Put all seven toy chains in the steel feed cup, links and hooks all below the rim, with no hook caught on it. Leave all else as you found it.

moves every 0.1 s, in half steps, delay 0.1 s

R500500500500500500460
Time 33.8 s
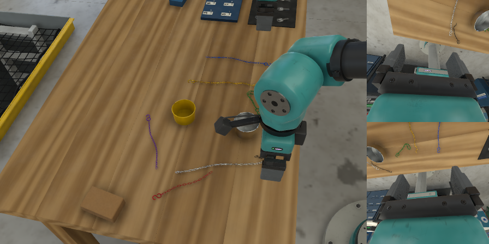C552 R545651455500600500520500598094 L533652344499600500520500598094

R497506504501500502460
R491516509501502502460
R482538518500504504460
R470560529503504510460
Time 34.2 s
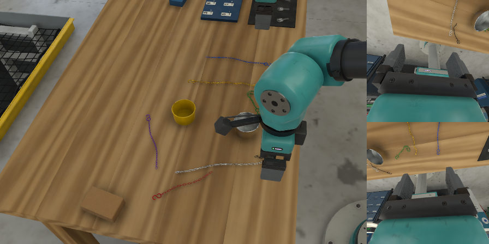C552 R544654456499600501521500598069 L533652344499600500520500598094

R461576538504506512466
R454590543504508513500
R453594548504508516500
R453592546504506516500
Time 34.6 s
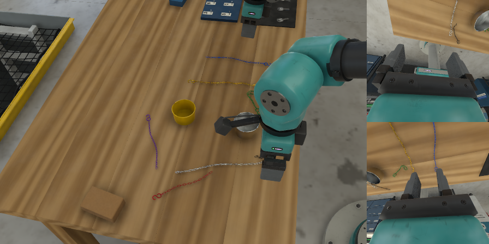C552 R535671464491600503526499597033 L533652344499600500520500598094

R458584541503506514500
R467566532504506512500
R478542522502504508500
R487524513
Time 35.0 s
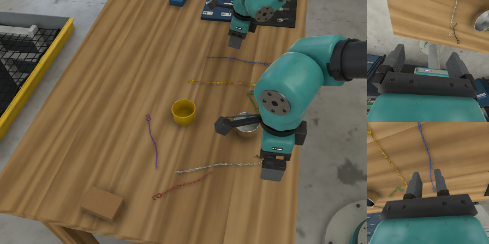C552 R527687472482598506530500595030 L533652344499600500520500598094

R495512507502500504500
hold
hold
R500500500
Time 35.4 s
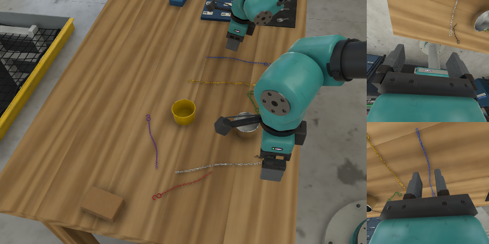C552 R526690474480598507530500595030 L533652344499600500520500598094

R500512500
R502526499
R504548500
R504560500
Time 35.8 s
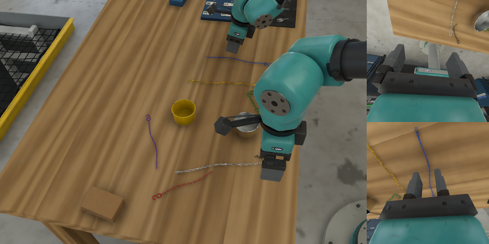C552 R526694474480598507530500595030 L533652344499600500520500598094

R503554501
R500538500
R500526500
R500518500
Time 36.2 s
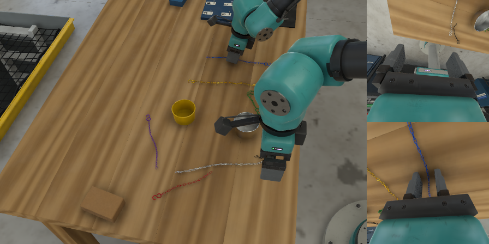C552 R527704474480598506530500595030 L533652344499600500520500598094

hold
hold
R500508500500502500470
R500504500
R500504500500500500500
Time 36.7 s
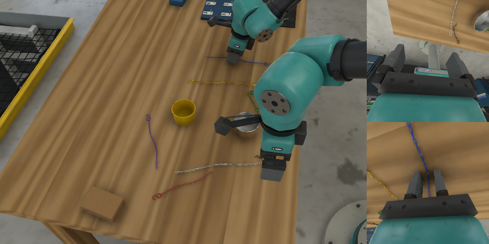C552 R527704474480598506530500595023 L533652344499600500520500598094

hold
hold
hold
hold
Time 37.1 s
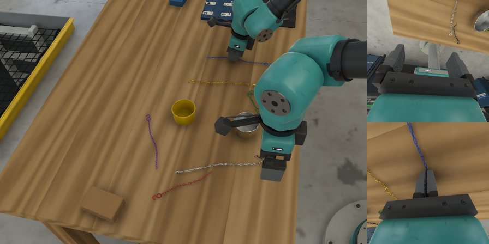C552 R527704473480598506530500595003 L533652344499600500520500598094

R500494500
R500482500
R500460500
R500442500
R499426498
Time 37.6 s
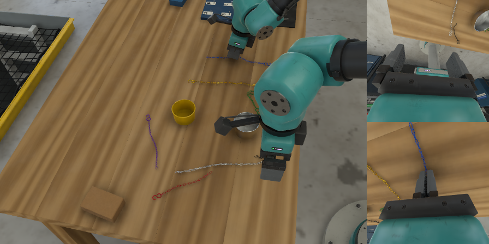C552 R527700474480598506530500595003 L533652344499600500520500598094

R499418494
R500414478
R500414460
R500414437
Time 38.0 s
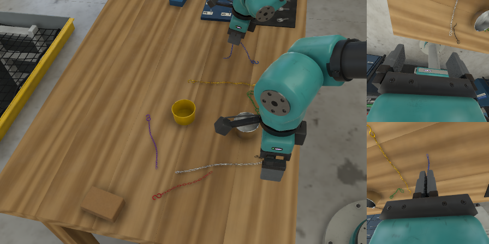C552 R527683471480598506530500595003 L533652344499600500520500598094

R500420420
R499428400
R498446389
R499464377
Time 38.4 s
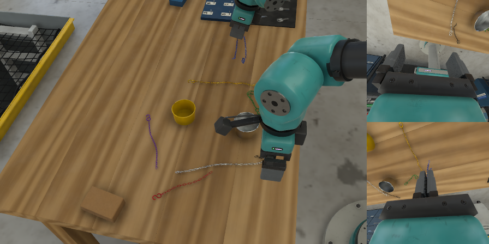C552 R527666455480598507530500595003 L533652344499600500520500598094

R500482379
R500494379
R498498380
R497500387
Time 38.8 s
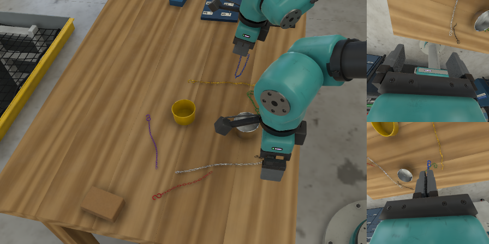C552 R526660428480598507530499595003 L533652344499600500520500598094

R499500395
R501500417
R500502433
R499500453
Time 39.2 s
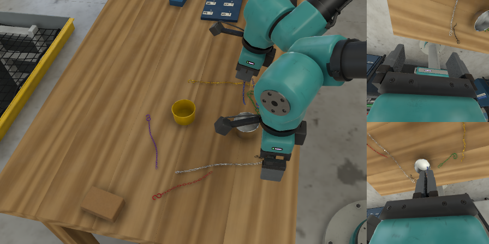C552 R526660406480598507530499595003 L533652344499600500520500598094

R499500476
R499500489
hold
hold
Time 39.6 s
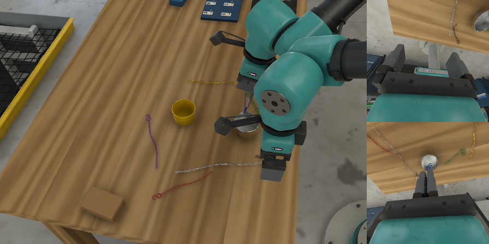C552 R526661399480598507530500595003 L533652344499600500520500598094

hold
hold
hold
hold
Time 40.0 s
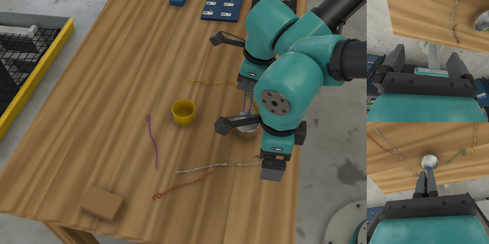C552 R526661399480598507530500595003 L533652344499600500520500598094

hold
hold
hold
hold
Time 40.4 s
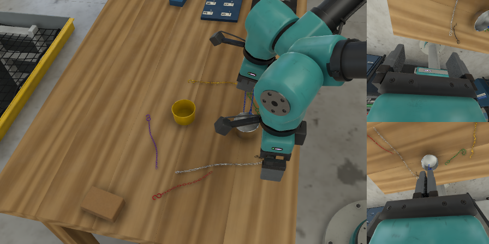C552 R526661399480598507530500595003 L533652344499600500520500598094

hold
hold
hold
hold
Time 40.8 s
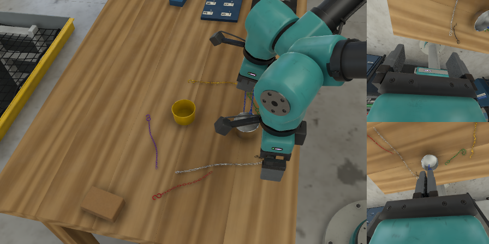C552 R526661399480598507530500595003 L533652344499600500520500598094

hold
hold
hold
hold
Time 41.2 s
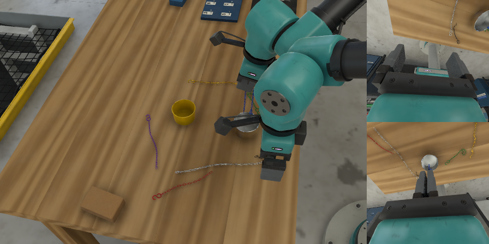C552 R526661399480598507530500595003 L533652344499600500520500598094

hold
hold
hold
hold
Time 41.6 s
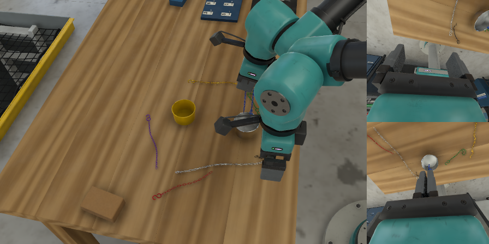C552 R526661399480598507530500595003 L533652344499600500520500598094

hold
hold
hold
hold
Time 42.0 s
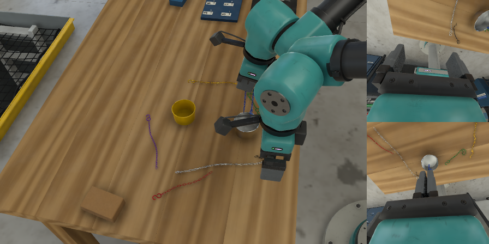C552 R526661399480598507530500595003 L533652344499600500520500598094

hold
hold
hold
hold
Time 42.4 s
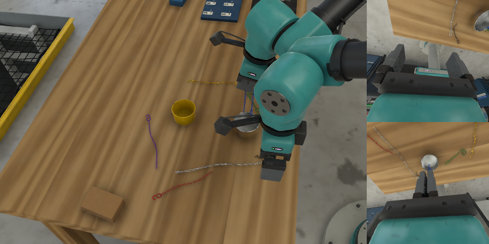C552 R526661399480598507530500595003 L533652344499600500520500598094

hold
hold
hold
hold
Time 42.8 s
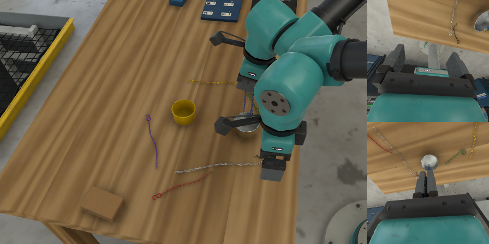C552 R526661399480598507530500595003 L533652344499600500520500598094

hold
hold
hold
hold
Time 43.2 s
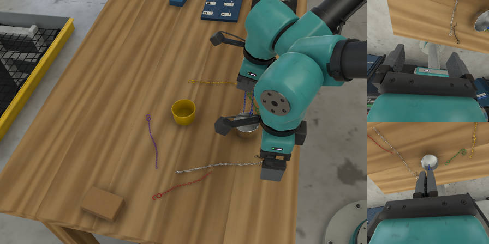C552 R526661399480598507530500595003 L533652344499600500520500598094

hold
hold
hold
R500512500
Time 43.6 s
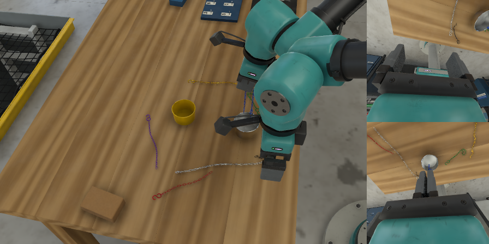C552 R526661399480598507530500595003 L533652344499600500520500598094

R500528500
R500552500
R502570499
R502580499
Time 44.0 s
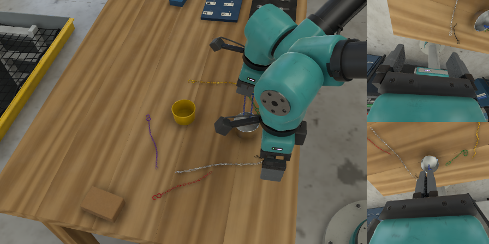C552 R526667399480598507530500595003 L533652344499600500520500598094

R503580501
R503570501
R504562498
R505552497
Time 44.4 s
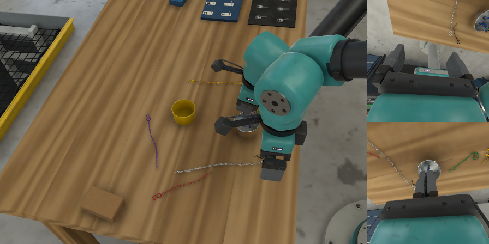C552 R526683399480598507530500595003 L533652344499600500520500598094

R504548500
R504538500
R504532498500500500511
R502516499
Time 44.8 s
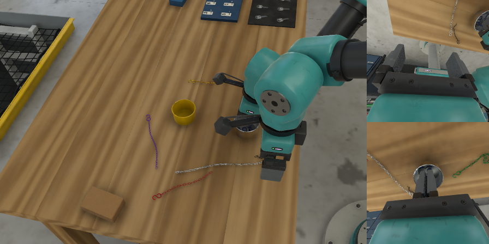C552 R527694399480598507530500595003 L533652344499600500520500598094

hold
R500500500
hold
hold
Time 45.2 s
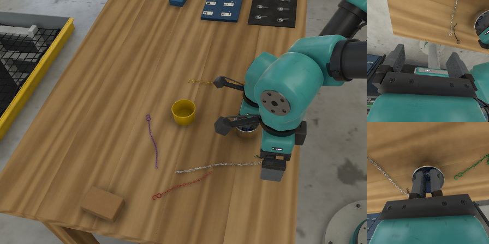C552 R528696399480598507530500595014 L533652344499600500520500598094

hold
R500484500
R499468503500500500516
R496452511
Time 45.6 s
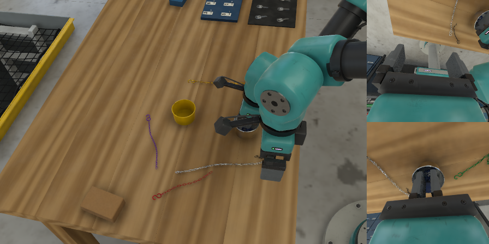C552 R528695399480598507530500595014 L533652344499600500520500598094

R493446526500498500500
R483462555500496500500
R475490584499496498500
R469506605500494500500
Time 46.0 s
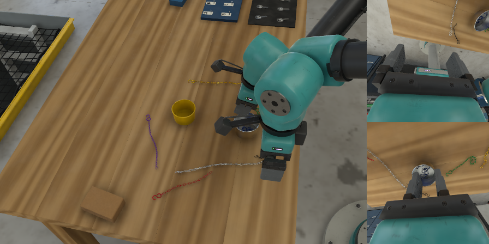C552 R526685405480598506529500596030 L533652344499600500520500598094

R468512614500492500500
R465514618500492500500
R466514615500494500500
R472512597500494500500
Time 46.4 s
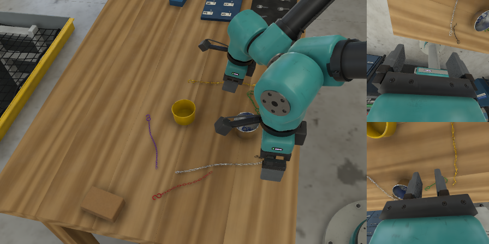C552 R519687429480598505524500597030 L533652344499600500520500598094

R478510573
R486506547503498501500
R492504529
hold
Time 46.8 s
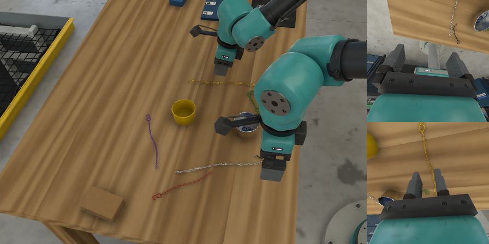C552 R514689446480598504521500598030 L533652344499600500520500598094

R499500503500500500500
hold
hold
R500512500
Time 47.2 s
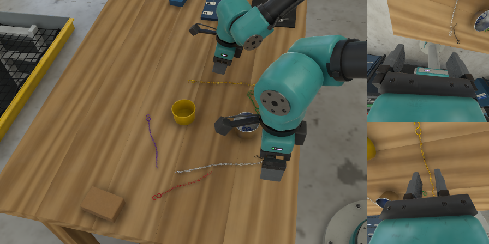C552 R514689448480598504520500598030 L533652344499600500520500598094

R502524499
R502544499
R502556499
R502554499
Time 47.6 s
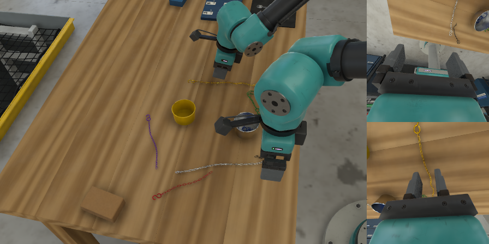C552 R514696447480598504520500598030 L533652344499600500520500598094

R502538499
R500526500
R498516501500500500470
R500508500
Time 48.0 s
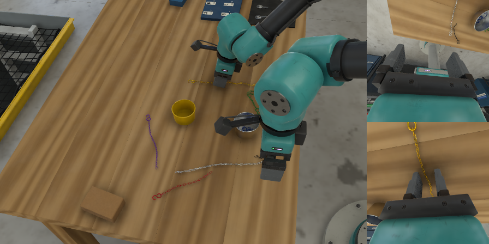C552 R514704447480598504520500598030 L533652344499600500520500598094

hold
hold
hold
hold
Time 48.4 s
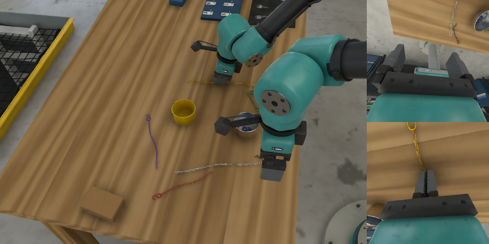C552 R514704447480598504520500598003 L533652344499600500520500598094

hold
hold
R498496501
R498484501
R500464500
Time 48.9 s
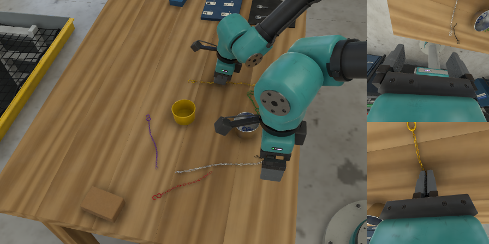C552 R514704447480598504520500598003 L533652344499600500520500598094

R500446500
R500432500
R501422497
R504418489
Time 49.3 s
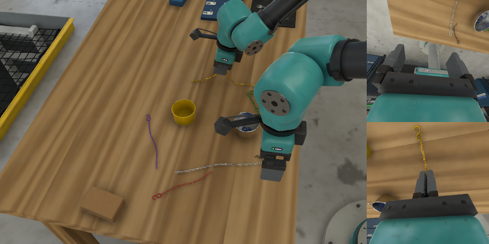C552 R514691447480598504520500598003 L533652344499600500520500598094

R506418477
R509418460
R513420446
R520422428
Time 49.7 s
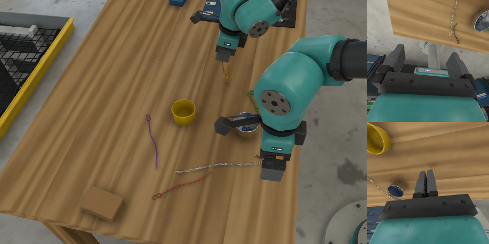C552 R516673441480598505520500598003 L533652344499600500520500598094

R523430412
R527444397
R527460393
R524480401
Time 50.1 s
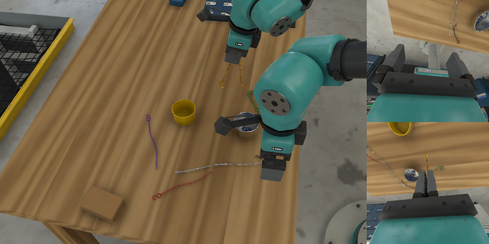C552 R521659421480598505520499598003 L533652344499600500520500598094

R522492411
R518498428
R514500444
R510500462
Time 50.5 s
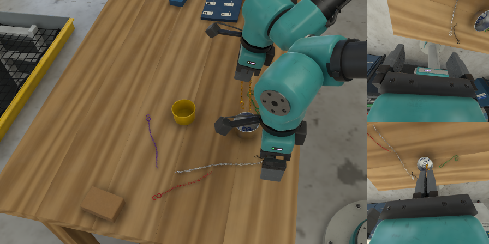C552 R525657403480598505520499598003 L533652344499600500520500598094

R506500477
hold
R501502497
hold
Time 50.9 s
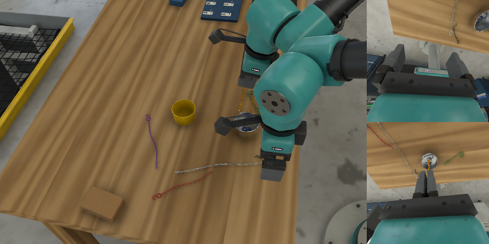C552 R526657399480598505520500598003 L533652344499600500520500598094

hold
hold
hold
hold
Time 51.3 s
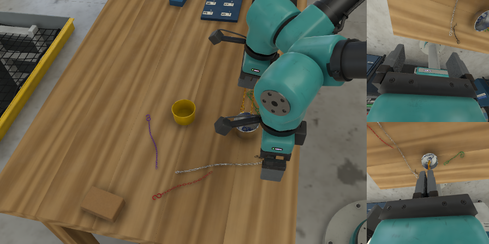C552 R526658399480598505520500598003 L533652344499600500520500598094

hold
hold
hold
hold
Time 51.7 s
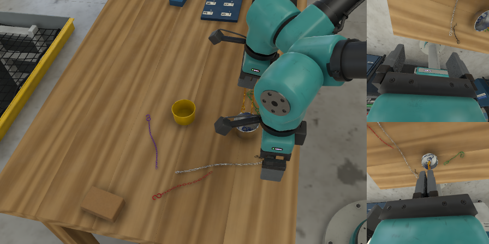C552 R526658399480598505520500598003 L533652344499600500520500598094

hold
hold
hold
hold
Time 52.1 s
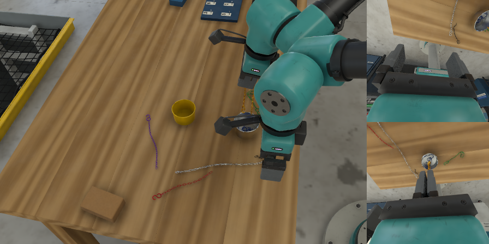C552 R526658399480598505520500598003 L533652344499600500520500598094

hold
hold
hold
hold
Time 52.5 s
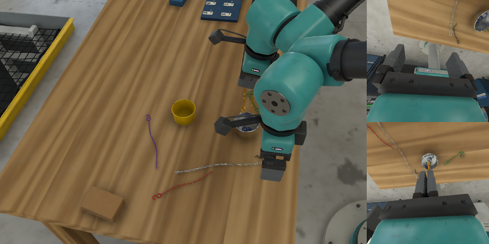C552 R526658399480598505520500598003 L533652344499600500520500598094

hold
hold
hold
hold
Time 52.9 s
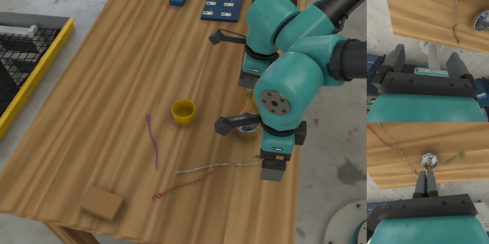C552 R526658399480598505520500598003 L533652344499600500520500598094

hold
hold
hold
hold
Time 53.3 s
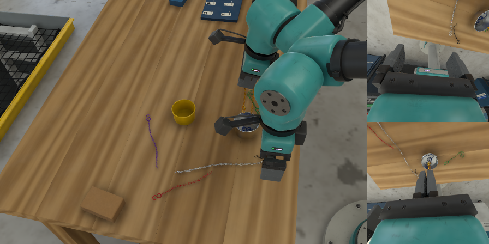C552 R526658399480598505520500598003 L533652344499600500520500598094

hold
hold
hold
hold
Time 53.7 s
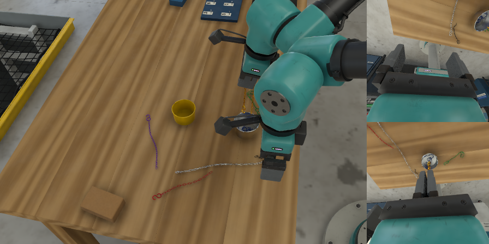C552 R526658399480598505520500598003 L533652344499600500520500598094

hold
hold
hold
hold
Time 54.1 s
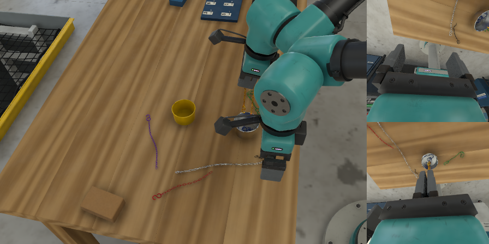C552 R526658399480598505520500598003 L533652344499600500520500598094

hold
hold
hold
hold
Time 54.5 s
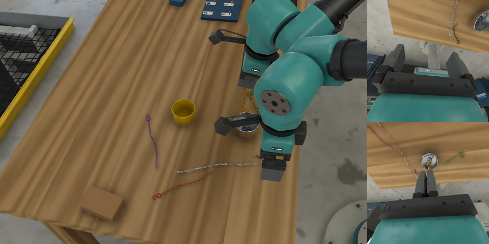C552 R526658399480598505520500598003 L533652344499600500520500598094

hold
hold
R500514500
R500532500
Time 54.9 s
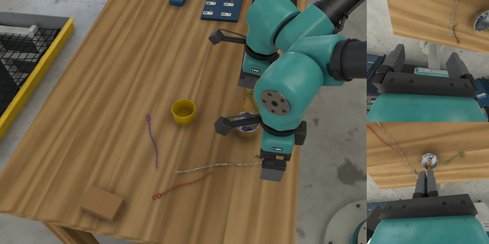C552 R526658399480598505520500598003 L533652344499600500520500598094

R500556500
R500574500
R500584500
R500584500
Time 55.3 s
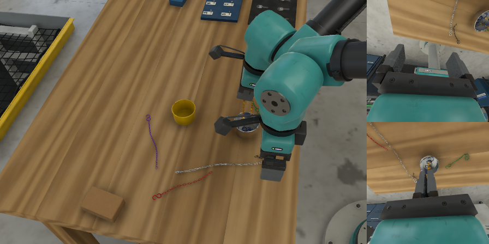C552 R526671399480598505520499598003 L533652344499600500520500598094

R500576500
R502564499
R504558498
R506552499
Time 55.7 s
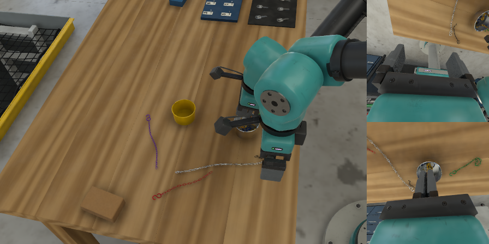C552 R527687399480598505520499598003 L533652344499600500520500598094

R506544499
R504534500498500501511
R502518499
hold
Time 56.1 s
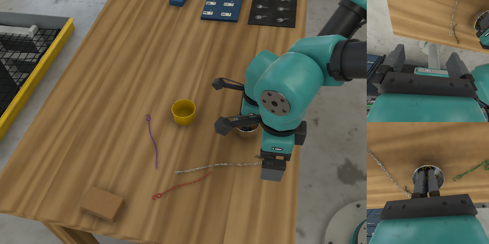C552 R528696399480598504520500598012 L533652344499600500520500598094

R500500500
hold
hold
hold
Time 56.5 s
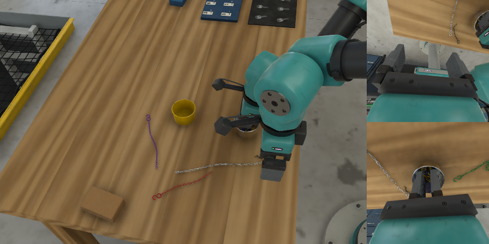C552 R528696399480598504520500598014 L533652344499600500520500598094

R500486500
R501472502500500500526
R503456505500504500500
R503448514500510500500
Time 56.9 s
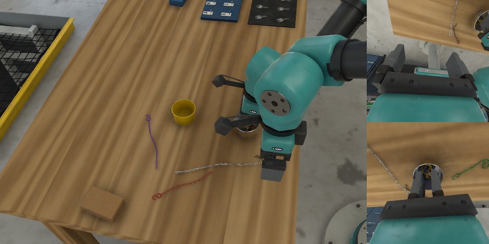C552 R528692399480598504521500598021 L533652344499600500520500598094

R506458530499524498500
R511484548499538498500
R512502565501548497500
R515512575501556497500
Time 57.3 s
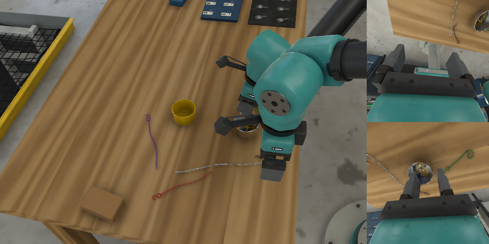C552 R530685407482598508541501591040 L533652344499600500520500598094

R517516579500558500500
R517514574501554502500
R513512563503546501500
R512510546502536499500
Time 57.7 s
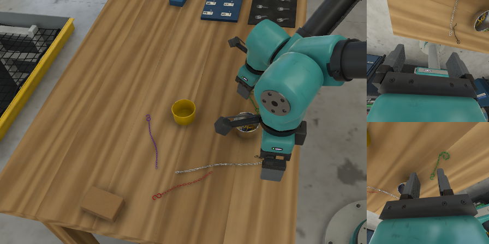C552 R533688423487598515574500567040 L533652344499600500520500598094

R507506528500522500500
R503504514501510502500
R500502504501504502500
hold
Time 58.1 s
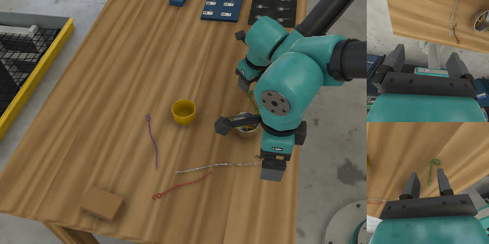C552 R534689428488598517583500555040 L533652344499600500520500598094

hold
hold
R502508499
R502520499
R502540499
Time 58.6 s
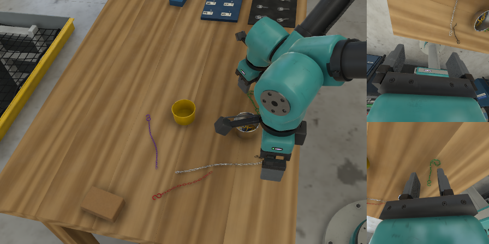C552 R535691428488598517584500555040 L533652344499600500520500598094

R502556499
R500554500
R500542500
R500528500500500500500
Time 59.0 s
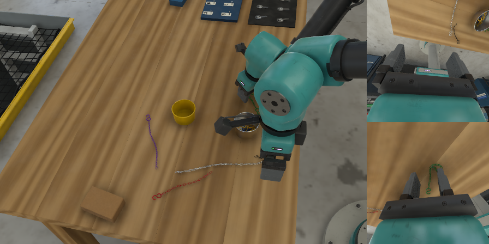C552 R535701428488598517584500555040 L533652344499600500520500598094

R500520500500500500460
hold
hold
R500504500
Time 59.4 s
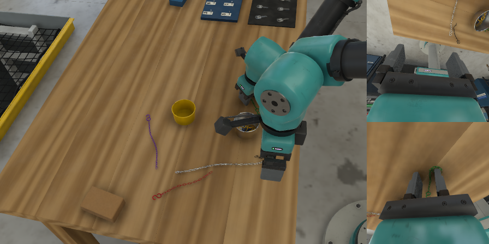C552 R535704428489598517584500555025 L533652344499600500520500598094

hold
R497504499
hold
hold
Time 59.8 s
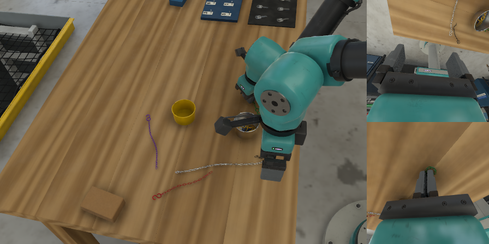C552 R535704428489598517583500555003 L533652344499600500520500598094

hold
hold
R498496501
R498486501
R500466500
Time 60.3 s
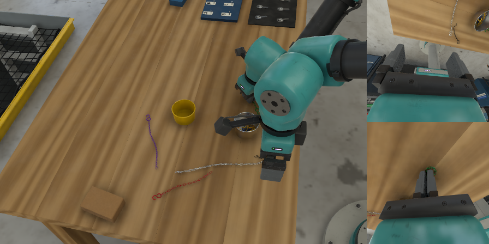C552 R535704428488598517584500555003 L533652344499600500520500598094

R500450500
R500434500
R499424498
R497418490
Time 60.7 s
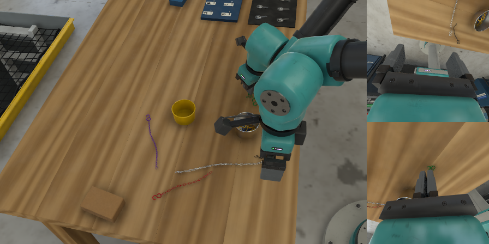C552 R535692428488598517584500555003 L533652344499600500520500598094

R495420480
R490426462
R486434445
R481452427
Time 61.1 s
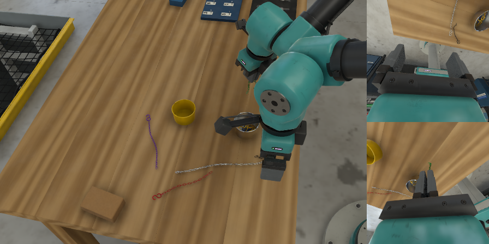C552 R533675422488598517584500555003 L533652344499600500520500598094

R479466417
R481484422
R483494435
R488498454
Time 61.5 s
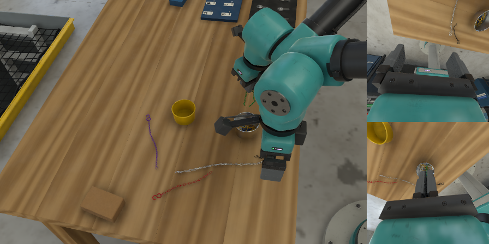C552 R529669406488598517584500555003 L533652344499600500520500598094

R493500472
hold
R498502496
hold
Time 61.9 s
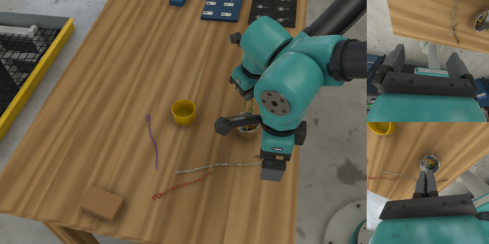C552 R528669401488598517584500555003 L533652344499600500520500598094

R500500500
hold
hold
hold
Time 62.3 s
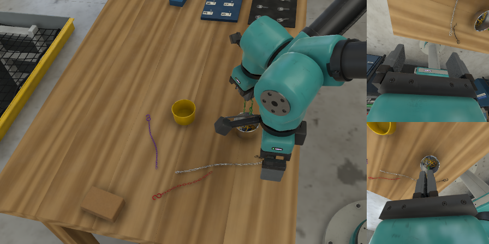C552 R527669401488598517584500555003 L533652344499600500520500598094

hold
hold
hold
hold
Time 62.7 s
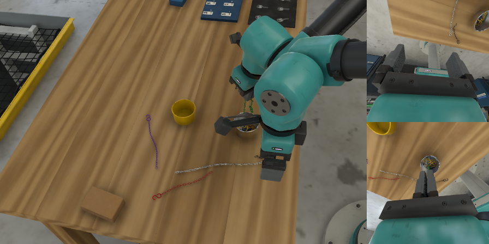C552 R527669401488598517584500555003 L533652344499600500520500598094

hold
hold
hold
hold
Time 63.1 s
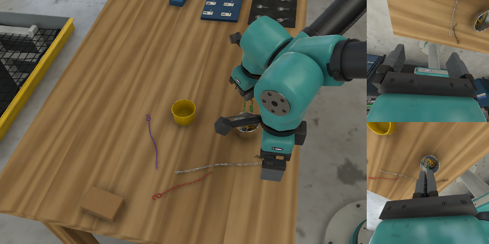C552 R527669401488598517584500555003 L533652344499600500520500598094

hold
hold
hold
hold
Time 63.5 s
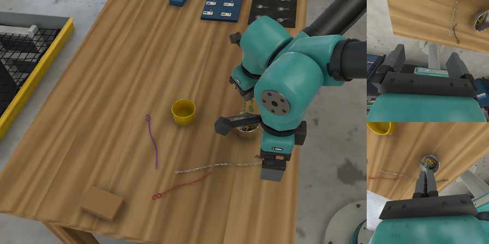C552 R527669401488598517584500555003 L533652344499600500520500598094

hold
hold
hold
hold
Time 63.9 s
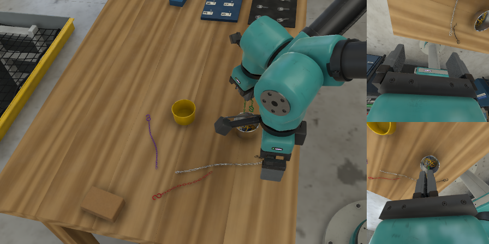C552 R527669401488598517584500555003 L533652344499600500520500598094

hold
hold
hold
hold
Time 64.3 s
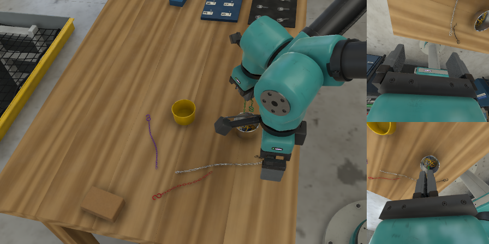C552 R527669401488598517584500555003 L533652344499600500520500598094

hold
hold
hold
hold
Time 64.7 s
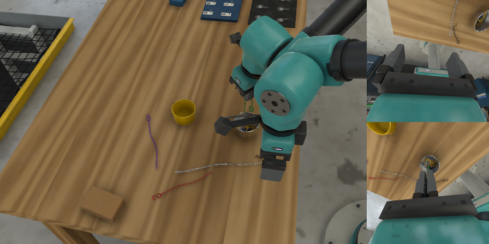C552 R527669401488598517584500555003 L533652344499600500520500598094

hold
hold
hold
hold
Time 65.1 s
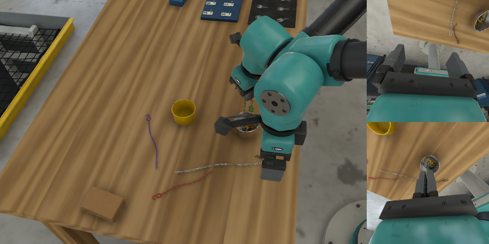C552 R527669401488598517584500555003 L533652344499600500520500598094

hold
hold
hold
hold
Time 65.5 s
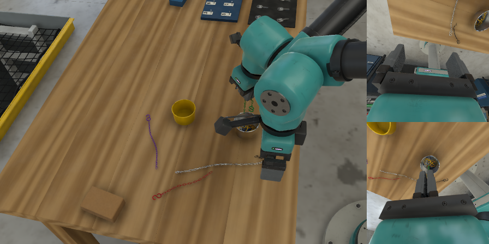C552 R527669401488598517584500555003 L533652344499600500520500598094

hold
hold
hold
hold
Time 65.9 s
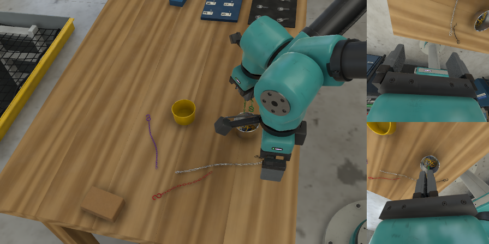C552 R527669401488598517584500555003 L533652344499600500520500598094

R500514500
R500530500
R501552497
R503566496
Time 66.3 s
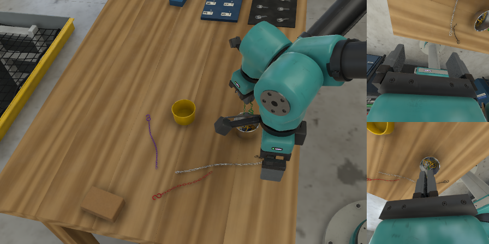C552 R527673401488598517584500555003 L533652344499600500520500598094

R504568498
R504562498
R501554497
R501550497
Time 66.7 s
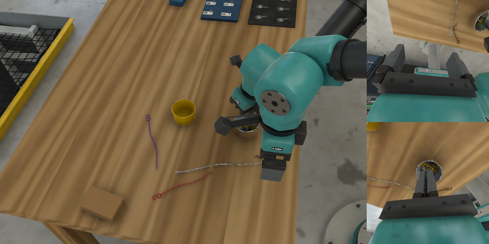C552 R528687400489598517584500555003 L533652344499600500520500598094

R500542500
R500532500500500500511
R500516500
hold
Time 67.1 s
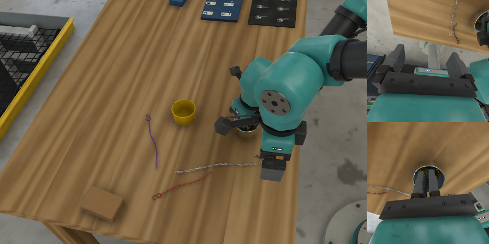C552 R528696400489598517584500555013 L533652344499600500520500598094

R500500500
hold
hold
hold
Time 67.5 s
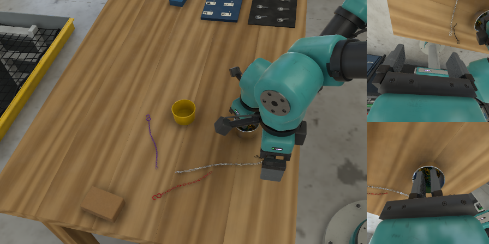C552 R528696400489598517584500555014 L533652344499600500520500598094

hold
R500484500
R501464502500498500540
R508444512499494498540
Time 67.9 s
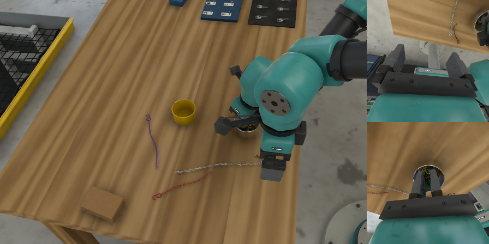C552 R528693400488598517584500555014 L533652344499600500520500598094

R516434528498488496540
R529444557498478492540
R541464582497466490540
R550476596496460488540
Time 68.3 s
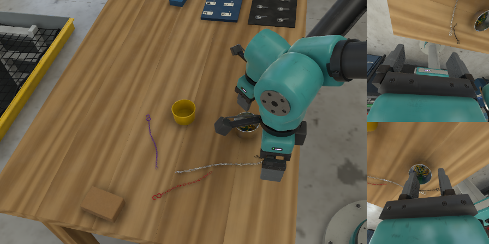C552 R533681409490598515576498565048 L533652344499600500520500598094

R553476601495458489540
R552478599495458489532
R554476603495458489500
R552478599495458489500
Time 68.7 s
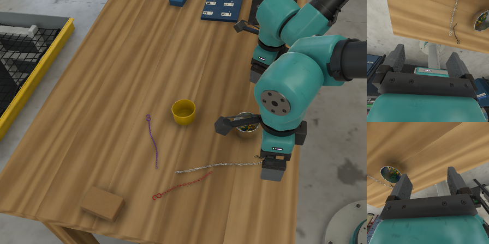C552 R544676430494599508551496586084 L533652344499600500520500598094

R553478601494458492500
R550478596494460492500
R543480586495464494500
R531486563496472496500
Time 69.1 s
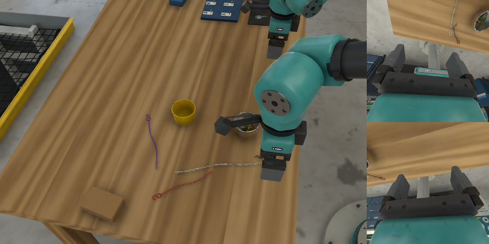C552 R555671451498600502523499597094 L533652344499600500520500598094

R519492538498484496500 L498502501500500500460
R509496518499492498500 L487508502500498500460
R503498505 L474518506499494503460
L450534512499490507460
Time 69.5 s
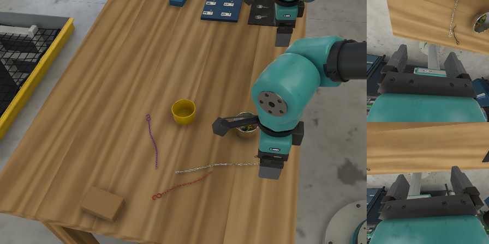C552 R559670459500600500511500599094 L531653344499600500519500598080

L428548516500486509460
L410562520498482510464
L403566521499480512500
L399570521499478512500
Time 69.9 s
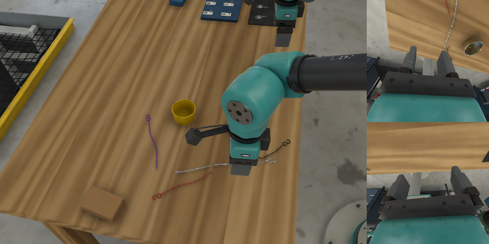C552 R559670459500600500512500599094 L515664348493600498507502600044

L397568522500478513500
L400568523502480513500
L402566522502480513500
L416556520501484511500
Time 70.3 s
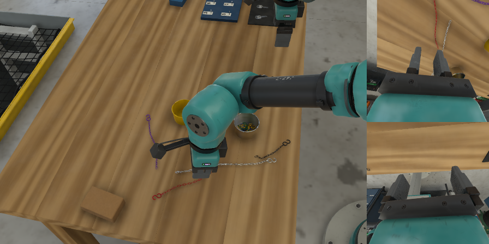C552 R559670459500600500512500599094 L493679353485599497491501600030

L432546516500486509500
L453530510502490508500
L476516505
L489504501
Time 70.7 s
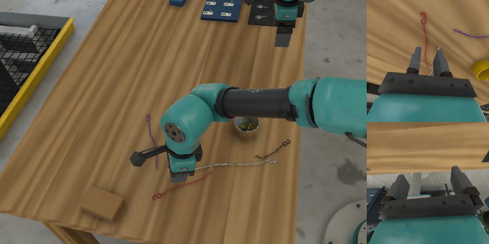C552 R559670459500600500512500599094 L480688356480598497482500598030

L496502502
hold
hold
L502512499
L504526498
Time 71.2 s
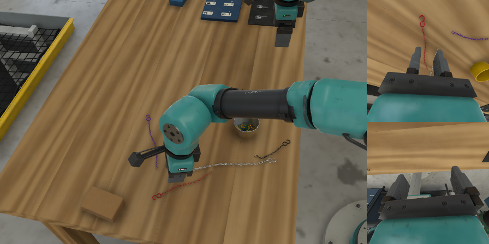C552 R559670459500600500512500599094 L480688356480598497483500598030

L504546498500498500500
L504560498
L504556498
L502536499
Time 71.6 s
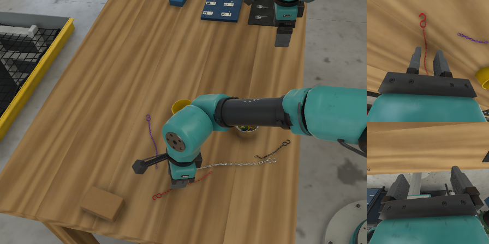C552 R559670459500600500512500599094 L480697356480598496482500598030

L501526502
L500518500
L500510500
hold
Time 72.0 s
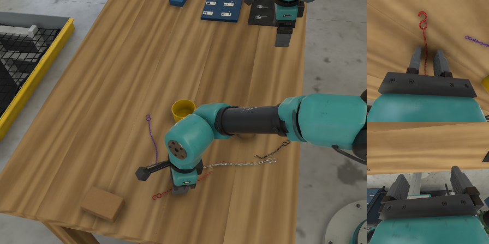C552 R559670459500600500512500599094 L481703356480598496482500598030

hold
L500506500500500500470
L500504500
L500502500
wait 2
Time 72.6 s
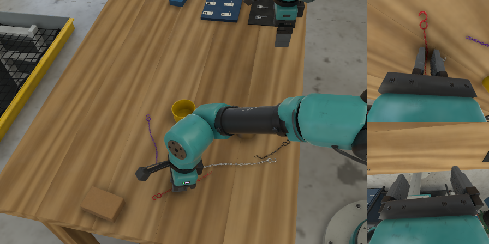C552 R559670459500600500512500599094 L481703355480598496482500598012

R500500500 L498502501
hold
L498502501
hold
L498494501
L498482501
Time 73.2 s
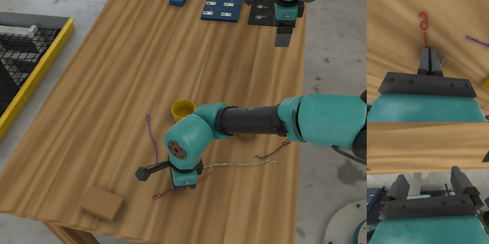C552 R559670459500600500512500599094 L481703355480598496482500598003

L500458500
L504440503
L510428511
L521418521
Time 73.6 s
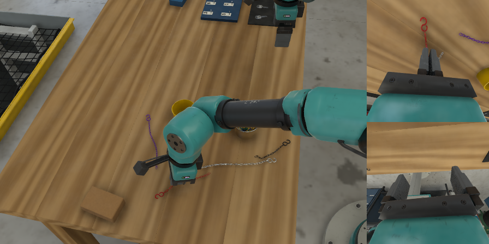C552 R559670459500600500512500599094 L481695356479598496482500598003

L538414537
L555414551
L571424565
L580438576
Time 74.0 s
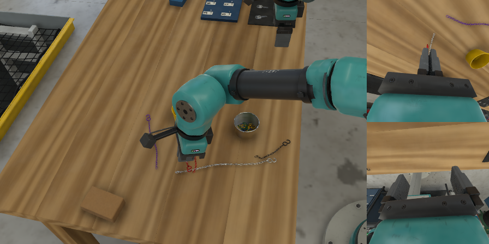C552 R559670459500600500512500599094 L489677363479598496482500598003

L588454583
L588474581
L587490580
L582498575
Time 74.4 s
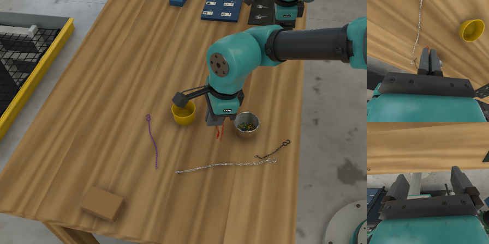C552 R559670459500600500512500599094 L507666381479598496482500598003

L571500567
L555500553
L538500537
L521500521
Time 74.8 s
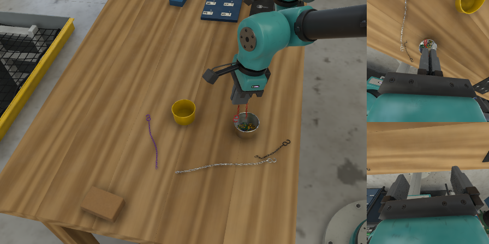C552 R559670459500600500512500599094 L523666395479598496482500598003

L511502508
hold
hold
hold
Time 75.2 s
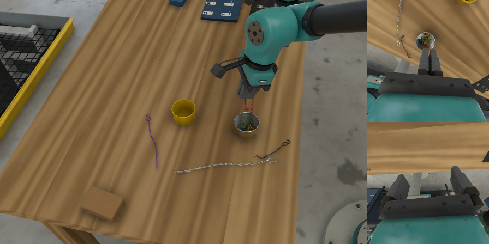C552 R559670459500600500512500599094 L526666398480598496482500598003

hold
hold
hold
hold
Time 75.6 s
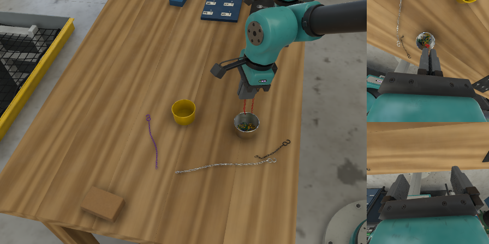C552 R559670459500600500512500599094 L526666398480598496482500598003

hold
hold
hold
hold
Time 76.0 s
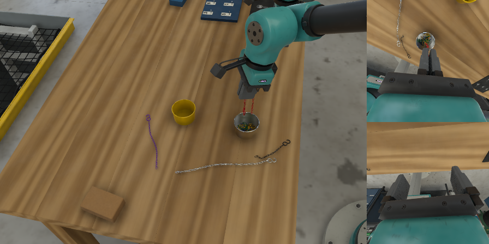C552 R559670459500600500512500599094 L526666398480598496482500598003

hold
hold
hold
hold
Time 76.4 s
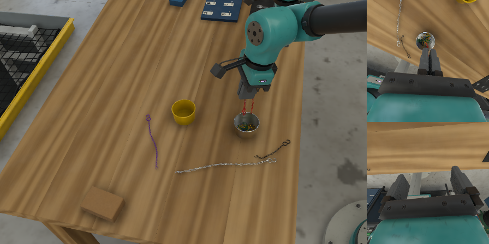C552 R559670459500600500512500599094 L526666398480598496482500598003

hold
hold
hold
hold
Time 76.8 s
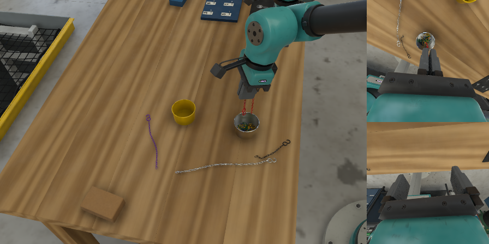C552 R559670459500600500512500599094 L526666398480598496482500598003

hold
hold
hold
hold
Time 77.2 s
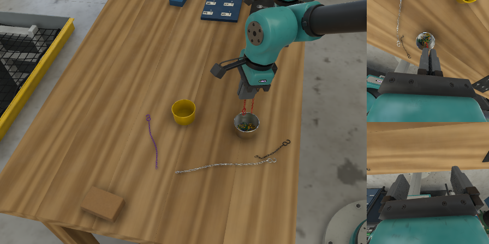C552 R559670459500600500512500599094 L526666398480598496482500598003

hold
hold
hold
hold
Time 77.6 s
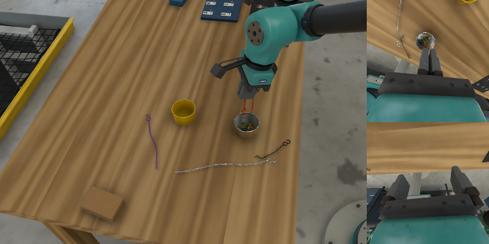C552 R559670459500600500512500599094 L526666398480598496482500598003

hold
hold
hold
hold
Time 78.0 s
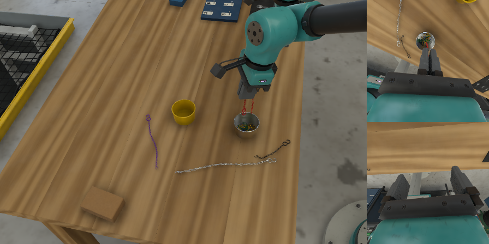C552 R559670459500600500512500599094 L526666398480598496482500598003

hold
hold
hold
hold
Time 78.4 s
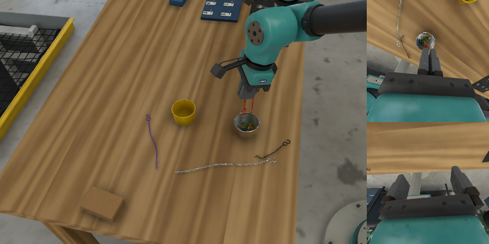C552 R559670459500600500512500599094 L526666398480598496482500598003

hold
hold
hold
hold
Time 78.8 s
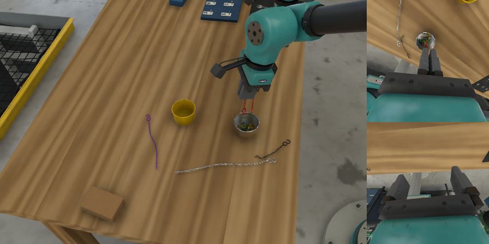C552 R559670459500600500512500599094 L526666398480598496482500598003

hold
hold
L500514500
L499530498
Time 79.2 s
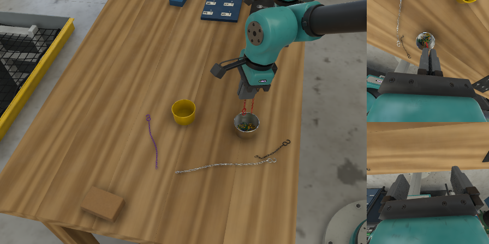C552 R559670459500600500512500599094 L526666398480598496482500598003

L499554498
L499570498
L499574498
L501564497
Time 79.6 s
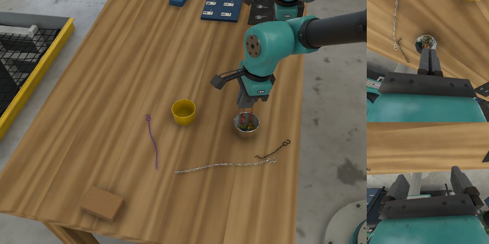C552 R559670459500600500512500599094 L526677398480598496482500598003

L504556498
L506552499
L504542500
L503532501500500500511
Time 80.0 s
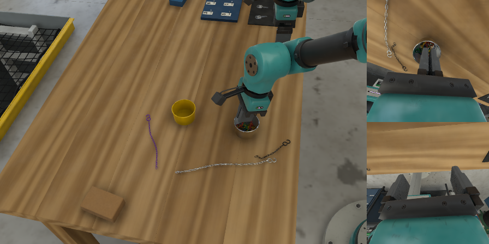C552 R559670459500600500512500599094 L526690397480598496482500598003

L503520501
hold
hold
L500498500
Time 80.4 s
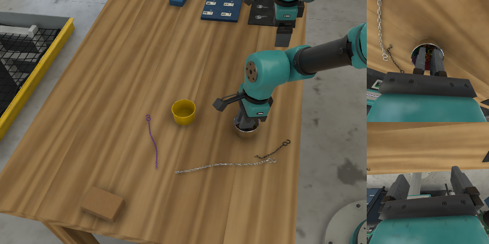C552 R559670459500600500512500599094 L527695397480598496482500598014

hold
hold
hold
L500486500
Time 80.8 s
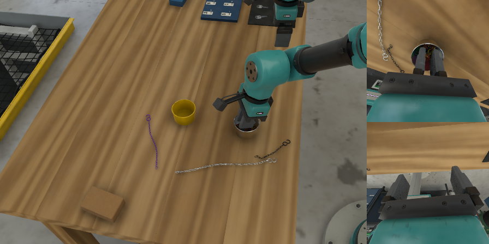C552 R559670459500600500512500599094 L527694397480598496482500598014

L499470498500500500515
L494452492500502500500
L485448479
L470466457500504500500
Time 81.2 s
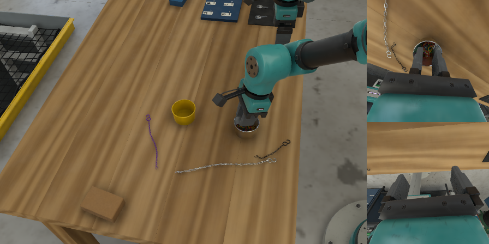C552 R559670459500600500512500599094 L526688397480598496483500598028

L457492436500506500500
L445510420500508500500
L439516414500510500500
L445516420500510500500
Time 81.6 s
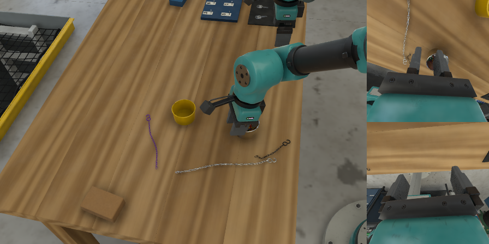C552 R559670459500600500512500599094 L518685384479598497487500599029

L462512441
L476508465500504500500
L487504482
L495502494
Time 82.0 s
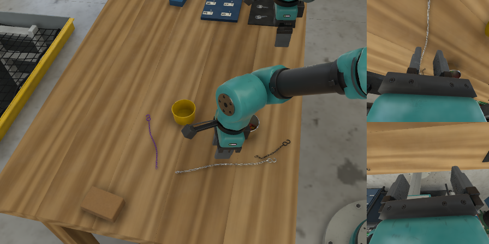C552 R559670459500600500512500599094 L508688371480598499492500600029

L498500496
hold
hold
L503512501
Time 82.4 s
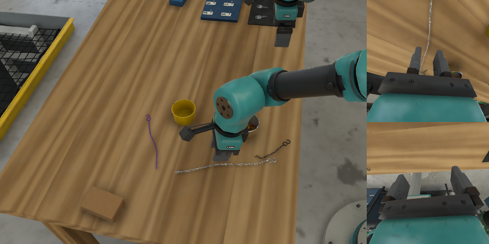C552 R559670459500600500512500599094 L508688370480598499492500600029

L503526501
L504544500
L504556498
L502552499
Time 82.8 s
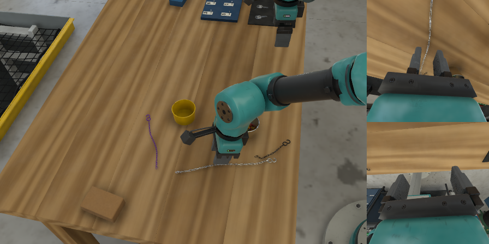C552 R559670459500600500512500599094 L508693370480598498492500600029

L503538501
L503526501
L500518500501500502471
hold
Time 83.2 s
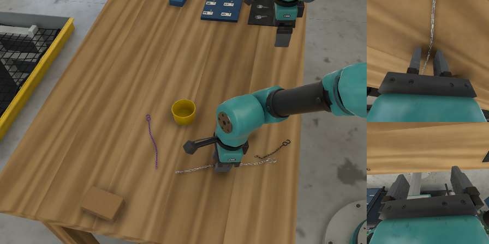C552 R559670459500600500512500599094 L509702370480598498492500600029

hold
hold
L500502500
hold
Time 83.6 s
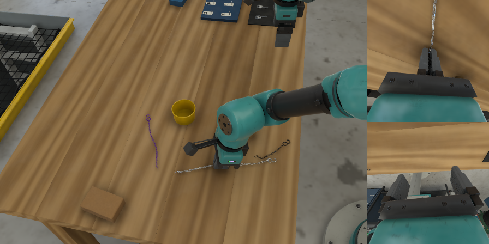C552 R559670459500600500512500599094 L509703369479598499492500600004

hold
hold
R500500500 L500492500
L500480500
L500458500
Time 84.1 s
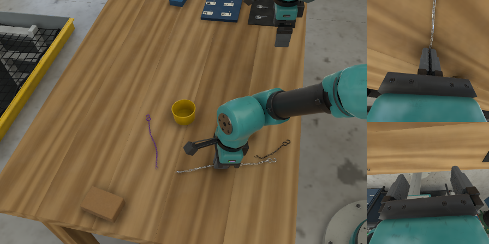C552 R559670459500600500512500599094 L509702370479598499493500600003

L500440500
L498424501
L498416501
L502412504
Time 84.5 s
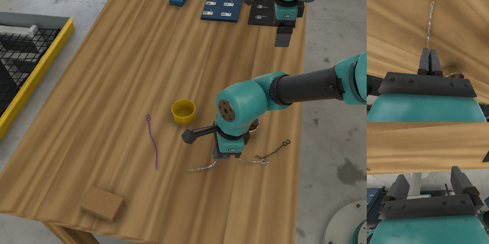C552 R559670459500600500512500599094 L509688369479598499492499600003

L504410507
L512414519
L519414533
L529418550
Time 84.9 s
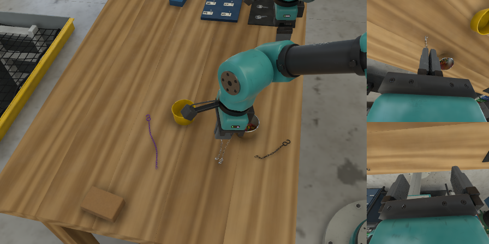C552 R559670459500600500512500599094 L510669372479598499492499600003

L538426564
L542446571
L545464576
L540484567
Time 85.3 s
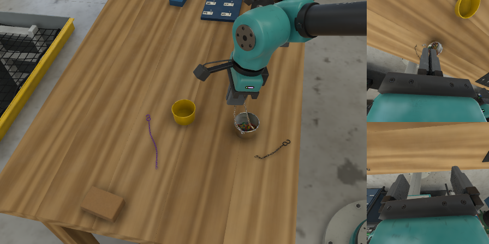C552 R559670459500600500512500599094 L519654386479598499492499600003

L531496554
L521500537
L513500522
L507500510
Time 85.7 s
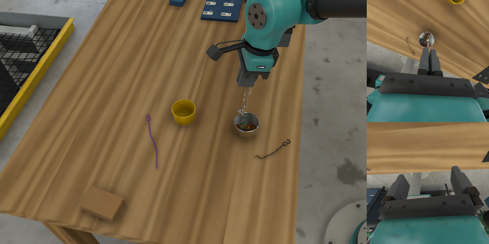C552 R559670459500600500512500599094 L525653397479598499492500600003

L502500504
hold
hold
hold
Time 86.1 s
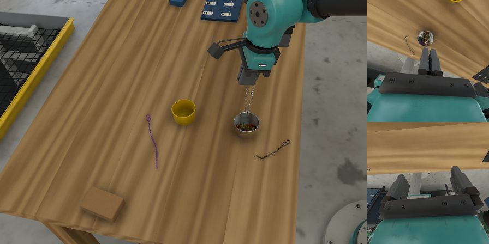C552 R559670459500600500512500599094 L526653397479598499492499600003

hold
hold
hold
hold
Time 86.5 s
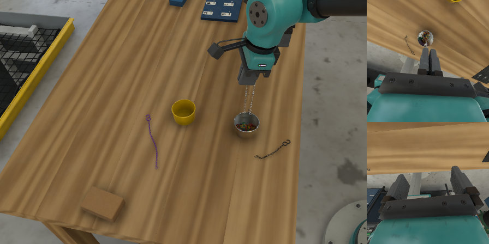C552 R559670459500600500512500599094 L525653397479598499492499600003

hold
hold
hold
hold
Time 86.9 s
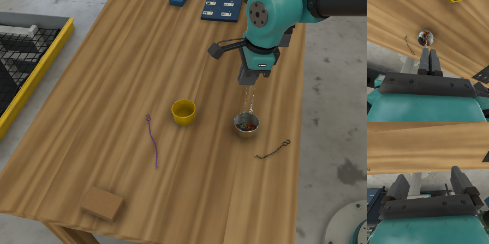C552 R559670459500600500512500599094 L525653397479598499492499600003

hold
hold
hold
hold
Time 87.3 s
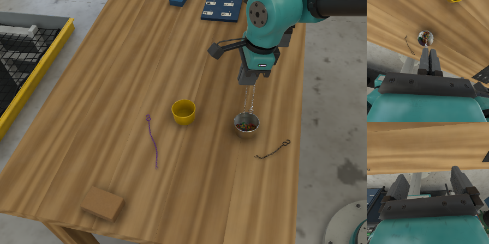C552 R559670459500600500512500599094 L525653397479598499492499600003

hold
hold
hold
hold
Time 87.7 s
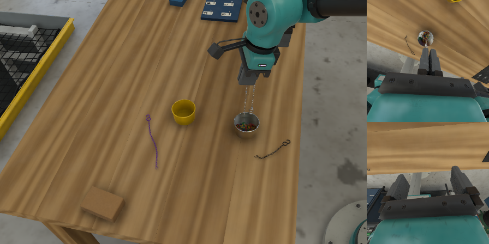C552 R559670459500600500512500599094 L525653397479598499492499600003

hold
hold
hold
hold
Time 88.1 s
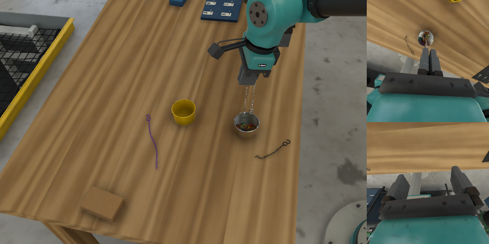C552 R559670459500600500512500599094 L525653397479598499492499600003

hold
hold
hold
hold
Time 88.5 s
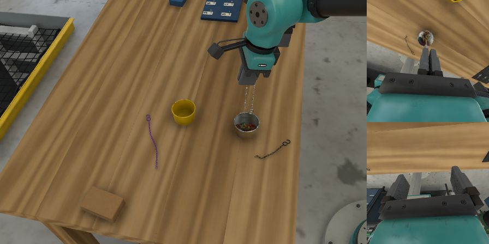C552 R559670459500600500512500599094 L525653397479598499492499600003

hold
hold
hold
hold
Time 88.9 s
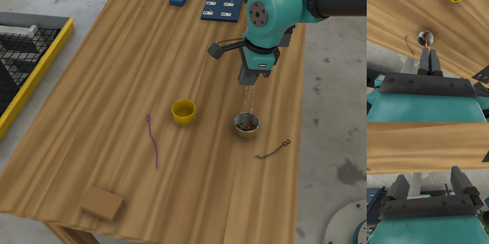C552 R559670459500600500512500599094 L525653397479598499492499600003

hold
L500516500
L500534500
L500560500
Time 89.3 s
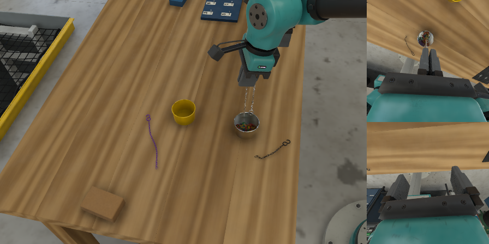C552 R559670459500600500512500599094 L525656397479598499492499600003

L500580500
L499592498
L502588499500500500500
L502584499
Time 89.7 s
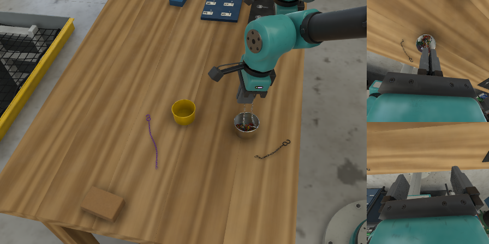C552 R559670459500600500512500599094 L525673397479598499492500600003

L502572499
L504562500
L507556501
L504546500
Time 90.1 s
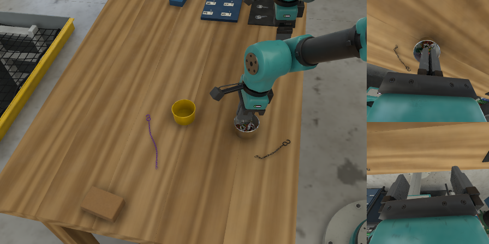C552 R559670459500600500512500599094 L526688397479598499492500600003

L504536500500500500511
L503520501
hold
hold
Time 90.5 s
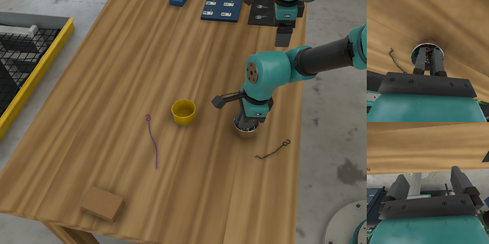C552 R559670459500600500512500599094 L527695398479598499492500600014

hold
L500500500
hold
hold
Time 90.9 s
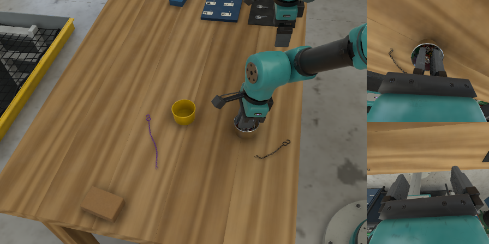C552 R559670459500600500512500599094 L527694398479598499492500600014

L500488500
L502474499
L504456494500498500500
L511448486500494500516
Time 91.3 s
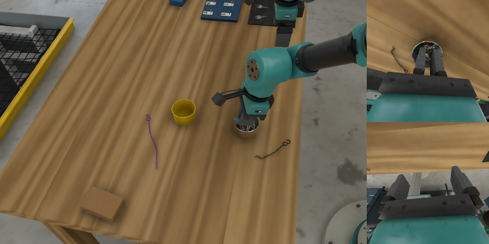C552 R559670459500600500512500599094 L527691397479598499492500600014

L523462471500488500500
L535486454499482498500
L546506439499476498500
L550516435500474500500
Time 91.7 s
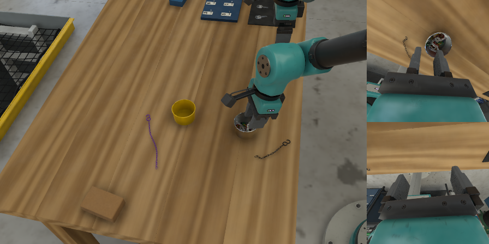C552 R559670459500600500512500599094 L533684390479598497482500598030

L546518439500476500500
L536512455500482500500
L521508474500490500500
L511504486500494500500
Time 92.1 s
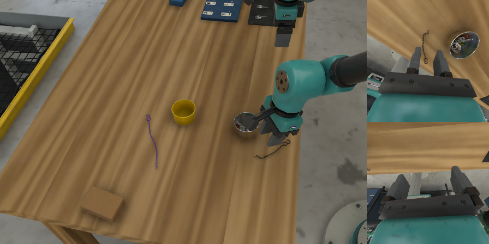C552 R559670459500600500512500599094 L542688378480598494467499594030

hold
hold
hold
L502512499
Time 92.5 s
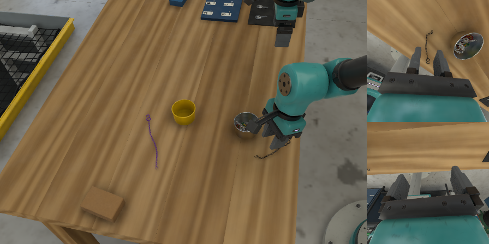C552 R559670459500600500512500599094 L542688377480598493465499594030

L502526499
L502544499
L503554501
L503552501
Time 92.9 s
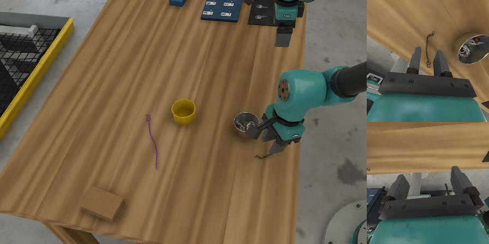C552 R559670459500600500512500599094 L543695377480598493465500594030

L502540499
L500526500
L500518500500500500470
hold
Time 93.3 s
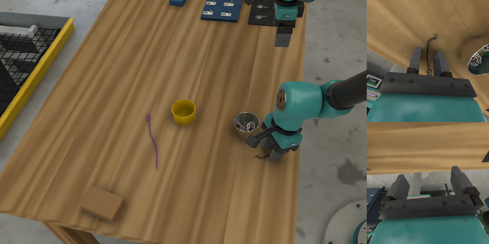C552 R559670459500600500512500599094 L543703377480598493465499594029

hold
hold
L498502501
hold
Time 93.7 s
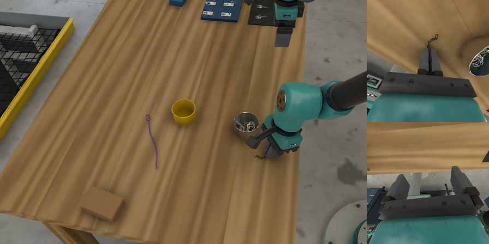C552 R559670459500600500512500599094 L543703377480598493465500594003

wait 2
L498494501
L498482501
L500464500500502500500
L498448501500506500500
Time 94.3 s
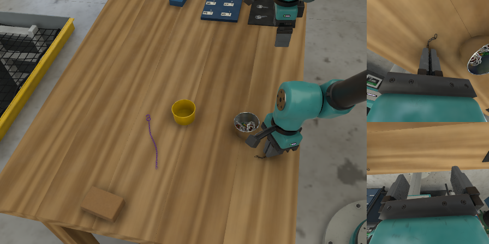C552 R559670459500600500512500599094 L543701377480598493465499594003

L496432504500510500500
L492422511499512498500
L480420523499516498500
L468426538498518501500
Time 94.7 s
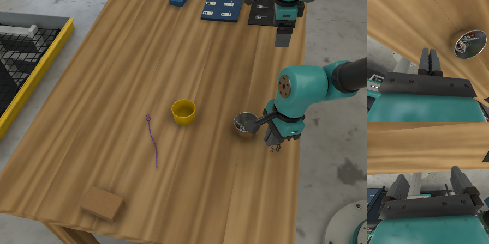C552 R559670459500600500512500599094 L542687378480598495471499596003

L456442551498520501500
L448456562500520500500
L447474560500518500500
L456488551501514502500
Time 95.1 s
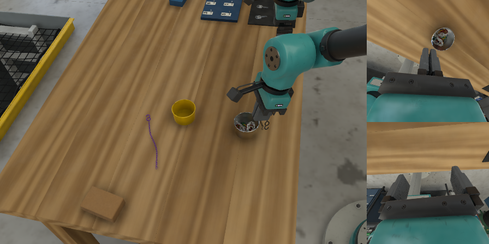C552 R559670459500600500512500599094 L533674389480598497486500599003

L467498537501510502500
L479500521500506500500
L491500509
hold
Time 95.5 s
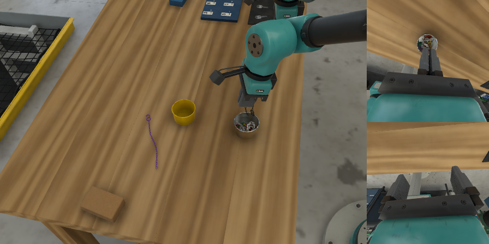C552 R559670459500600500512500599094 L526672397479598498494500600003

hold
hold
L500500500
hold
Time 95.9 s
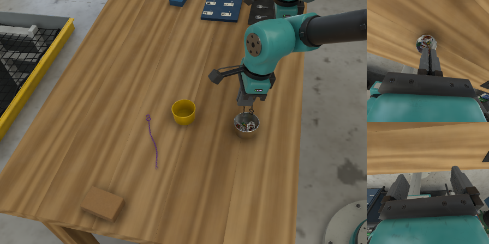C552 R559670459500600500512500599094 L525672397479598499494500600003

hold
hold
hold
hold
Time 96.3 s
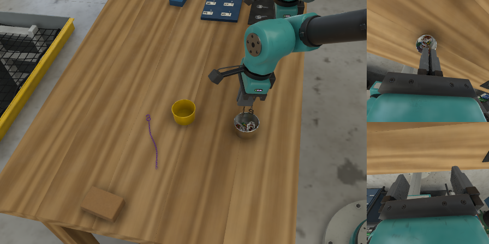C552 R559670459500600500512500599094 L525672397479598499494500600003

hold
hold
hold
hold
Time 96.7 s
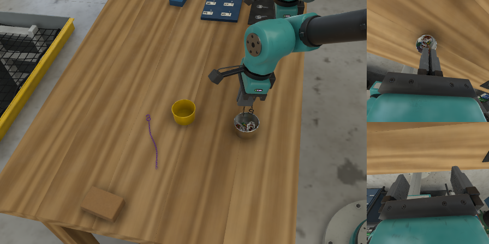C552 R559670459500600500512500599094 L525672397479598499494500600003

hold
hold
hold
hold
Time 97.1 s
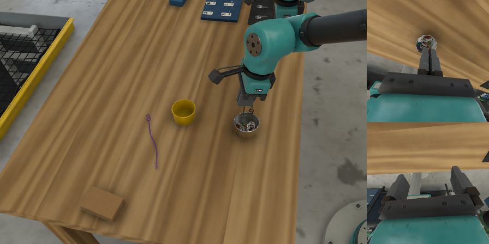C552 R559670459500600500512500599094 L525672397479598499494500600003

hold
hold
hold
hold
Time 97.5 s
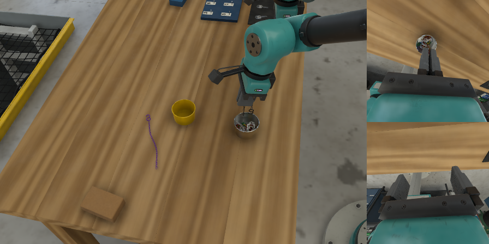C552 R559670459500600500512500599094 L525672397479598499494500600003

hold
hold
hold
hold
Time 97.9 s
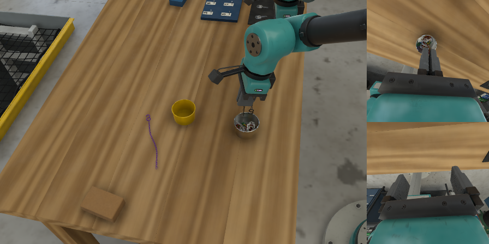C552 R559670459500600500512500599094 L525672397479598499494500600003

hold
hold
hold
hold
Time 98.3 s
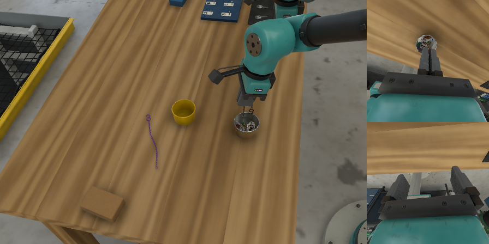C552 R559670459500600500512500599094 L525672397479598499494500600003

hold
hold
hold
hold
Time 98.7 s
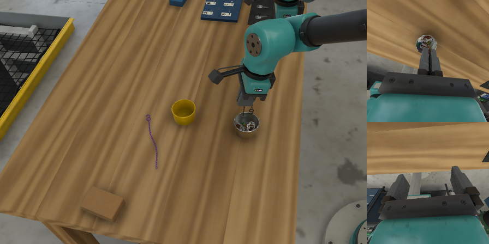C552 R559670459500600500512500599094 L525672397479598499494500600003

hold
hold
hold
hold
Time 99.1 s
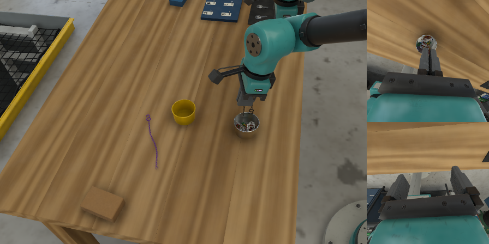C552 R559670459500600500512500599094 L525672397479598499494500600003

hold
hold
hold
hold
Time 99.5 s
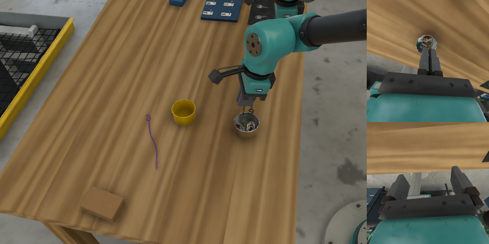C552 R559670459500600500512500599094 L525672397479598499494500600003

L500516500
L500534500
L500554500
L503564501
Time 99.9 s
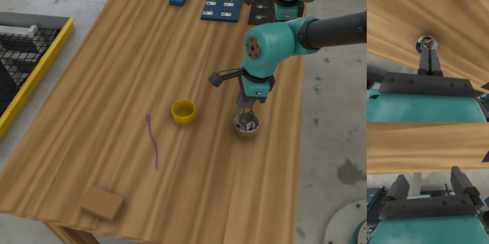C552 R559670459500600500512500599094 L525676397479598499494500600003

L504566500
L504558500
L504548500
L504536500500500500511
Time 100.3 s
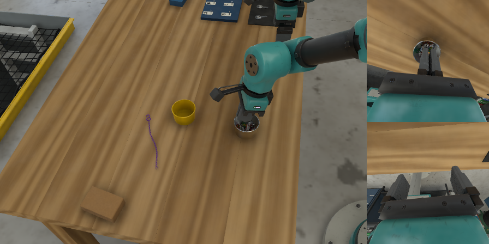C552 R559670459500600500512500599094 L526689397479598498494500600003

L504520500
hold
hold
hold
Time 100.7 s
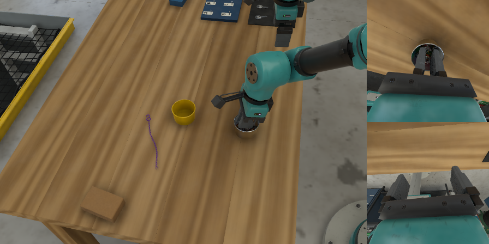C552 R559670459500600500512500599094 L527695397479598498494500600014

hold
L498486501
L498470501501502502526
L491452500501504502500
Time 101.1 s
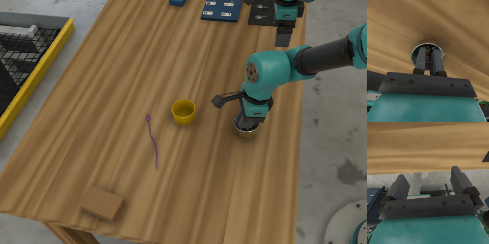C552 R559670459500600500512500599094 L527693398479598498494500600014

L477446498503508501500
L449458496504518503500
L426482495505528506500
L407500497508536507500
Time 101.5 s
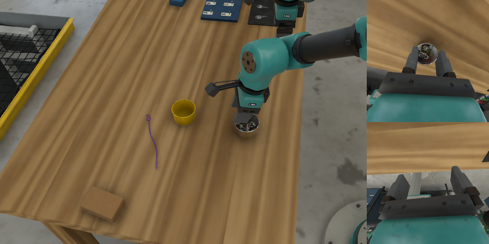C552 R559670459500600500512500599094 L521683397478597502501498600040

L397506495509540509500
L394510495508540512500
L393508495507540514500
L393508495506538517500
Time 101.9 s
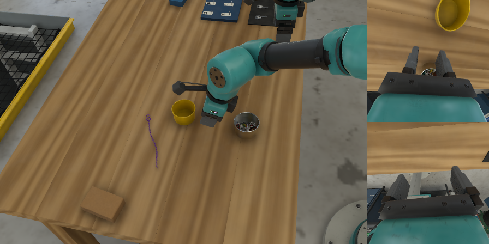C552 R559670459500600500512500599094 L500684396474595515530494595040

L394506495506538517500
L401506494506536517500
L409506496506532517500
L420506497504528516500
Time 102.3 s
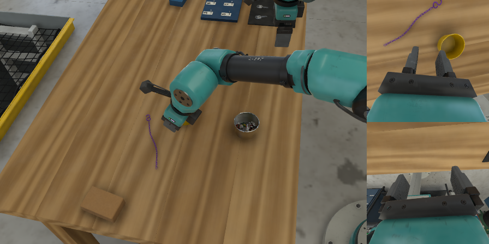C552 R559670459500600500512500599094 L477685395469591527556495582040

L429506497503524514500
L446504500503518510500
L463504498502512508500
L479502499
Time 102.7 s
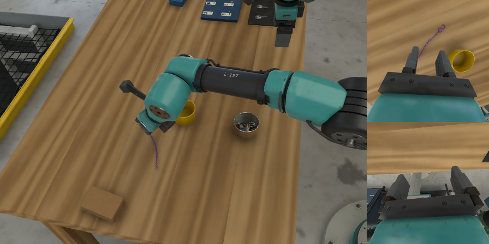C552 R559670459500600500512500599094 L462686394466588535571499571040

L491500500501502502500
L498502501
hold
hold
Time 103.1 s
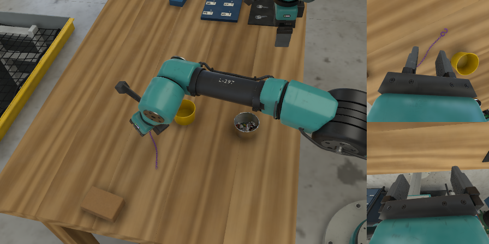C552 R559670459500600500512500599094 L460687394466587536573500569040

L500510500
L500524500
L500544500
L500558500
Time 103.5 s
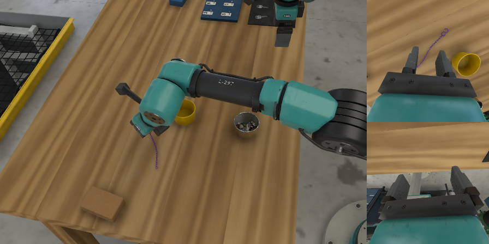C552 R559670459500600500512500599094 L460689394466587536573500569040

L500552500
L500538500
L500524500
L500518500500500500460
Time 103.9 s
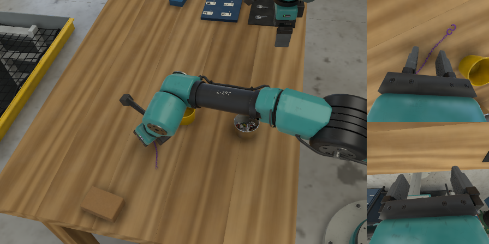C552 R559670459500600500512500599094 L460699394466587536573500569040

L500510500
hold
hold
hold
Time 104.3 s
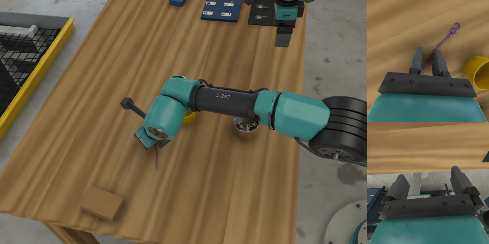C552 R559670459500600500512500599094 L459701394465586536573500569020

hold
hold
hold
hold
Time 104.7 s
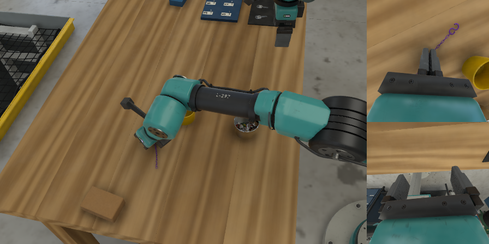C552 R559670459500600500512500599094 L460701394465587536573500569003

hold
L501494502
L501482502
L500460500
L500444500500498500500
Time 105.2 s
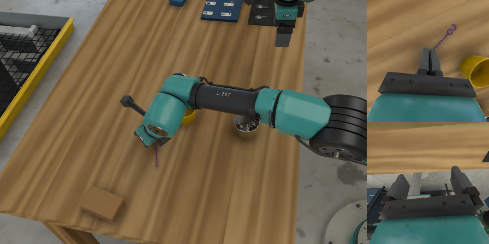C552 R559670459500600500512500599094 L460699394466587536573500569003

R500500500 L504428500501496497500
L512416501500494496500
L530414501499490494500
L548414503498488492500
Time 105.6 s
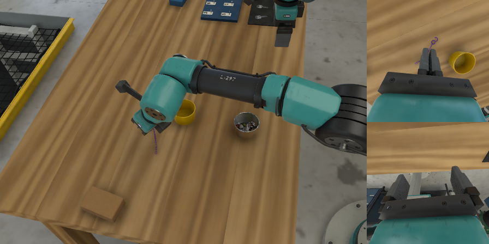C552 R559670459500600500512500599094 L462683394466587535570498571003

L567420505496488491500
L582428508495488489500
L600440508492486488500
L614454508488486486500
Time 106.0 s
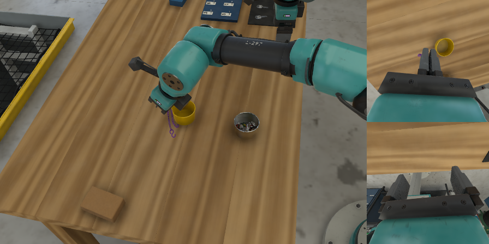C552 R559670459500600500512500599094 L477666396469590530563496578003

L622472511488486486500
L621490509488486486500
L616500509488486486500
L610502510489486487500
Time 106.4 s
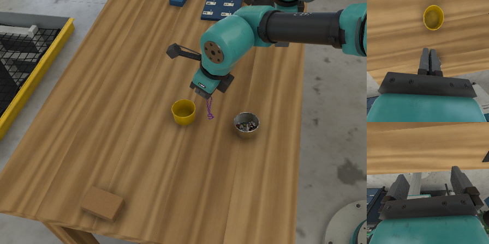C552 R559670459500600500512500599094 L503661398475595519553497585003

L591504508490488489500
L572502506491490491500
L551504504495494494500
L532502502496496497500
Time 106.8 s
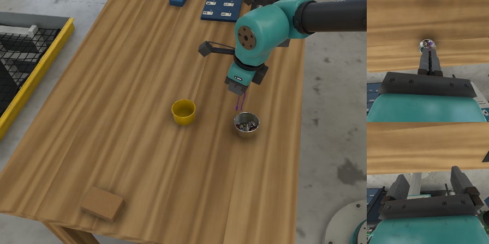C552 R559670459500600500512500599094 L522662399480597510546500589003

L513500500
L505500502499500498500
hold
hold
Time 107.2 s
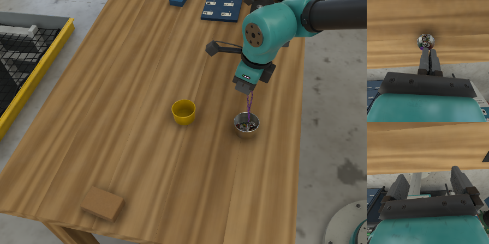C552 R559670459500600500512500599094 L525662399481598509545500589003

hold
hold
hold
hold
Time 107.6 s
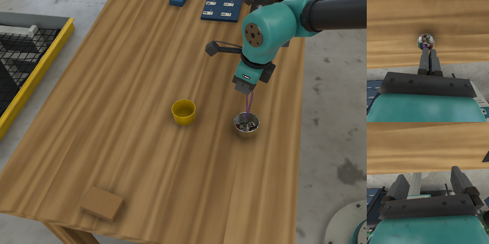C552 R559670459500600500512500599094 L525662399481598509545500589003

hold
hold
hold
hold
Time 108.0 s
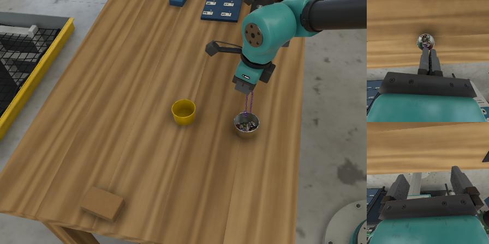C552 R559670459500600500512500599094 L525662399481598509545500589003

hold
hold
hold
hold
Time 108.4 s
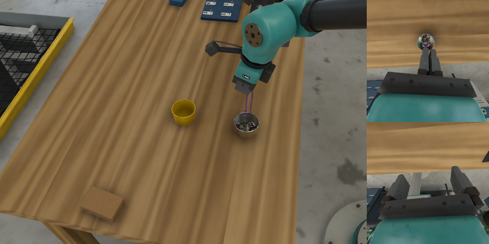C552 R559670459500600500512500599094 L525662399481598509545500589003

hold
hold
hold
hold
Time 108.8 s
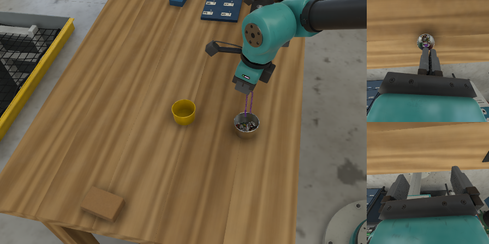C552 R559670459500600500512500599094 L525662399481598509545500589003

hold
hold
hold
hold
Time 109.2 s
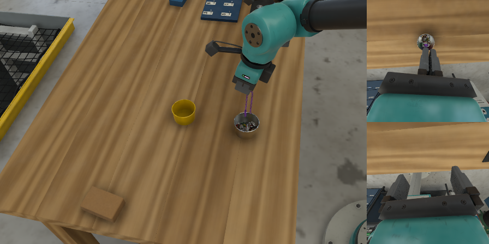C552 R559670459500600500512500599094 L525662399481598509545500589003

hold
hold
hold
hold
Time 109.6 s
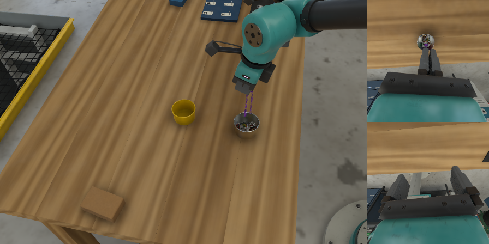C552 R559670459500600500512500599094 L525662399481598509545500589003

hold
hold
hold
hold
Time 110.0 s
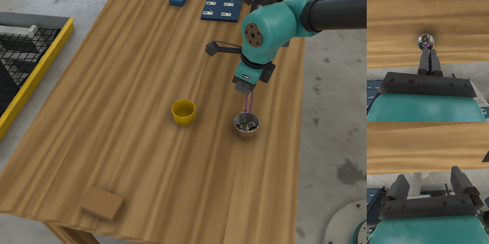C552 R559670459500600500512500599094 L525662399481598509545500589003

hold
hold
hold
hold
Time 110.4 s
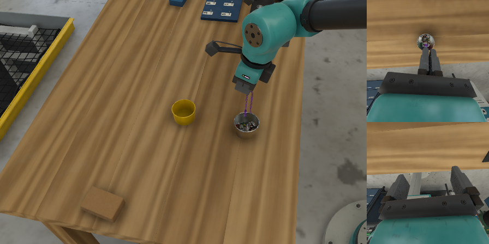C552 R559670459500600500512500599094 L525662399481598509545500589003

L500504500
L500518500
L500536500
L500560500
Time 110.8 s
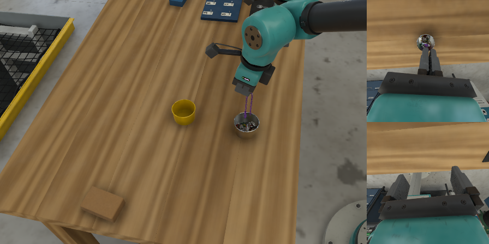C552 R559670459500600500512500599094 L525665400481598509545500589003

L500580500
L502584499
L505574497
L509566496
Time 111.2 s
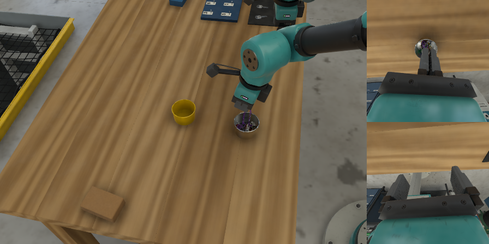C552 R559670459500600500512500599094 L525681399481598509545500589003

L511556495
L509548496
L507536496500500500511
L504522498
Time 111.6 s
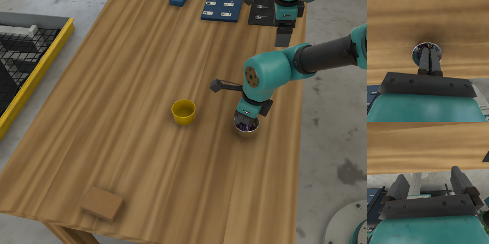C552 R559670459500600500512500599094 L527693399481598509545500589004

hold
hold
hold
hold
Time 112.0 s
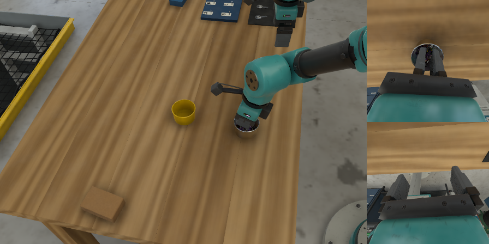C552 R559670459500600500512500599094 L527694398481598509545500589014

L499488498
L499472498500500500540
L498448492500500500540
L495430480500500500540
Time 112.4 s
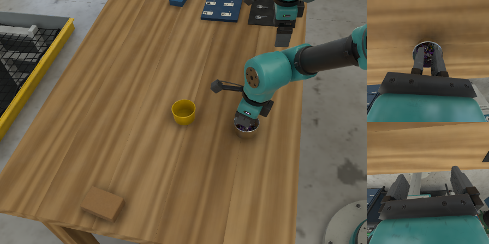C552 R559670459500600500512500599094 L527690398481598509545500589024

L486430453500500500540
L478438428500500500540
L471444414500500500540
L472452413500500500539
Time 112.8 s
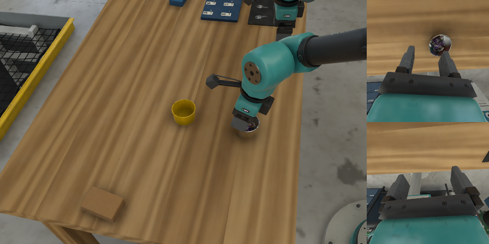C552 R559670459500600500512500599094 L523676386481598509545500589060

L476462425
L482472446
L488482468
L495490480
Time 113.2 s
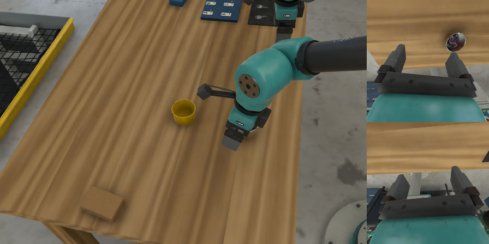C552 R559670459500600500512500599094 L518668372481598510545500589094

hold
L499500498
hold
hold
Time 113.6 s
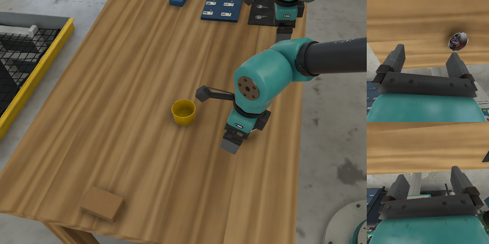C552 R559670459500600500512500599094 L518667370481598509545500589094

hold
hold
hold
hold
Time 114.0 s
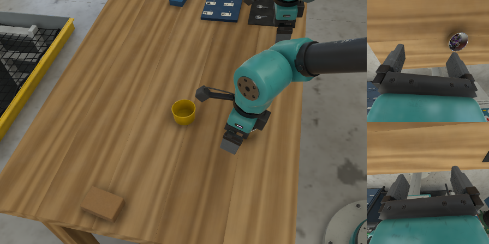C552 R559670459500600500512500599094 L518667370481598509545500589094

hold
hold
hold
hold
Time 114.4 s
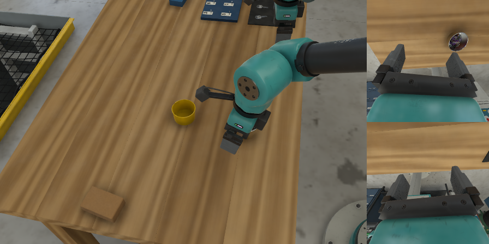C552 R559670459500600500512500599094 L518667370481598509545500589094

hold
hold
hold
hold
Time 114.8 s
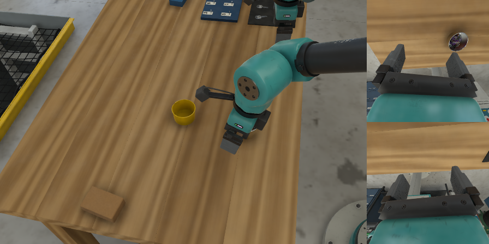C552 R559670459500600500512500599094 L518667370481598509545500589094

hold
hold
hold
hold
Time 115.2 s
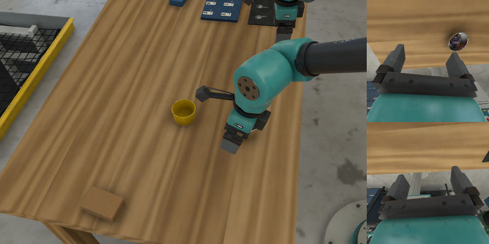C552 R559670459500600500512500599094 L518667370481598509545500589094

hold
hold
hold
hold
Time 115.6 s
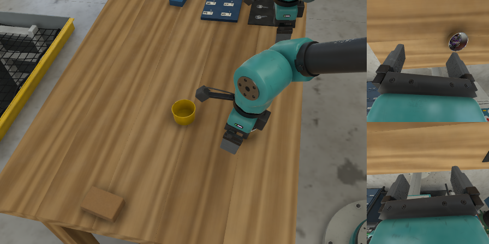C552 R559670459500600500512500599094 L518667370481598509545500589094

hold
hold
hold
hold
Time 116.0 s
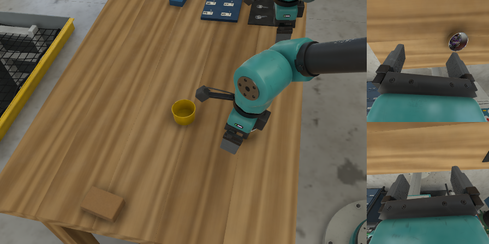C552 R559670459500600500512500599094 L518667370481598509545500589094

hold
hold
hold
hold
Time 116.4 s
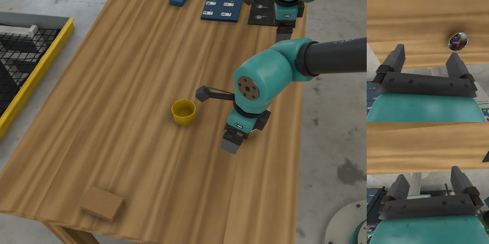C552 R559670459500600500512500599094 L518667370481598509545500589094

hold
hold
hold
hold
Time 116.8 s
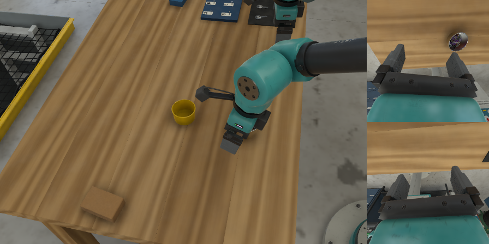C552 R559670459500600500512500599094 L518667370481598509545500589094

hold
hold
hold
hold
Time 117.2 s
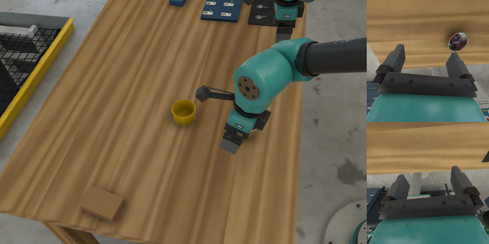C552 R559670459500600500512500599094 L518667370481598509545500589094

done
